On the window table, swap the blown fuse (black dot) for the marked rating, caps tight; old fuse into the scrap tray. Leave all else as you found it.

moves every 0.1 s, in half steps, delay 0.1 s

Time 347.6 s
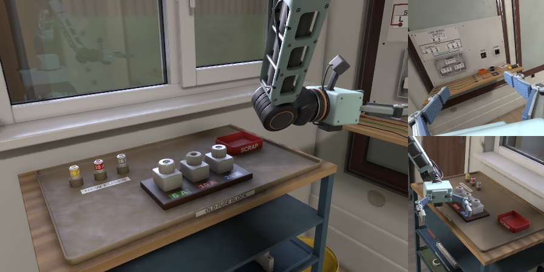C520 R599540414594507534534498406138e540464339

hold
B505499500
B517495500
B530492500
B536490500
B531492500
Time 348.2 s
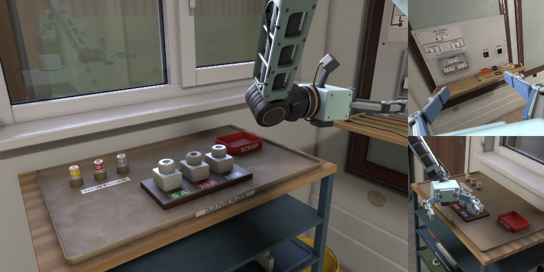C520 R595540425594507534535498406138e537464349

B517496500
hold
hold
hold
hold
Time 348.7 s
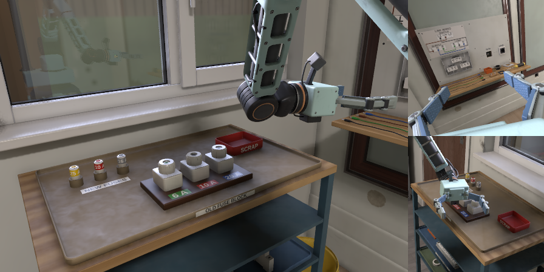C520 R593540429594507534534498406138e535464353

hold
R495502499509500506460
R487504498519502516460
R477506497536506532460
R467510496551510546460
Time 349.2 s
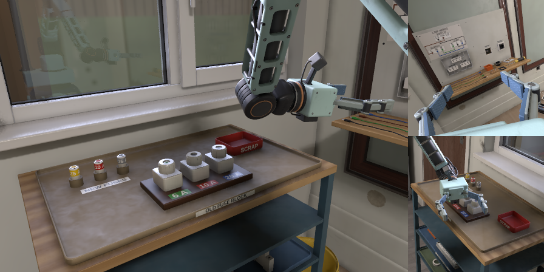C520 R591541428593514534532517407113e536462351

R459514494564516560460
R452516494571522567460
R448516494573530571471
R443516495569536573500
R441516496567542572500
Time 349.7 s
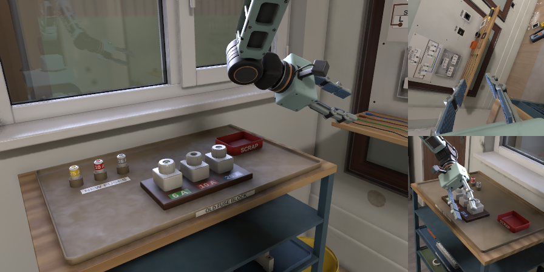C520 R576545427579551533473578444056e541452342

R441516496564546571500
R438518498559552572500
R435516497554556575500
R433514498549560573500
R432514499544564574500
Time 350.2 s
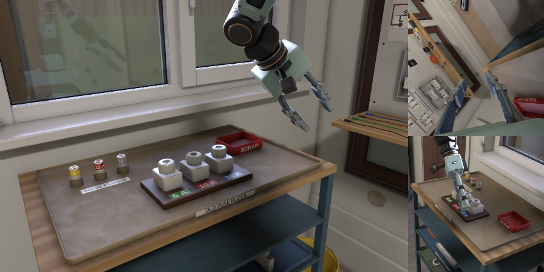C520 R560549426554577533417555507056e546446334

R430514500538570575500
R430510500533574574500
R426506501523578570500
R421504501516582565500
R418504503508586556500e499508517
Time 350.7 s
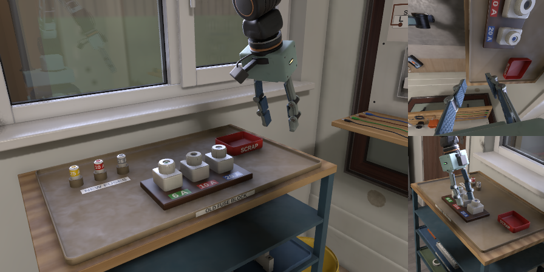C520 R540552426519593531433489574056e549444331

R417504501498590548500
R415502502493596539500
R412504502489596532500
R412506502485596525500
R415508502485596521500
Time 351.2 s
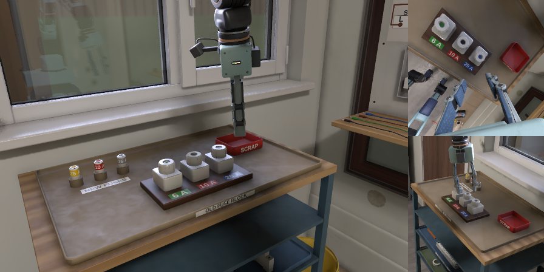C520 R516552426506599513522486597056e541451340

R420510504486590515500
R431510502487576513500
R452508501491554508500
R472504500494534506500
R487502501498516504500
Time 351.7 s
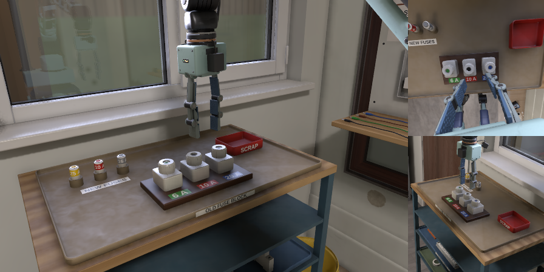C520 R500555426500600500575500566056e531461348

hold
hold
hold
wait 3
R497504499500500500496
R494512501
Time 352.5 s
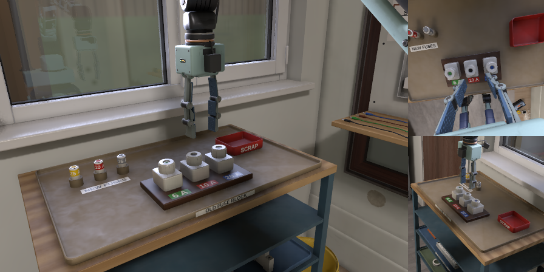C520 R499555427500600500576500565052e531461348

R485524502
R481534504
R480540502
R483542503
R488542503
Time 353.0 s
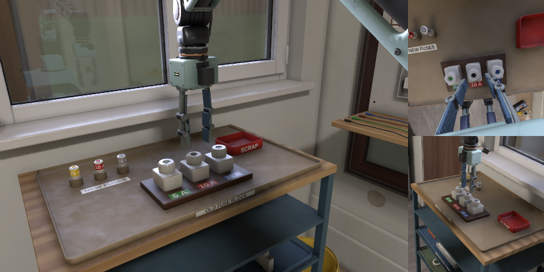C520 R495564428500600500576500565052e528466351

R494536501
R497528499
R499522498
R500516500
R500508500
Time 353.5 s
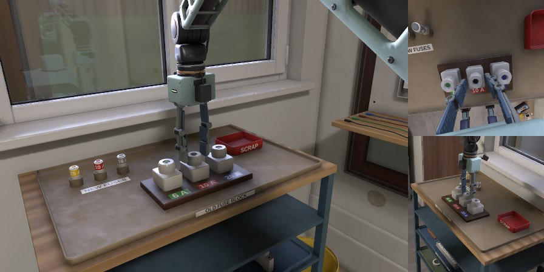C520 R494571428500600500576500565052e526469353

hold
R500500500
hold
hold
R500500500500500500474
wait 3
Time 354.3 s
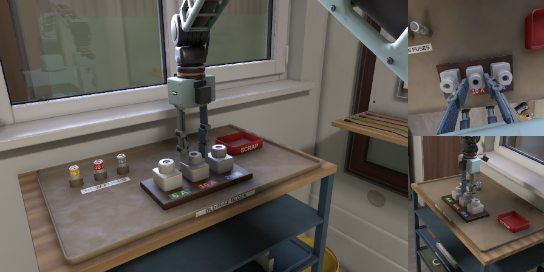C520 R494572428499600500576501565037e526469353

hold
hold
R501500502500494500500
R501500502500482500500
R501500502502468499500
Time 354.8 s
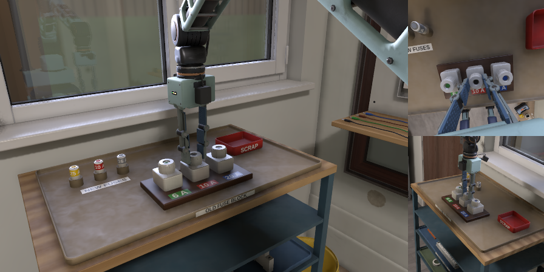C520 R494572428499600500574501567036e526469353

R503500501502454499500
R503500501500440500500e520498509
R503500501500426500500
R503500501502414499500
R503500501502400499500
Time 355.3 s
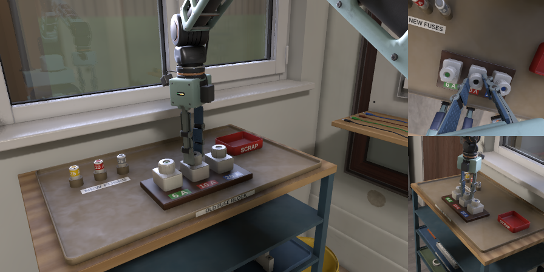C520 R494572428499600500529500596036e531468355

R503500501500392500500
R503500501500392500500
R503500501502392499500
R501500502500390500500e528502516
R501500502500390500500
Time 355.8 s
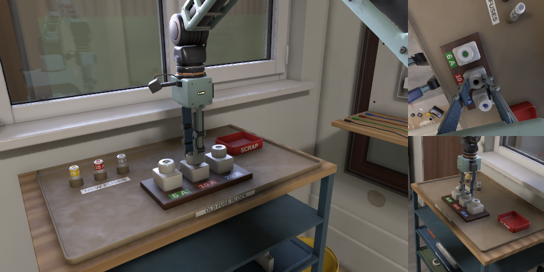C520 R494571428500600500435500576036e537469359

R501500502500390500500
R501500502500392500500
R501502502500392500500
R501502502500392500500
R501502502500392500500e529508517
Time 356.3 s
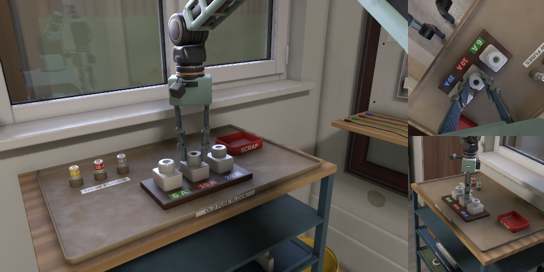C520 R494571428500600500404500473036e543470362

R501502502500390500500
R501502502498390501500
R501502502500392500500
R501502502500392500500
R501502502498390501500
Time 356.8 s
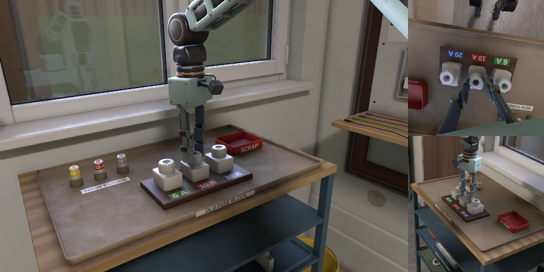C520 R494571428500600500464500407036e549472366

R500502500498390501500
R500502500498392501500
R500502500498392501500e525520518
R500502500498392501500
R500502500498390501500
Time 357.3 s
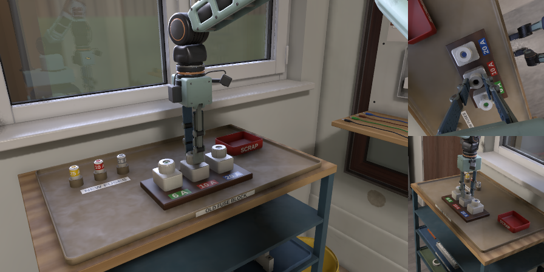C520 R494571428500600500569500428036e556476370

R500502500500390500500
R500502500500390500500
R500502500499392498500e519526516
R500502500500390500500
R500500500500404500500
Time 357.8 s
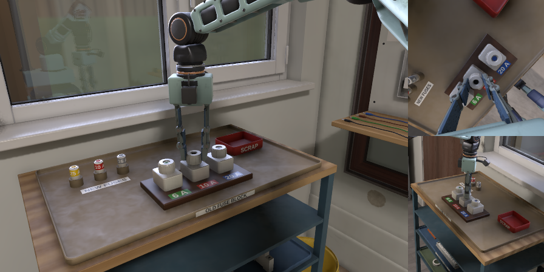C520 R494571428500600500599500512036e561481373

R500500500499424498500
R502500499500452500500
R502500499500478500500
hold
hold
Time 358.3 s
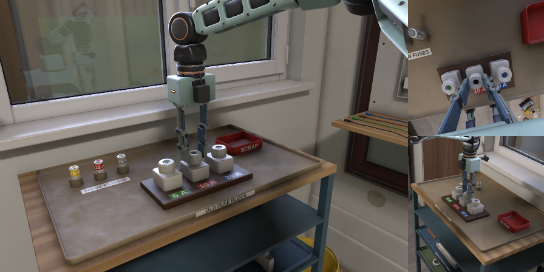C520 R494571428499600500581500558036e562483374

R502500499499502498511
hold
R500500500500500500500
hold
R498498501500504500500
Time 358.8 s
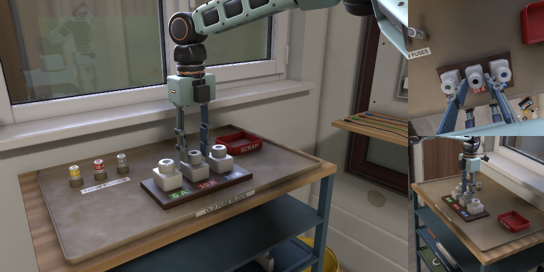C520 R495571428500600500581500558047e562483374

R498500501500522500500
R499500498500546500500
R499500498500574500500
R500500500500594500500
R500500500500602500500e488484491
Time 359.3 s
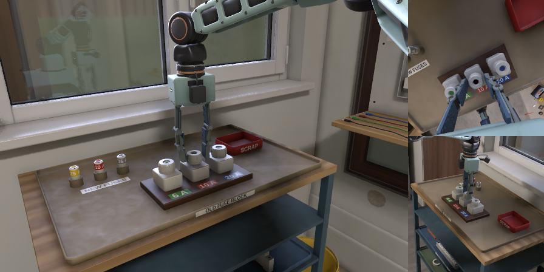C520 R494571428500600500598500519047e559480372

R500500500500606500500
R500500500500604500500
R500500500500604500500
R500500500499604498500
R500500500500604500500e481488488
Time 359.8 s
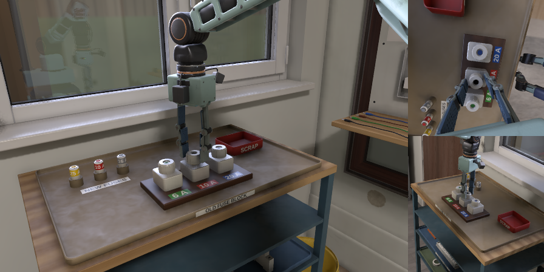C520 R494571428500600500570500429047e555475369

R500500500502604499500
R502498499500606500500
R497498499500606500500
R500500500500606500500e482490490
R500500500500604500500
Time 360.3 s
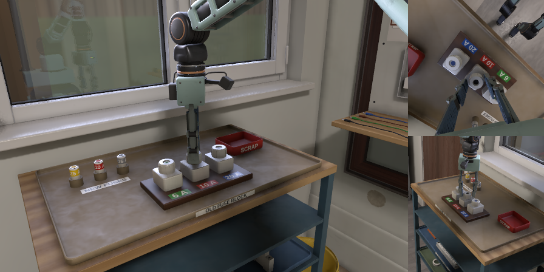C520 R494571428500600500469500405047e550472365

R500502500500602500500
R500500500500604500500
R500500500500604500500
R500500500500604500500
R500500500500606500500
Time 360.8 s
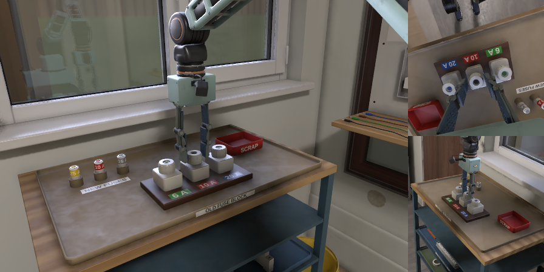C520 R494571428500600500407500464047e543469362

R500498500500604500500e483496491
R500500500500604500500
R501500502500604500500
R500500500500604500500
R500500500500606500500
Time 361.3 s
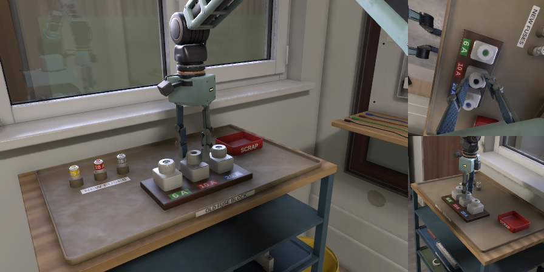C520 R494571428500600500425500566047e538468358

R500500500500602500500
R500500500500582500500
R500500500500558500500
R500500500500530500500
R500500500500510500500
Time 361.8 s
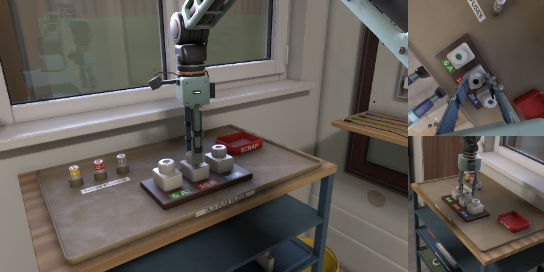C520 R494571428500600500480500598047e533468356

hold
R500500500500500500478
hold
hold
hold
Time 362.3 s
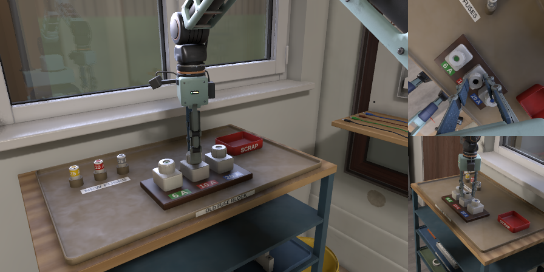C520 R494571428500600500482500598036e533468356

hold
hold
R501500502500496500500
R501500502500476500500
R501500502500454500500
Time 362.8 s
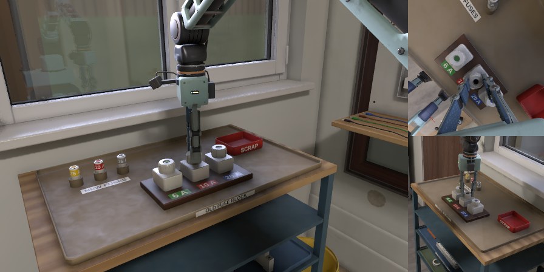C520 R494571428500600500479500598036e534468356

R501500502500428500500
R500500500500406500500e524502513
R500500500500396500500
R500500500500394500500
R500500500500396500500
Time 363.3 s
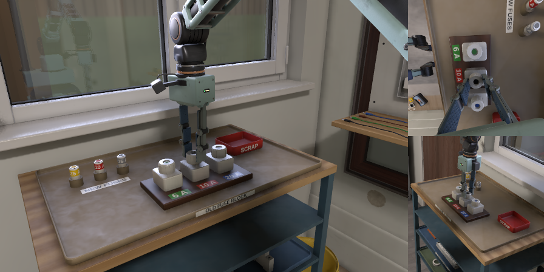C520 R494571428500600500411500545036e539468359

R500500500500396500500
R500500500500396500500
R502502499500396500500e526508517
R502502499500396500500
R502502499500396500500
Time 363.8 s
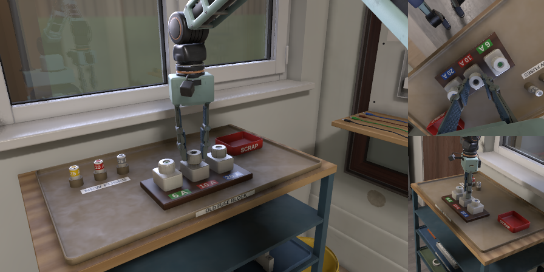C520 R494570428500600500408500460036e545470363

R502502499500394500500
R502502499499396498500
R503502501499396498500
R503502501500394500500
R503502501500394500500e525514518
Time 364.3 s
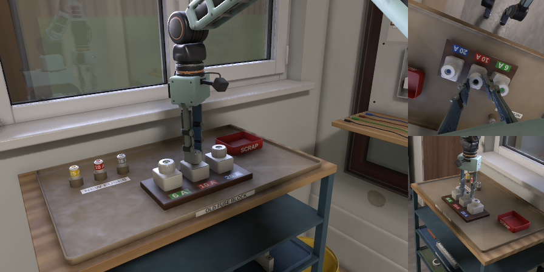C520 R494570428500600500494500400036e551472366

R503502501500396500500
R503502501500396500500
R503502501499396498500
R501502502500396500500
R501502502500396500500
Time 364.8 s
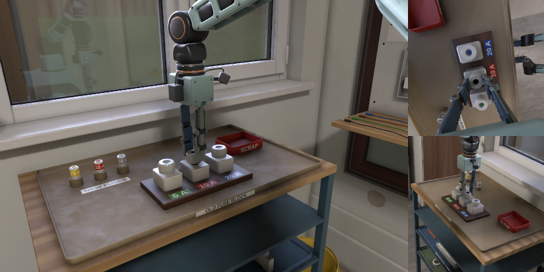C520 R494570428500600500573500432036e556476370

R501502502500394500500e519522516
R501502502500394500500
R501502502500396500500
R501500502500398500500
R500500500500418500500
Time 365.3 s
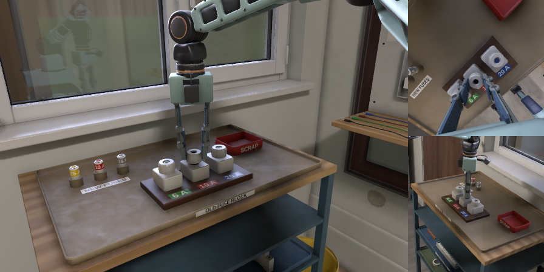C520 R494570428500600500594500533036e561481373

R500500500500442500500
R500500500500468500500
hold
hold
R500500500500500500511
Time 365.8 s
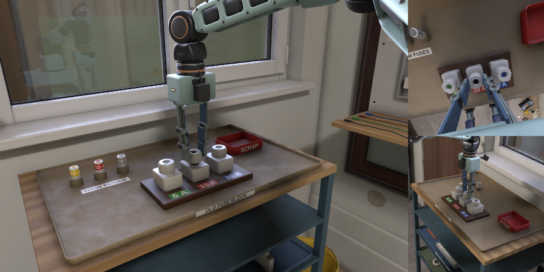C520 R494570428500600500581500558036e562482374

hold
hold
hold
R500500500500504500500
R500500500500522500500
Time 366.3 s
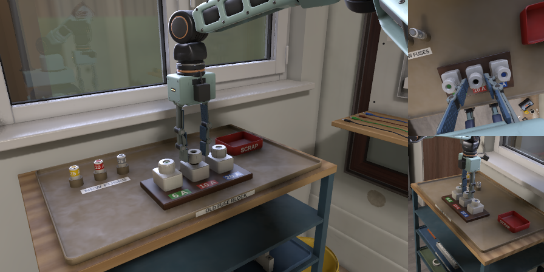C520 R494570428500600500582500558047e562482374

R498500501500546500500e495498499
R500500500499574498500
R500500500499594498500
R500498500500602500500
R500498500500604500500
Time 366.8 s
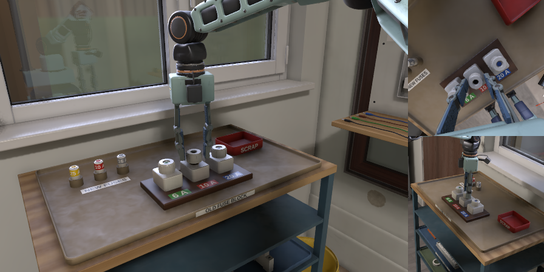C520 R494570428500600500599500490047e559479372

R500500500500604500500e487484489
R500500500502604499500
R500500500502604499500
R500500500500604500500
R500500500500604500500
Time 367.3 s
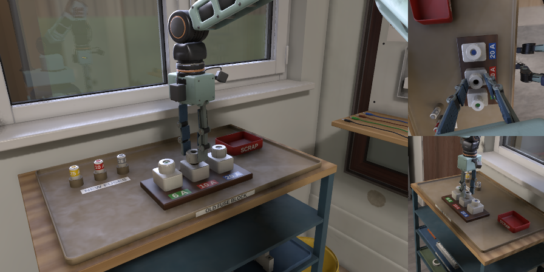C520 R494570428500600500546500411047e554474368

R500500500500604500500e485490490
R499500498500606500500
R500500500500604500500
R500500500500604500500
R500500500500604500500
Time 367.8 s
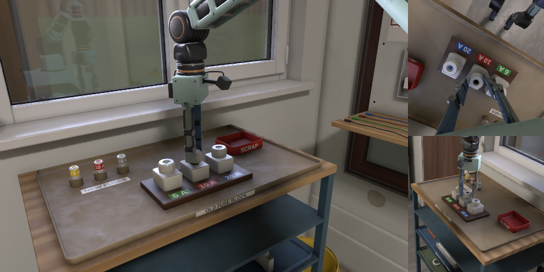C520 R494570428500600500460500408047e548471365

R501500502500604500500
R500500500500604500500
R500500500500604500500
R500500500500606500500e482496490
R500500500500604500500
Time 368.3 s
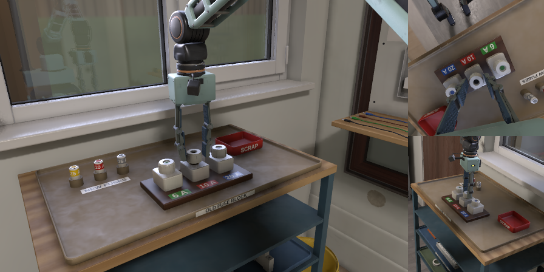C520 R494570428500600500400500494047e543469361

R500500500500604500500
R500500500500604500500
R500500500500604500500
R500500500500604500500
R500500500500600500500
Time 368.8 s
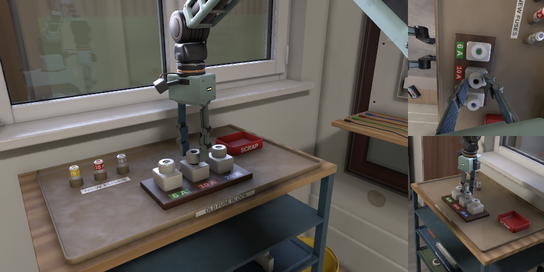C520 R494570428499600500440500580047e536468357

R500500500500582500500
R500500500499558498500e491500496
R500500500499532498500
R500500500500510500500
hold
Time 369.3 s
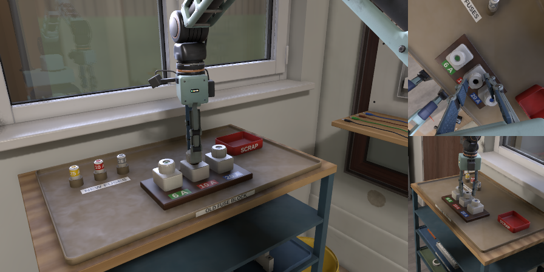C520 R494570428500600500483500598047e534468356

R500500500500498500479
hold
R500500500
hold
hold
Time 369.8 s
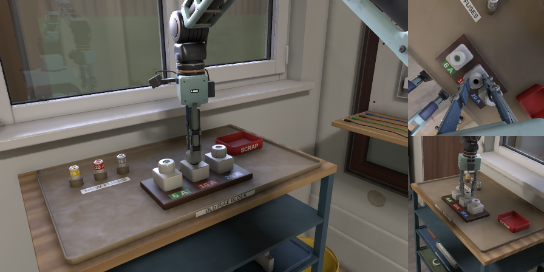C520 R494570428500600499482501598036e534468356

hold
R500500500502496499500
R500500500500478500500
R501500502500456500500
R500500500501428502500
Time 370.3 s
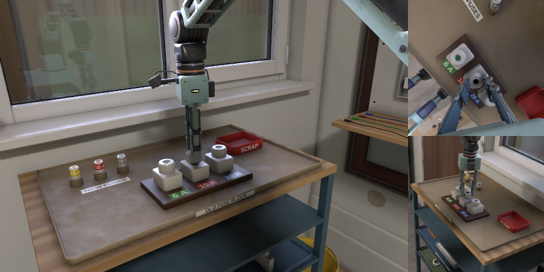C520 R494570428500600500471500596036e534468357

R500500500500406500500
R500500500500398500500
R500500500500396500500
R500500500500394500500e528506516
R500500500498394501500
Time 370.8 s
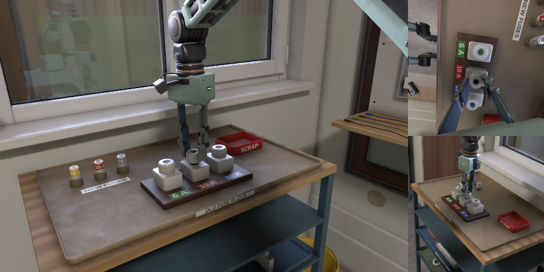C520 R494570428500600500407500537036e540468360

R502500499498396501500
R502500499500398500500
R502500499498396501500
R502500499498394501500
R502500499500394500500
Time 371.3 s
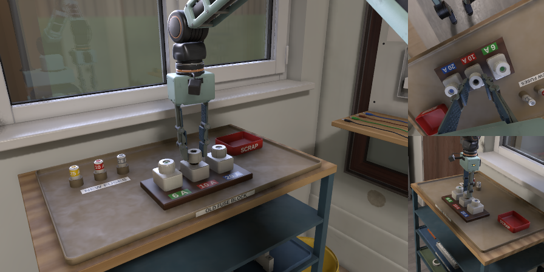C520 R494570428500600500425500434036e546470363

R502500499500396500500
R502500499498396501500
R503500501498396501500e525516518
R503500501500396500500
R503500501500396500500
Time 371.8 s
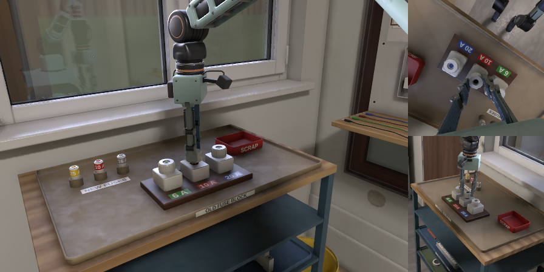C520 R494570428500600500503501400036e552473367

R503502501499396498500
R503502501499394498500e522520517
R503502501499394498500
R501502502499396498500
R501502502499396498500
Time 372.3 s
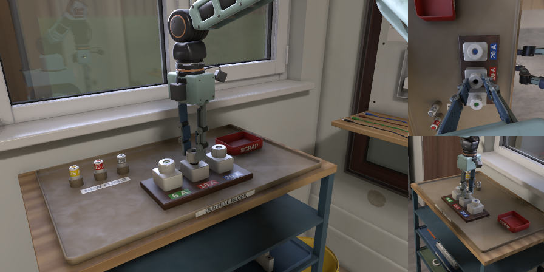C520 R494569428500600500586501448036e558477371

R501502502499394498500
R501500502499396498500
R500500500500398500500e515522514
R500498500500418500500
R500498500500442500500
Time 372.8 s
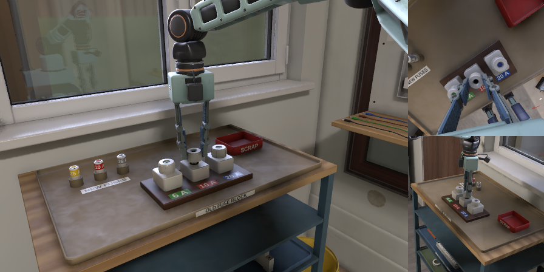C520 R494569428500600500589500546036e561482374

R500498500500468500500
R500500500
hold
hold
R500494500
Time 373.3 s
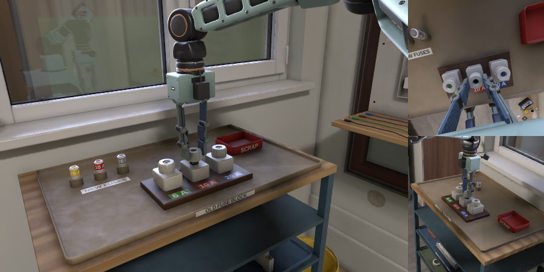C520 R494569428500600500582500558036e562482374

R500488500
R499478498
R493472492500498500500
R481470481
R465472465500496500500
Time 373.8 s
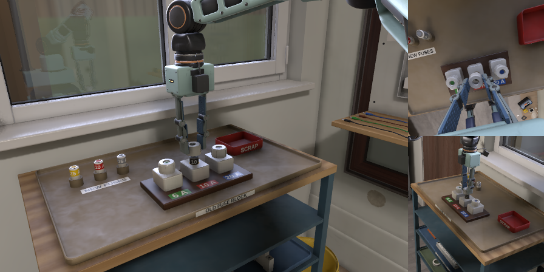C520 R492562425500600500581500559037e561479372

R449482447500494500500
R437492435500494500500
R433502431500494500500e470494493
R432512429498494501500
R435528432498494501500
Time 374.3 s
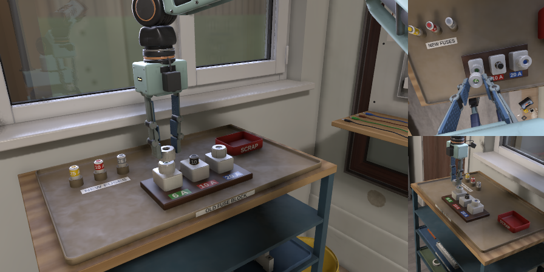C520 R476562409500600500578500563036e553476369

R441542437498494501500
R452556447500494500500
R462562460500496500500
R476560475
R486556485
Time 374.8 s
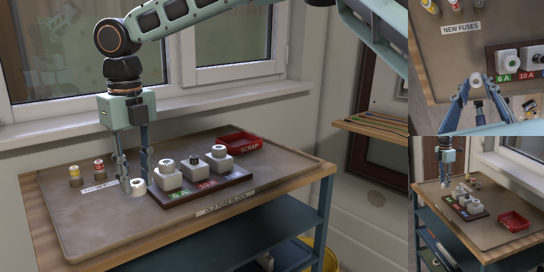C520 R464578396501600500575500566036e544481370

R496544493
R499532498
R501518502
R501508502500498500500
hold
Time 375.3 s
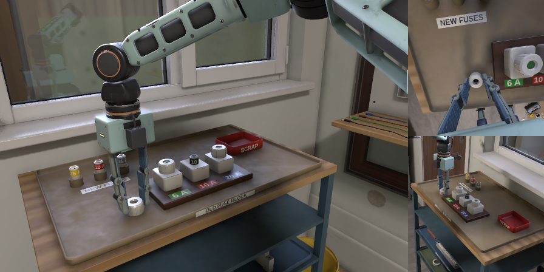C520 R463583395500600500575500566036e543484371

hold
R498502501500500500500
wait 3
R500500500
hold
hold
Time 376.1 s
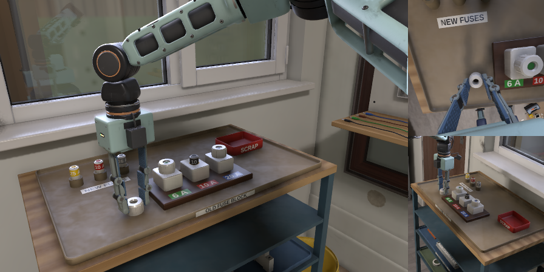C520 R463583395500600500574500567036e543484371

hold
R500500500500500500514
hold
hold
hold
hold
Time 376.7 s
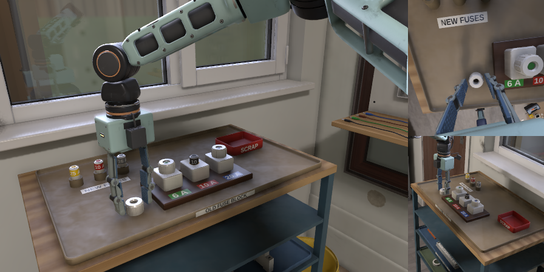C520 R463583395500600500574500567050e543484371

R500498500
R500494500
R505478504503502501500
R511458510505504501494
R523442519509508504500
R533436531516510507500
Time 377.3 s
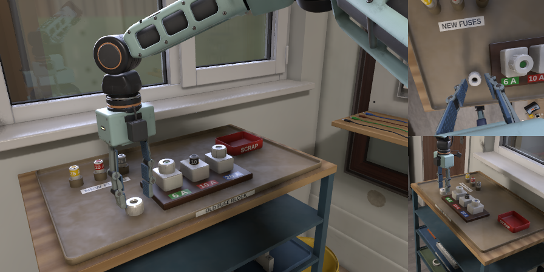C520 R465577397499600503576499565048e546477369

R546438542522514510500
R553444550526516512500
R558458554528518516500
R559474555528518516500e556448457
R560488553528518516500e545458459
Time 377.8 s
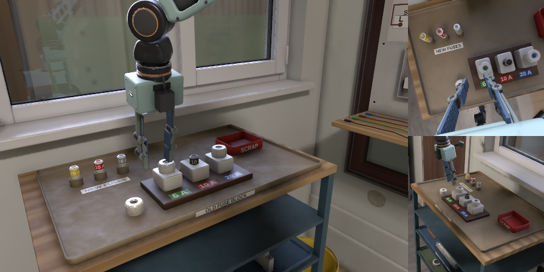C520 R479563409489596527585495552044e562461358

R558494554527518518500
R555498549525516518500
R549500543521514515500
R537500534516510511500
R522498522511506507500
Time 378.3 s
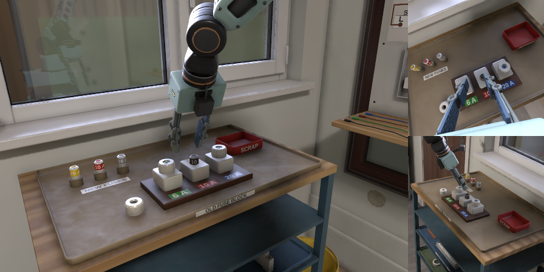C520 R493561423480585550592499538044e567452347

R512500512507504503500
hold
hold
R500500500500500500500
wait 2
R501504502500500500496
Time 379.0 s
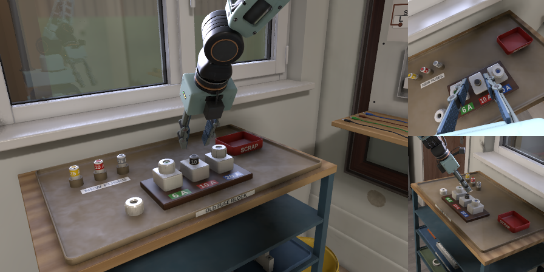C520 R495562425479582553593500536044e567451346

R499508503
R497518507
R495526508
R497530507
R498528504
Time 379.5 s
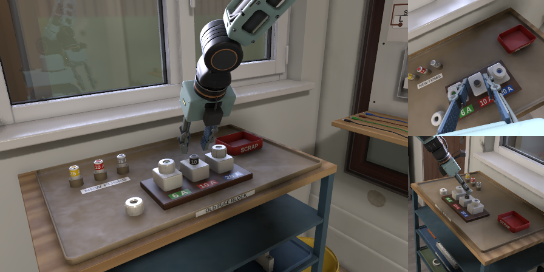C520 R495567426479582553593500536040e565454350

R500524500
R500520500
R500512500
R500506500
hold
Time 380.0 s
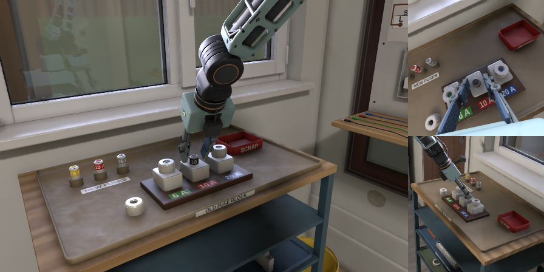C520 R495571426479582553593500536040e564456352

hold
hold
R500500500500500500472
hold
hold
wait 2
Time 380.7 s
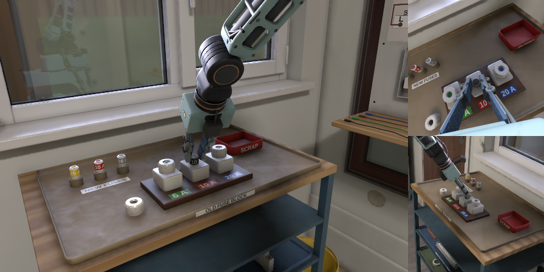C520 R495571426479582553593500537021e564456352

hold
R500498500
R500492500
R500482500
R500470500
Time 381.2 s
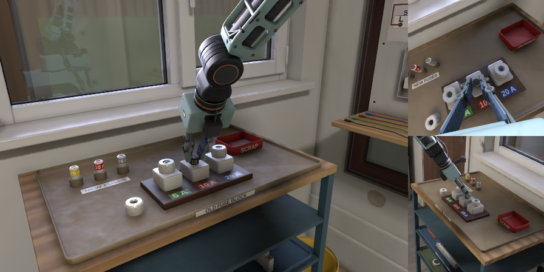C520 R495571426479582553593500536020e564455352

R500466500
R500472500
R501476497
R502490496
R500502500
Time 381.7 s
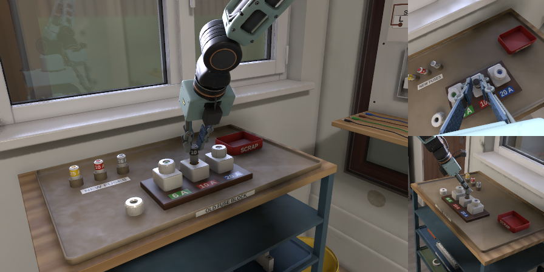C520 R495564426479582553593500536020e565453348

hold
hold
R502492499
R504484502
R507468512500502500500e517496497
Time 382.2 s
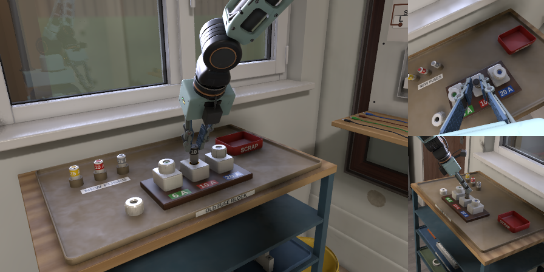C520 R495564426479582553593500537020e566452348

R515460526500504500500
R529460544500508500500
R539466561501510502500
R547478574501512502500
R555490584502514499500
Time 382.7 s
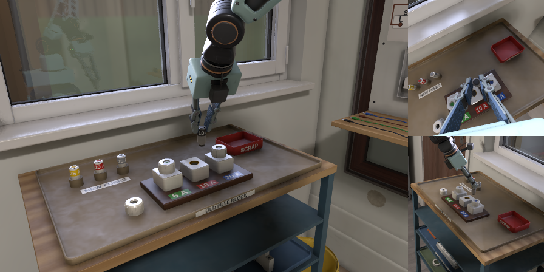C520 R502554438482582555595500530020e572454350

R556498590503514501500
R557500587504514500500
R556506585504514500500e514538536
R552514583504514500500
R550528579503512501500
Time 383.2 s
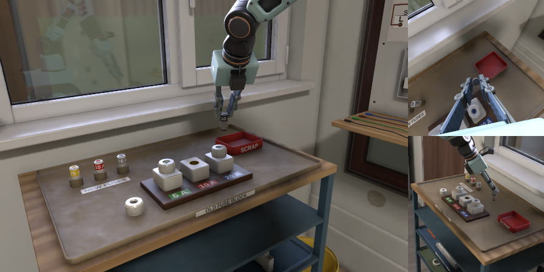C520 R517554461490581558598500517020e576464360

R545540571503512501500
R537548557504510500500
R526546543504506500500
R514534524503504501500
R506520510
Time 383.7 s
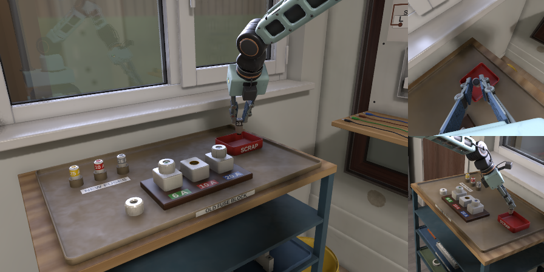C520 R528565477495580560600500509020e576474369

R502508503
R501502502
hold
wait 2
R500504500
R500508500
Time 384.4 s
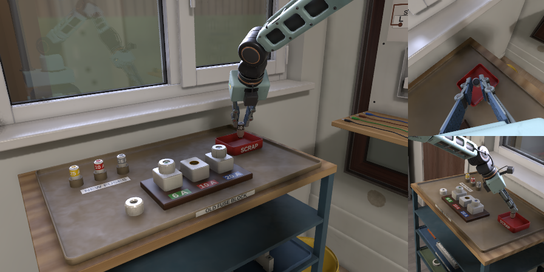C520 R528567478495580560600500508020e575475369

R500516500
R499522498
R499526498
R499526498
R500520500
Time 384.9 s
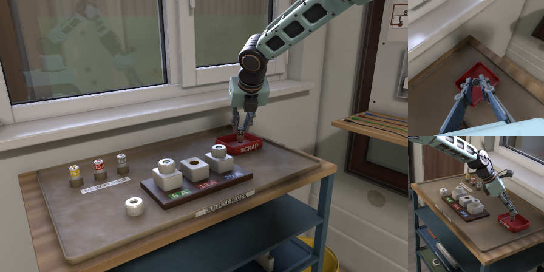C520 R528573478495580560600500508020e574477371

R500514500
R500508500
R500506500
hold
hold
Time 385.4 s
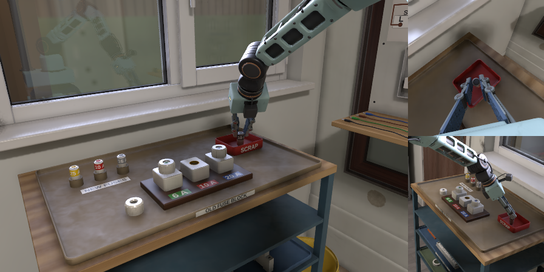C520 R528575478495580560600500508020e574478371

R500504500500500500521
hold
hold
hold
hold
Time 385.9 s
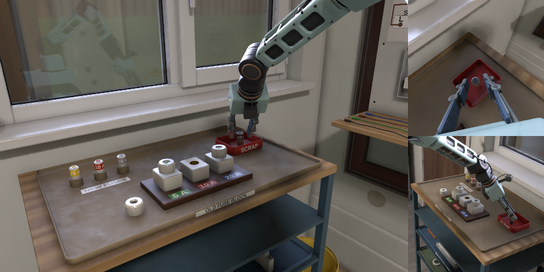C520 R528576478495580560600500508041e574478371

hold
R500496500
R500488500
R496474498e509492495
R486460492499498498500
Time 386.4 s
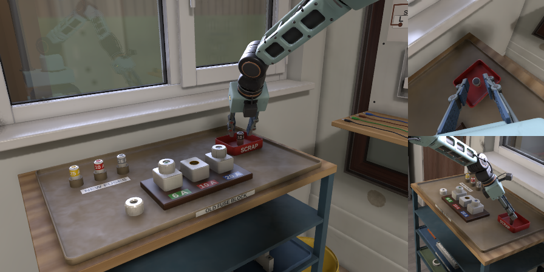C520 R527573478495580560600500508041e574477370

R467456485499494498503
R444460473497490499500
R427470464497488499500
R414484458497486499500
R408494455497484499500
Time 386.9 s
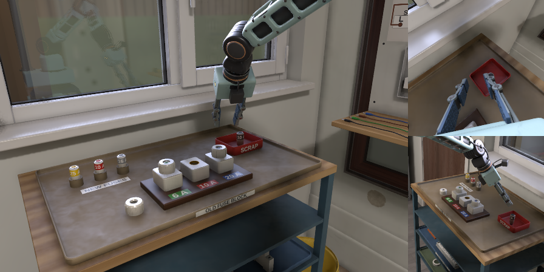C520 R512564470490581558598500518044e570472367

R406500452497484499500e472500500
R406500452497484499500
R407500454497484499500
R404500453498484501500
R405502455498484501500
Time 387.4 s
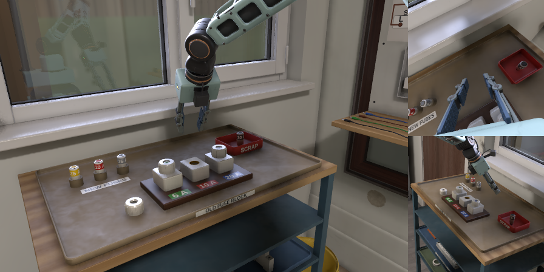C520 R486564457482582554595499532044e561472367

R404502453498482501500
R407500454498482501500
R407498454500484500500e463514504
R404500453500484500500
R404502453500484500500
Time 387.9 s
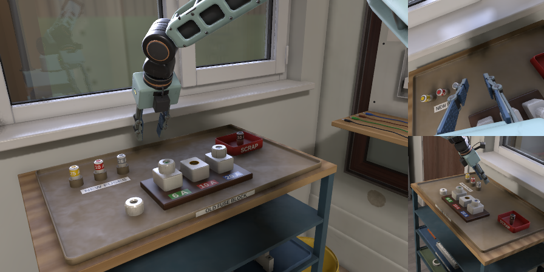C520 R460564444474583550588499547044e549475368

R404500453501482502500
R412504455501484502500
R423508462501486502500
R440508471501490502500
R463508481500494500500
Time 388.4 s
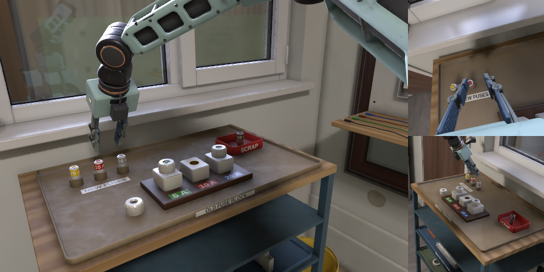C520 R438565433467582547581500558044e537479367

R480504491500496500500
R493504497
hold
R500500500
hold
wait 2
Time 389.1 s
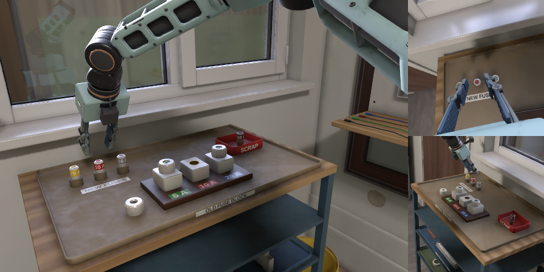C520 R435566432466582546580500559044e535480367

R498504501500500500495
R498510504
R496520505
R497526507e497520511
R496530505e497522511
R496532505e494518506
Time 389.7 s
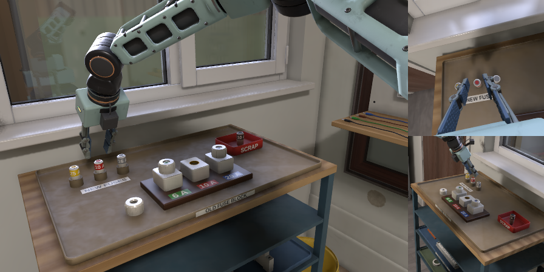C520 R434571433466582546580500559039e534485369

R497526502
R501520502
R500512500
R499506498
R500502500
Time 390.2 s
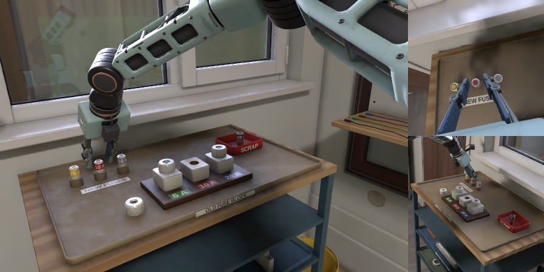C520 R434576433466582546580500559039e533487369

hold
hold
hold
R500500500500500500472
hold
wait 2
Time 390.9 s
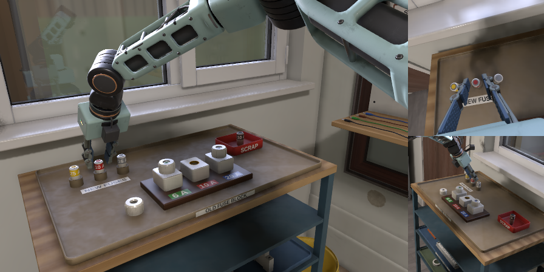C520 R434576433466582546580500559026e533487369

hold
hold
hold
hold
R500496500
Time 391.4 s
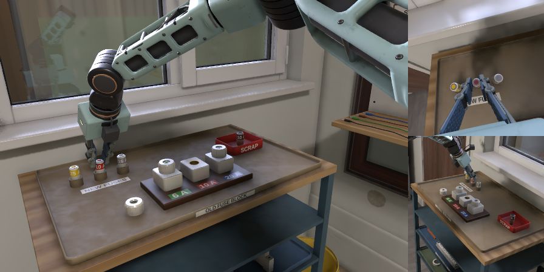C520 R434576433466582546580500559020e533487369

R500490500
R500476500
R500462500
R503450498
R511442498
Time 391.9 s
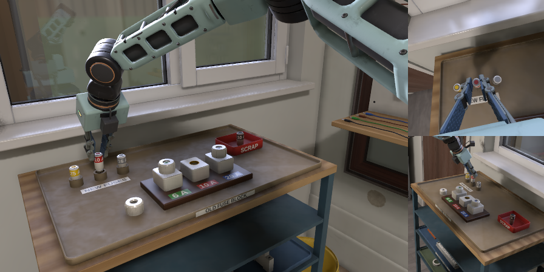C520 R434569433466582546580500560020e534483368

R527438498498504501500
R545440496498506501500
R564450494500508500500
R578464490499510498500e559450481
R587480490499512498500
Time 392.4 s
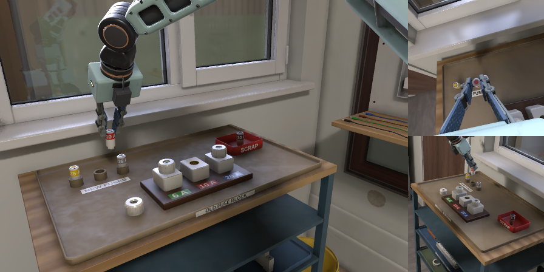C520 R448554431469582548584500555020e546470363

R597492491499512498500
R598498488497512499500
R599500490497512499500
R599502490500514500500
R598504488500514500500
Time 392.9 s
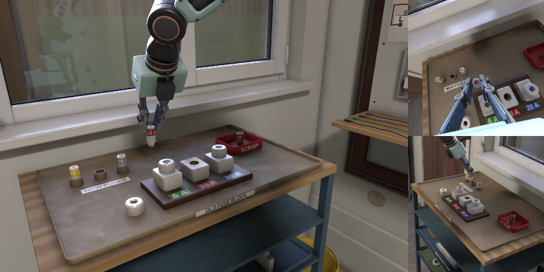C520 R474553429474582551589500545020e561457353

R593510488499512498500
R581520491499510498500e529480475
R561530493499508498500
R540534497500506500500
R521530499
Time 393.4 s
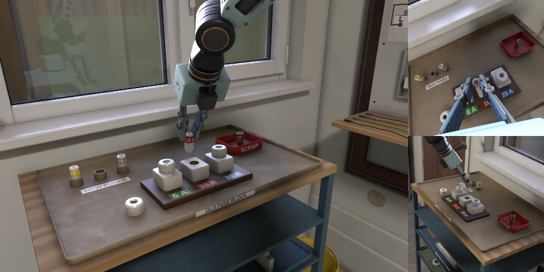C520 R494559426479582553593500537020e567451347

R506522499
R500510500499500498500
R500504500
hold
hold
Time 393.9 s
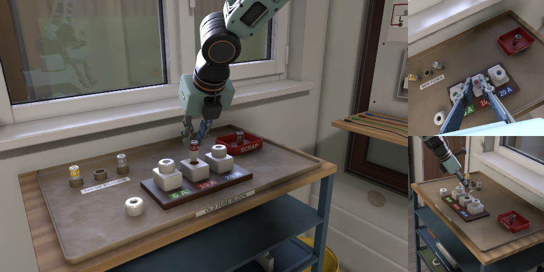C520 R495562426479582553593500536020e566452348

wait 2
R500500500
R498502501
R498506501
R500510500
R500510500
R500510500
R500510500
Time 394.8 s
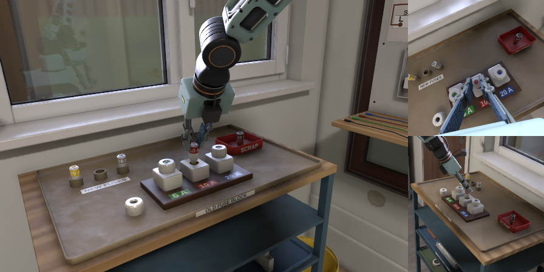C520 R494565427479582553593500536020e565453349

R500512500
R500512500
R500512500
R500510500
R499510498
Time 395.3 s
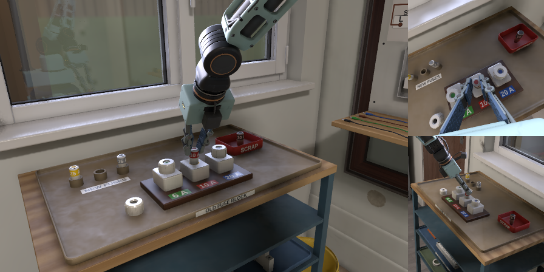C520 R495568427479582553593500536020e564454350

R499512498
R499512498
R500512500
R500510500
R499510498
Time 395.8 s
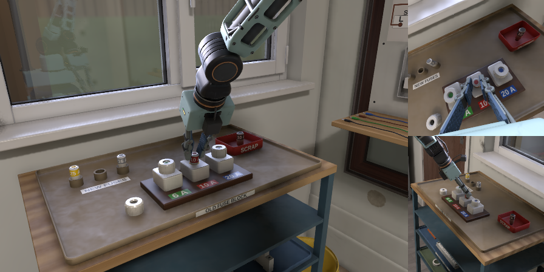C520 R495571427479582553593500536020e563455352

R499512498
R500510500
R500500500500500500500
hold
hold
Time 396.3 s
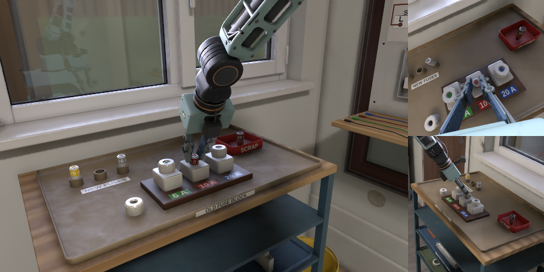C520 R495572427480582554593499536020e563456352

hold
hold
hold
R500500500498500501521
hold
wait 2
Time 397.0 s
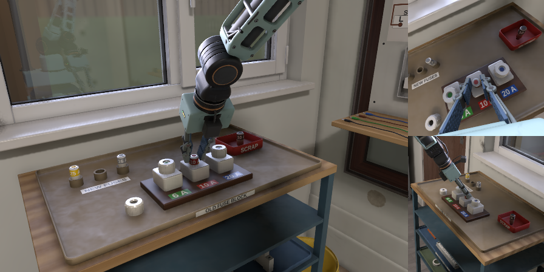C520 R494572426479582553593500536038e563456352

hold
R500494500
R500486500
R495474496499500498500
R489464490495498496512
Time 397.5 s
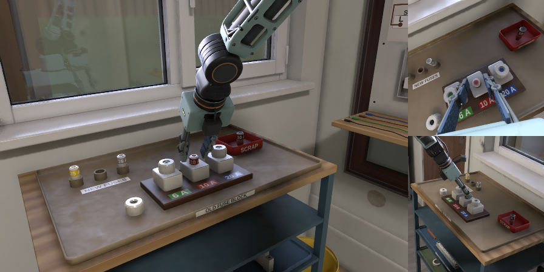C520 R495570426479582553593500536041e564454351

R476462479490494492500
R467468469486490488500
R455480457480488486500
R449492451476486484500
R447500448475484482500
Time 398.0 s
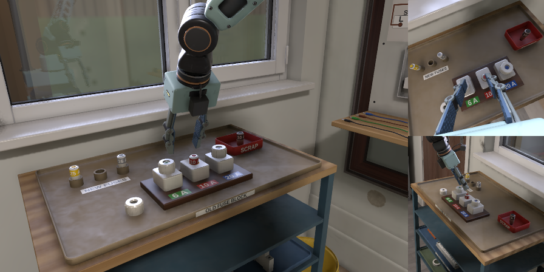C520 R486561418484590540590496544053e563456353

R447502448475482485500
R447502448473484486500
R448504449475484485500
R447514448476484487500
R451526450475484489500e452554536
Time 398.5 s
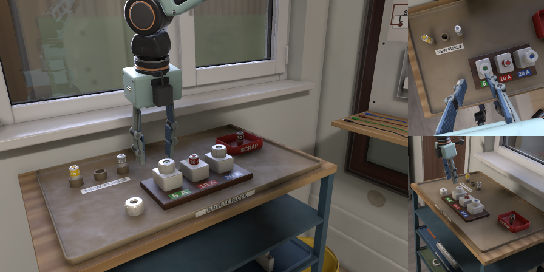C520 R470563402495599513580496560053e552467362

R460536461479486492500e457554533
R469540472484490493500e462546523
R481532481491494496500
R493522492
R499510498
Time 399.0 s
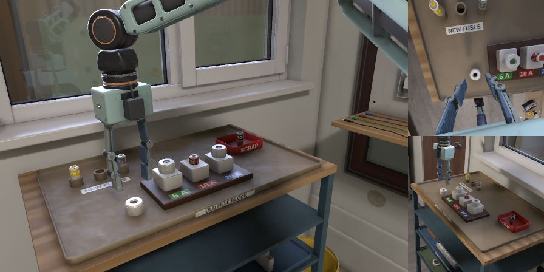C520 R463571395500600500575500566053e543477368

hold
R500500500500500500500
hold
hold
R500506500
R501512502
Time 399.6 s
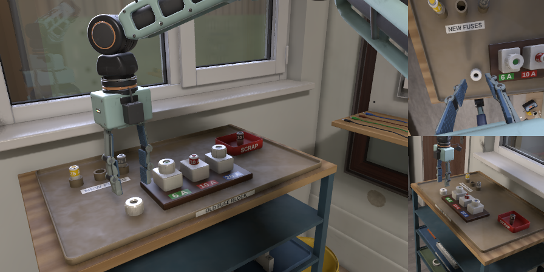C520 R463572395500600500575500566053e543478368

R499522503
R499530503
R501536502
R501536502
R500530500
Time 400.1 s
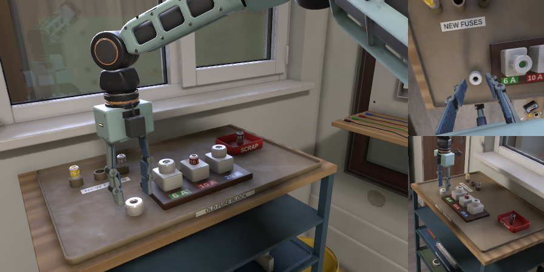C520 R463580396500600500575500566053e542481370

R498522501
R500514500
R500506500
hold
R500500500
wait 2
R500500500500500500472
hold
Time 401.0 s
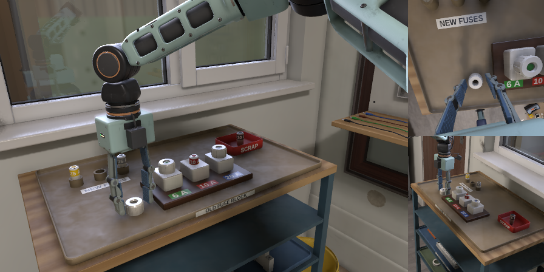C520 R463584396500600500575500566053e542483370

hold
hold
hold
hold
hold
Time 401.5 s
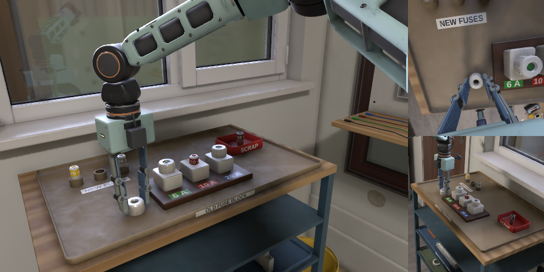C520 R463584396500600500575500566036e542483370

hold
R500496500
R500488500
R500474500
R500456500
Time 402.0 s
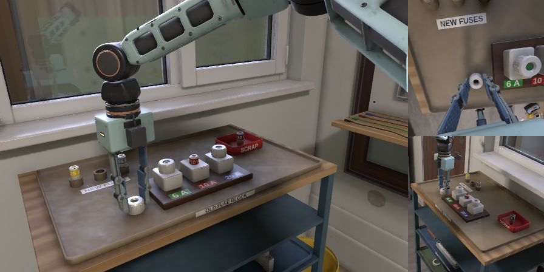C520 R463581396500600500575500566036e542481370

R505442504
R511432510
R523434523500502500500
R536444537499504498500
R547458551498506501500e535494504
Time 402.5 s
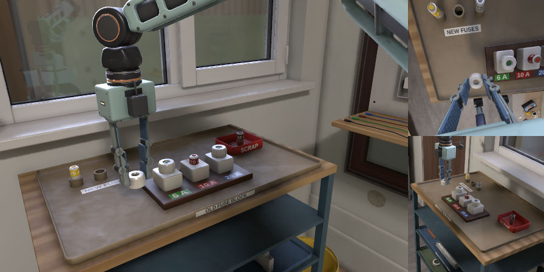C520 R468564400500600500576500565036e547474367

R558474561500506500500e539502511
R565488566500506500500
R566496567500506500500
R566502567500508500500
R563508565501506497500
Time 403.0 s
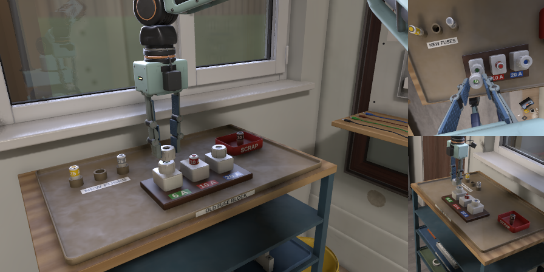C520 R485561418499600499580501560036e558476370

R552512555502504499500
R537518538502504499500
R523518523
R509512511500502500500
R502508503
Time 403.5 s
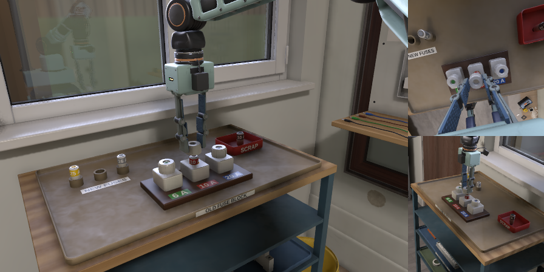C520 R494565428500600500581500558036e561479372

hold
hold
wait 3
R500500500
R500502500
R500506500
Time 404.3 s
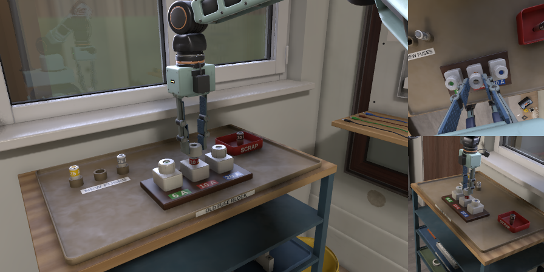C520 R494565428500600500582500558036e561479372

R500508500
R500508500
R500508500
R500508500
R500508500
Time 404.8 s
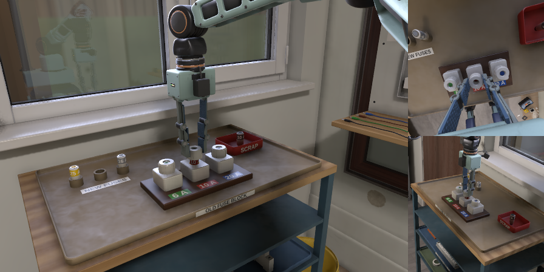C520 R494568428500600500582500558036e561480373

R500508500
R500510500
R500510500
R500500500
hold
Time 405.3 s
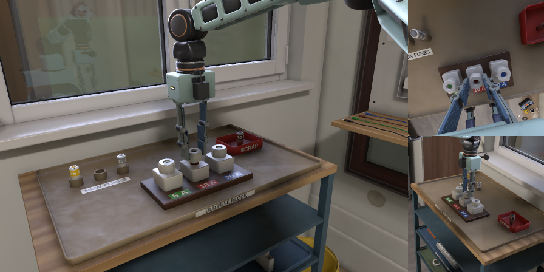C520 R494569428500600500582500558036e560481373

hold
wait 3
R502500499500504500500
R502502499500510500500
R502502499500522500500
R502504499500538500500
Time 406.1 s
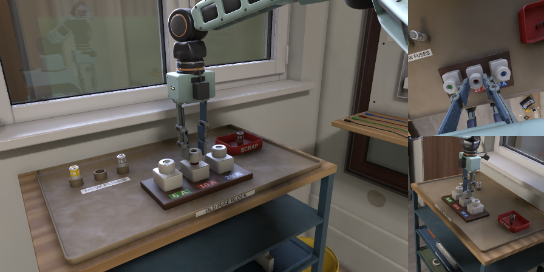C520 R494569428500600500586500551036e560480373

R502504499500558500500
R502504499500574500500
R502504499500588500500
R502504499500598500500
R500504500499604498500
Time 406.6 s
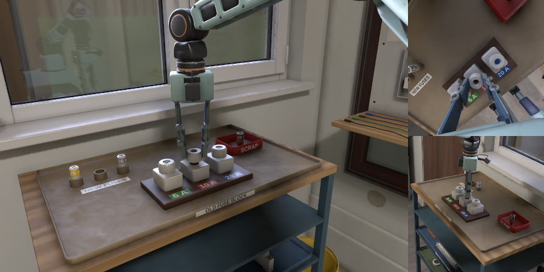C520 R494569428499600500599501490036e557476370

R500504500499604498500e483490491
R500504500502604499500
R500506500499604498500
R500506500499604498500
R500506500499604498500
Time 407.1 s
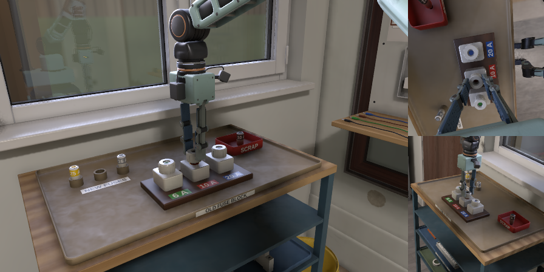C520 R494569428499600500547500412036e552473367

R500506500499604498500
R500506500499604498500
R498506501499604498500e480496491
R498506501499604498500
R499506503499602498500
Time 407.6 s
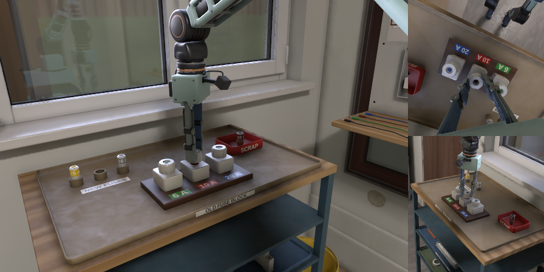C520 R494569428500600500445500417036e546470363

R499506503499604498500
R499506503500604500500
R499506503500604500500
R499506503500604500500
R502506503500606500500
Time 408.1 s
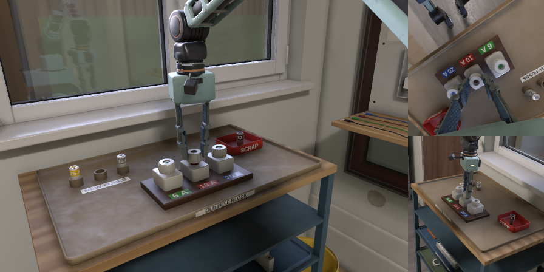C520 R494570427500600500400500500036e540468360

R502506503500604500500
R502506503500602500500e483500491
R502506503500604500500
R502506503502604499500
R502506503502604499500
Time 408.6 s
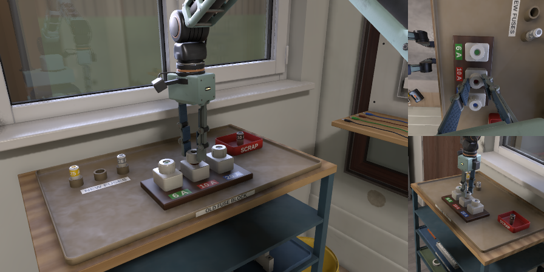C520 R494570427499600500437500577036e534468356

R502506503500604500500
R502506503499604498500
R504506502501606497500
R504506502499606498500
R504506502499600498500
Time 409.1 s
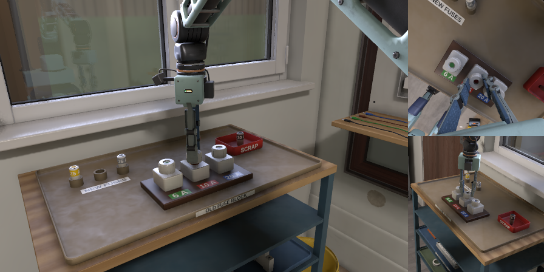C520 R494570428499600500539500592036e527468353

R503506501499582498500e485506495
R503506501499560498500
R503506501499532498500
hold
hold
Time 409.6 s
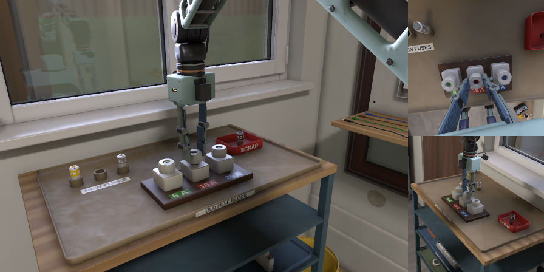C520 R494570428499600500576500565036e525469352

R500500500500500500500
hold
hold
hold
R500500500500500500511
hold
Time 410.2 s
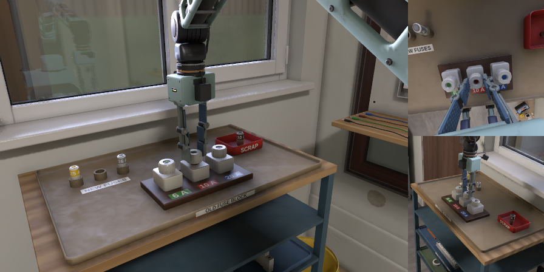C520 R494570428499600500577500564038e525468351

hold
hold
R500502500500498500500
R501502502499480498500
R503504501499458498500
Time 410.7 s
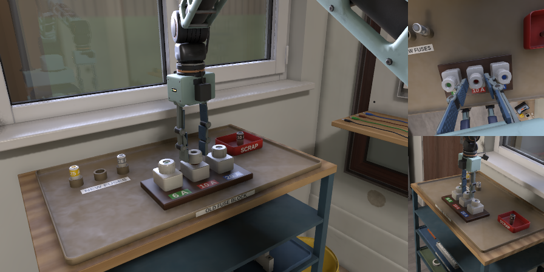C520 R494570428500600500575500566047e525469352

R503504501500430500500
R500502500500406500500
R500500500500396500500
R500500500500392500500
R500498500498392501500
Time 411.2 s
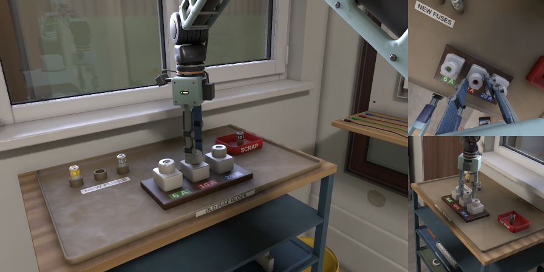C520 R494571428500600500506500600047e530468354

R499498498498392501500
R500500500500392500500
R500500500500392500500
R500500500500392500500e530502515
R500500500498394501500
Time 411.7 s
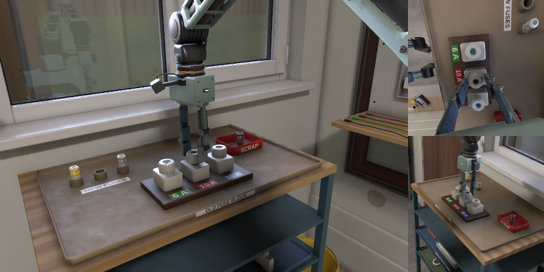C520 R494571428500600500418500557047e537468358

R500498500498394501500
R500498500500394500500
R499500498500392500500
R500500500500390500500
R500500500500392500500
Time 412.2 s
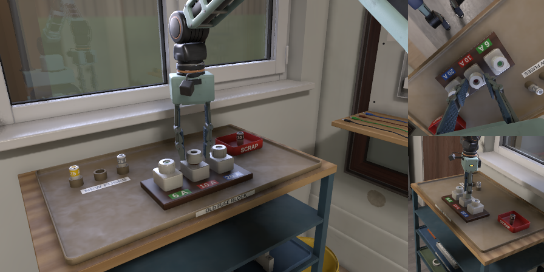C520 R494570428500600500408500460047e543469361

R500500500500392500500
R500500500498392501500
R500500500498392501500
R500500500500392500500e526512517
R500500500500392500500
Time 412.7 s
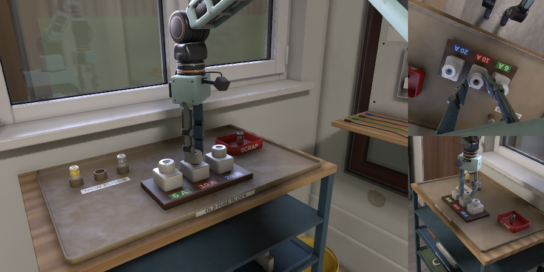C520 R494570428500600500486500401047e549472365

R500498500500394500500
R499500498500394500500
R500500500500410500500
R500500500500434500500
R500500500500462500500
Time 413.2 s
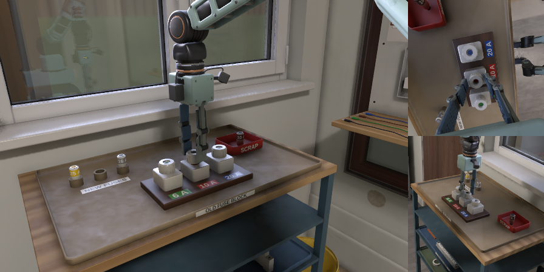C520 R494570428500600500571500429047e554474368

R500500500500486500500
hold
R500500500500500500486
hold
hold
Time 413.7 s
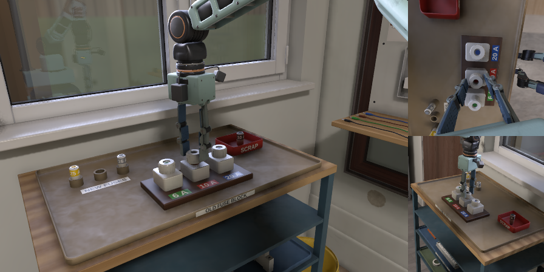C520 R494570428500600500578500438041e554475368

hold
R500500500500502500500
R500500500500520500495
R500502500500542500500
R500502500500570500500
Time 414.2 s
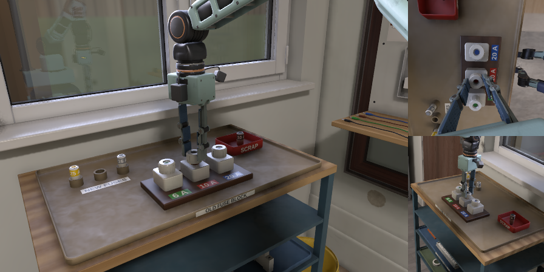C520 R494570428500600500568500427037e553474368

R500504500500594500500e488492491
R500504500500604500500
R500504500500608500500
R500504500500608500500
R498504501502608499500
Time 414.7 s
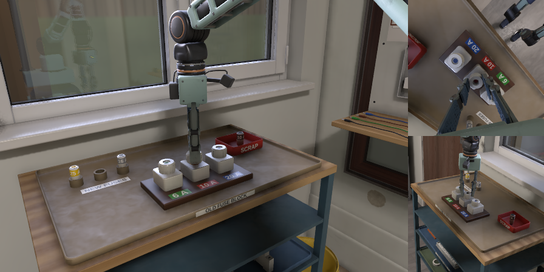C520 R494570428500600500489500401037e548471365

R498504501502608499500
R499504503500608500500
R499504503500608500500
R499504503500606500500e480496491
R499504503500608500500
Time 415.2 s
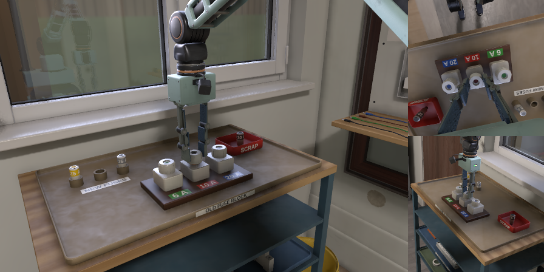C520 R494570427500600500406499467037e542469361

R499504503502610499500
R501504502502610499500
R502504503500608500500
R502504503499606498500
R502504503501608497500
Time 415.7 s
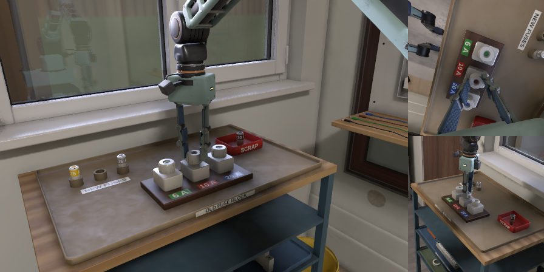C520 R494570427499600499423500563037e535468357

R501504502502608499500e479498489
R502504503502610499500
R502504503499608498500
R502504503501606497500
R501504502502610499500
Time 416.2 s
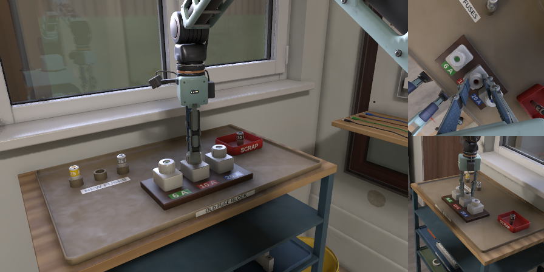C520 R494571428500600499513501599037e529468354

R503504501502608499500
R503504501500588500500
R501504502499566498500
R501504502501540497500
hold
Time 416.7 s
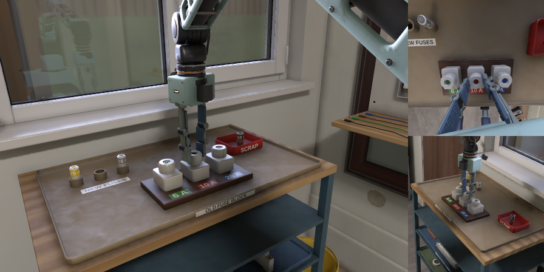C520 R494571428500600500574501567037e524469352

hold
R503504501500500500510
hold
hold
hold
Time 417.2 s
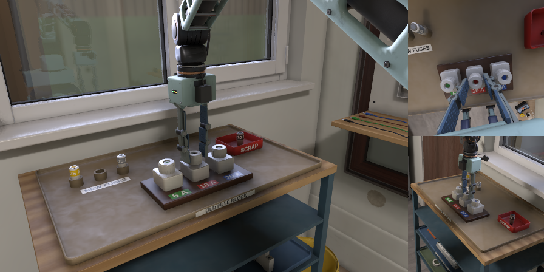C520 R495571428500600499577501564047e524469352

R498500501502496499500
R500500500500480500500
R500498500500458500500
R500498500500430500500
R499500498500406500500e527494514
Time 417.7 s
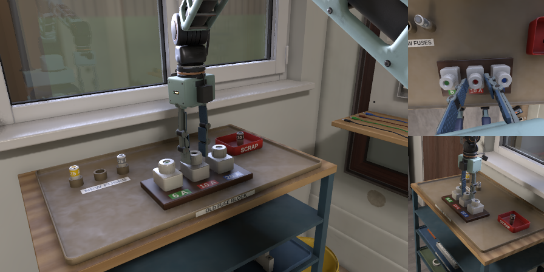C520 R494571428500600500553500585047e526469352

R500500500500396500500
R501500502500394500500
R500500500500392500500
R500500500500390500500
R500500500498392501500
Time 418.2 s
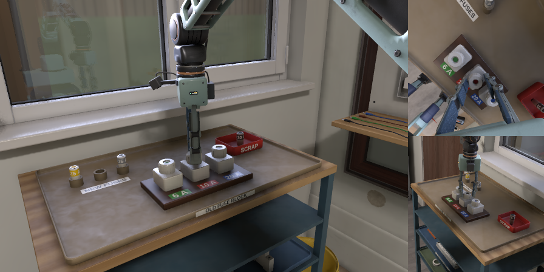C520 R494571428500600500466500594047e533468356

R500500500498392501500
R500500500500392500500
R502500499500392500500
R500500500500392500500
R500500500500394500500
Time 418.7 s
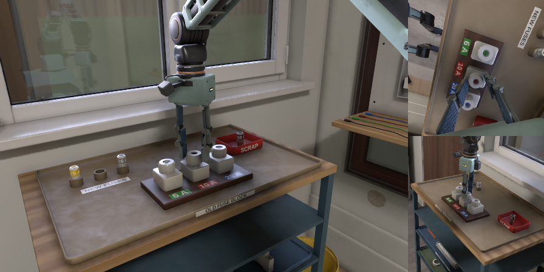C520 R494571428500600500400500510047e539468359

R499500498500392500500e528506516
R502500499500390500500
R501500502500392500500
R500498500500392500500
R500498500500392500500
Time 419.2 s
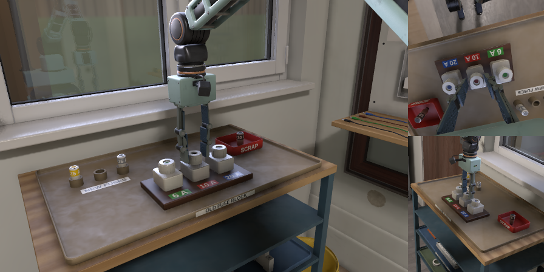C520 R494571428500600500440500420047e546470363

R500500500500392500500
R500500500500392500500
R500500500499392498500
R499500498500392500500e525516518
R499500498498392501500
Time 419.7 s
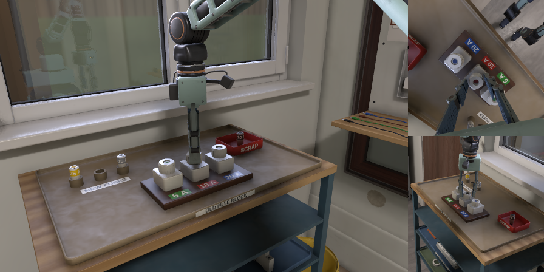C520 R494570428500600500527500404047e551473367

R503500501500392500500
R498500501500394500500
R499500498500410500500
R500500500500434500500
R500500500500462500500
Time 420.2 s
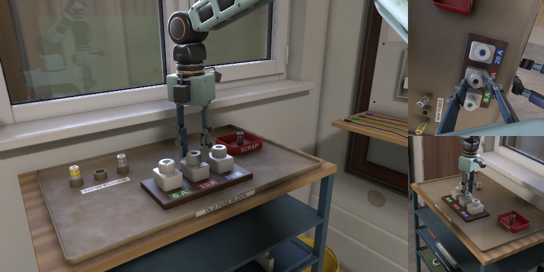C520 R494570428500600500595500469047e556476370

R500500500500486500500
hold
R500500500500500500485
hold
hold
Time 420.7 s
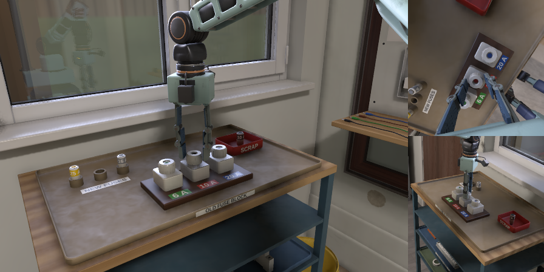C520 R494570428500600500597500475040e556477370

hold
R500500500500502500500
R500502500500520500493
R500502500500542500504
R500504500500568500500
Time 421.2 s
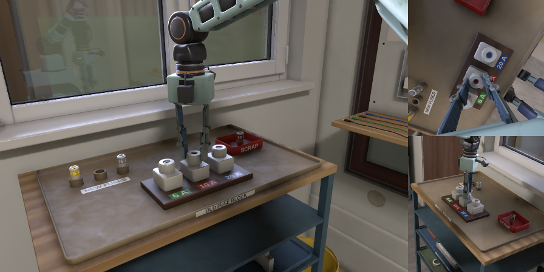C520 R494570428500600500594500465037e555476369

R500506500500592500500
R500506500500604500500e486492492
R500508500500606500500
R500508500500606500500
R500508500500606500500
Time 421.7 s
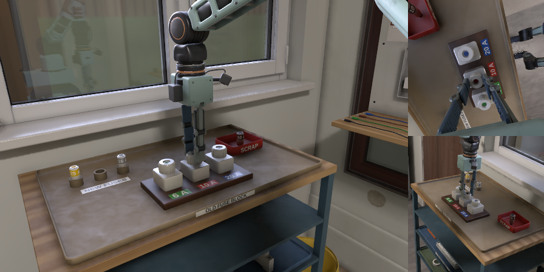C520 R494570428500600500522500403037e551473367

R500508500500606500500
R500508500499606498500
R501508502499606498500
R501508502499606498500
R501508502500606500500
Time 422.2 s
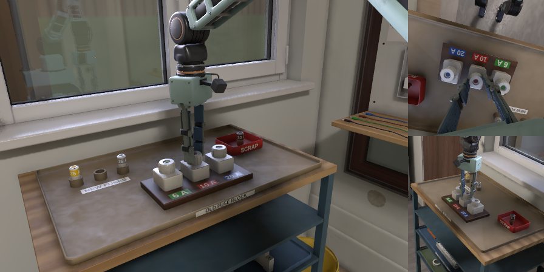C520 R494571428500600500430500428037e544470363

R501508502500606500500
R501508502499606498500e480498491
R501508502499606498500e480498491
R501508502502606499500e478498490
R501508502502606499500
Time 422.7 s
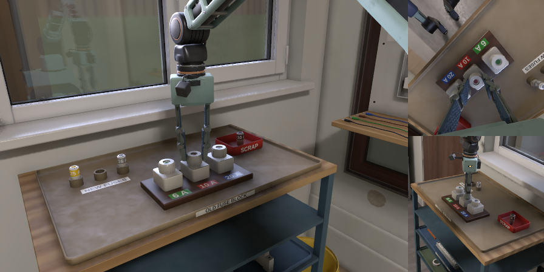C520 R494571428499600500401499510037e539468359

R501508502500606500500
R501508502499606498500
R501508502499608498500
R501508502499606498500
R501508502501596497500
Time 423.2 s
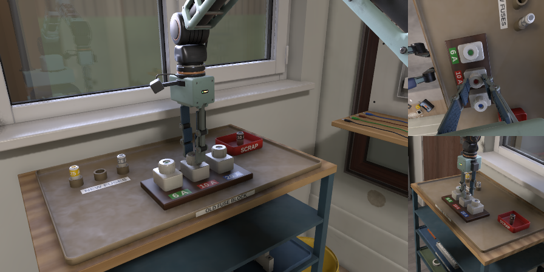C520 R494571428499600500455500589037e532468356

R501508502501582497500
R501508502500570500500
R501508502500560500500
R501508502500550500500
R501508502499542498500
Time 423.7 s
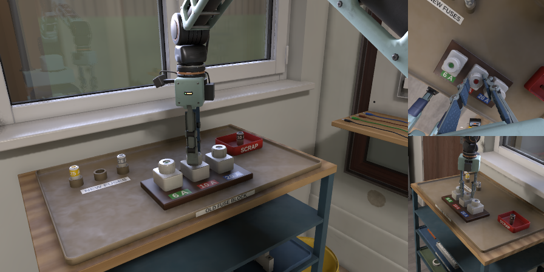C520 R494571428499600500521500598037e528469354

R501506502500534500500
R501506502502526499500
R501506502502516499500
hold
R501506502500502500500
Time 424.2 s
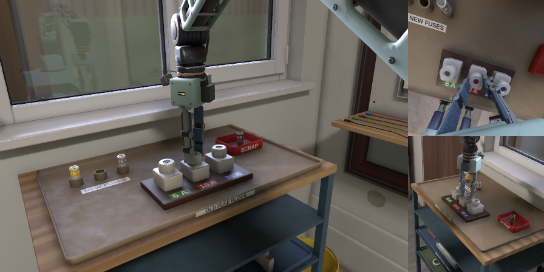C520 R494572428500600500543500590036e527469353

R501506502500502500504
R500500500500500500500
hold
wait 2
R500500500500500500516
hold
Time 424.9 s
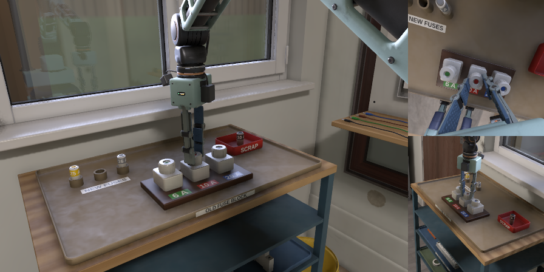C520 R494572427500600500543500590037e527468353

hold
hold
hold
R498498501
R499492503
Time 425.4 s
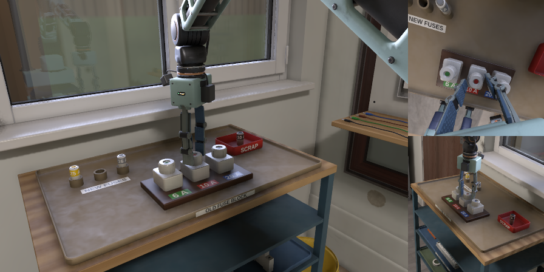C520 R494571428500600500543500590052e527469353

R501480502
R503464498
R505450490504502502500
R509444483510502505540
R514446473517500509540
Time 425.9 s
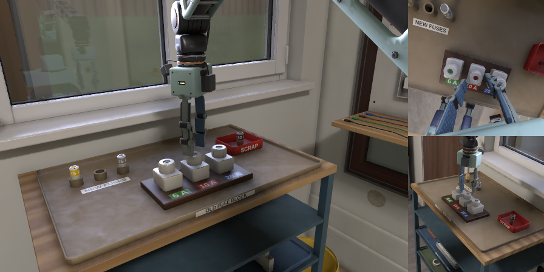C520 R495561426498600504544497590054e529462347

R519448463523500512540
R525450457527500514536
R527454451527500514500
R527456451527500514500
R525454452527500514500
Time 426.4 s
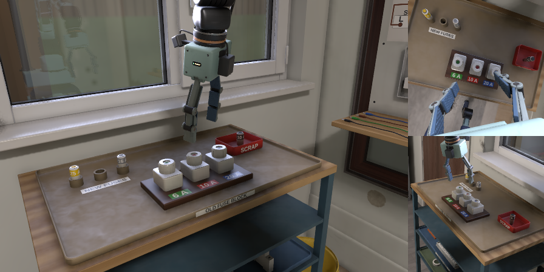C520 R501549416486596526545482588100e545442322

R524456455524500513500
R521462462522500513500
R515472470517500509500
R509484480510500505500
R505492490
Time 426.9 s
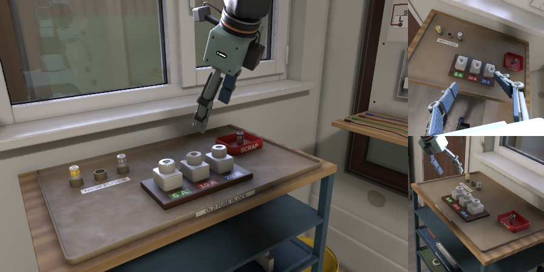C520 R507539405475585546547469582100e559436305

R502498496501500502500
R500500500
hold
hold
hold
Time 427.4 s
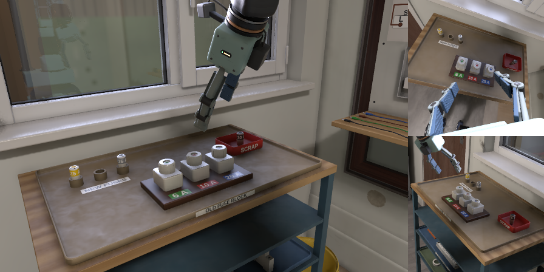C520 R507538404475585547548469582100e560436304

hold
hold
hold
hold
hold
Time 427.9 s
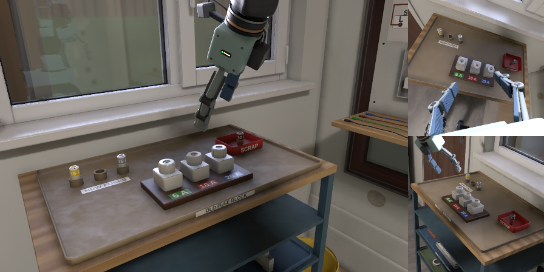C520 R507538404475585547548469582100e560436304

hold
hold
hold
hold
hold
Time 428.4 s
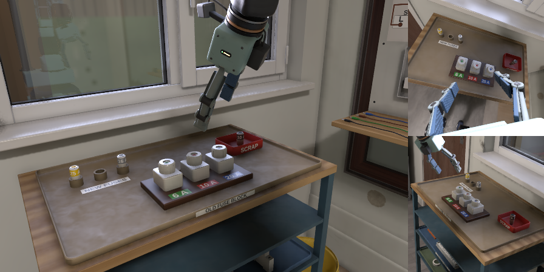C520 R507538404475585547548469582100e560436304

done
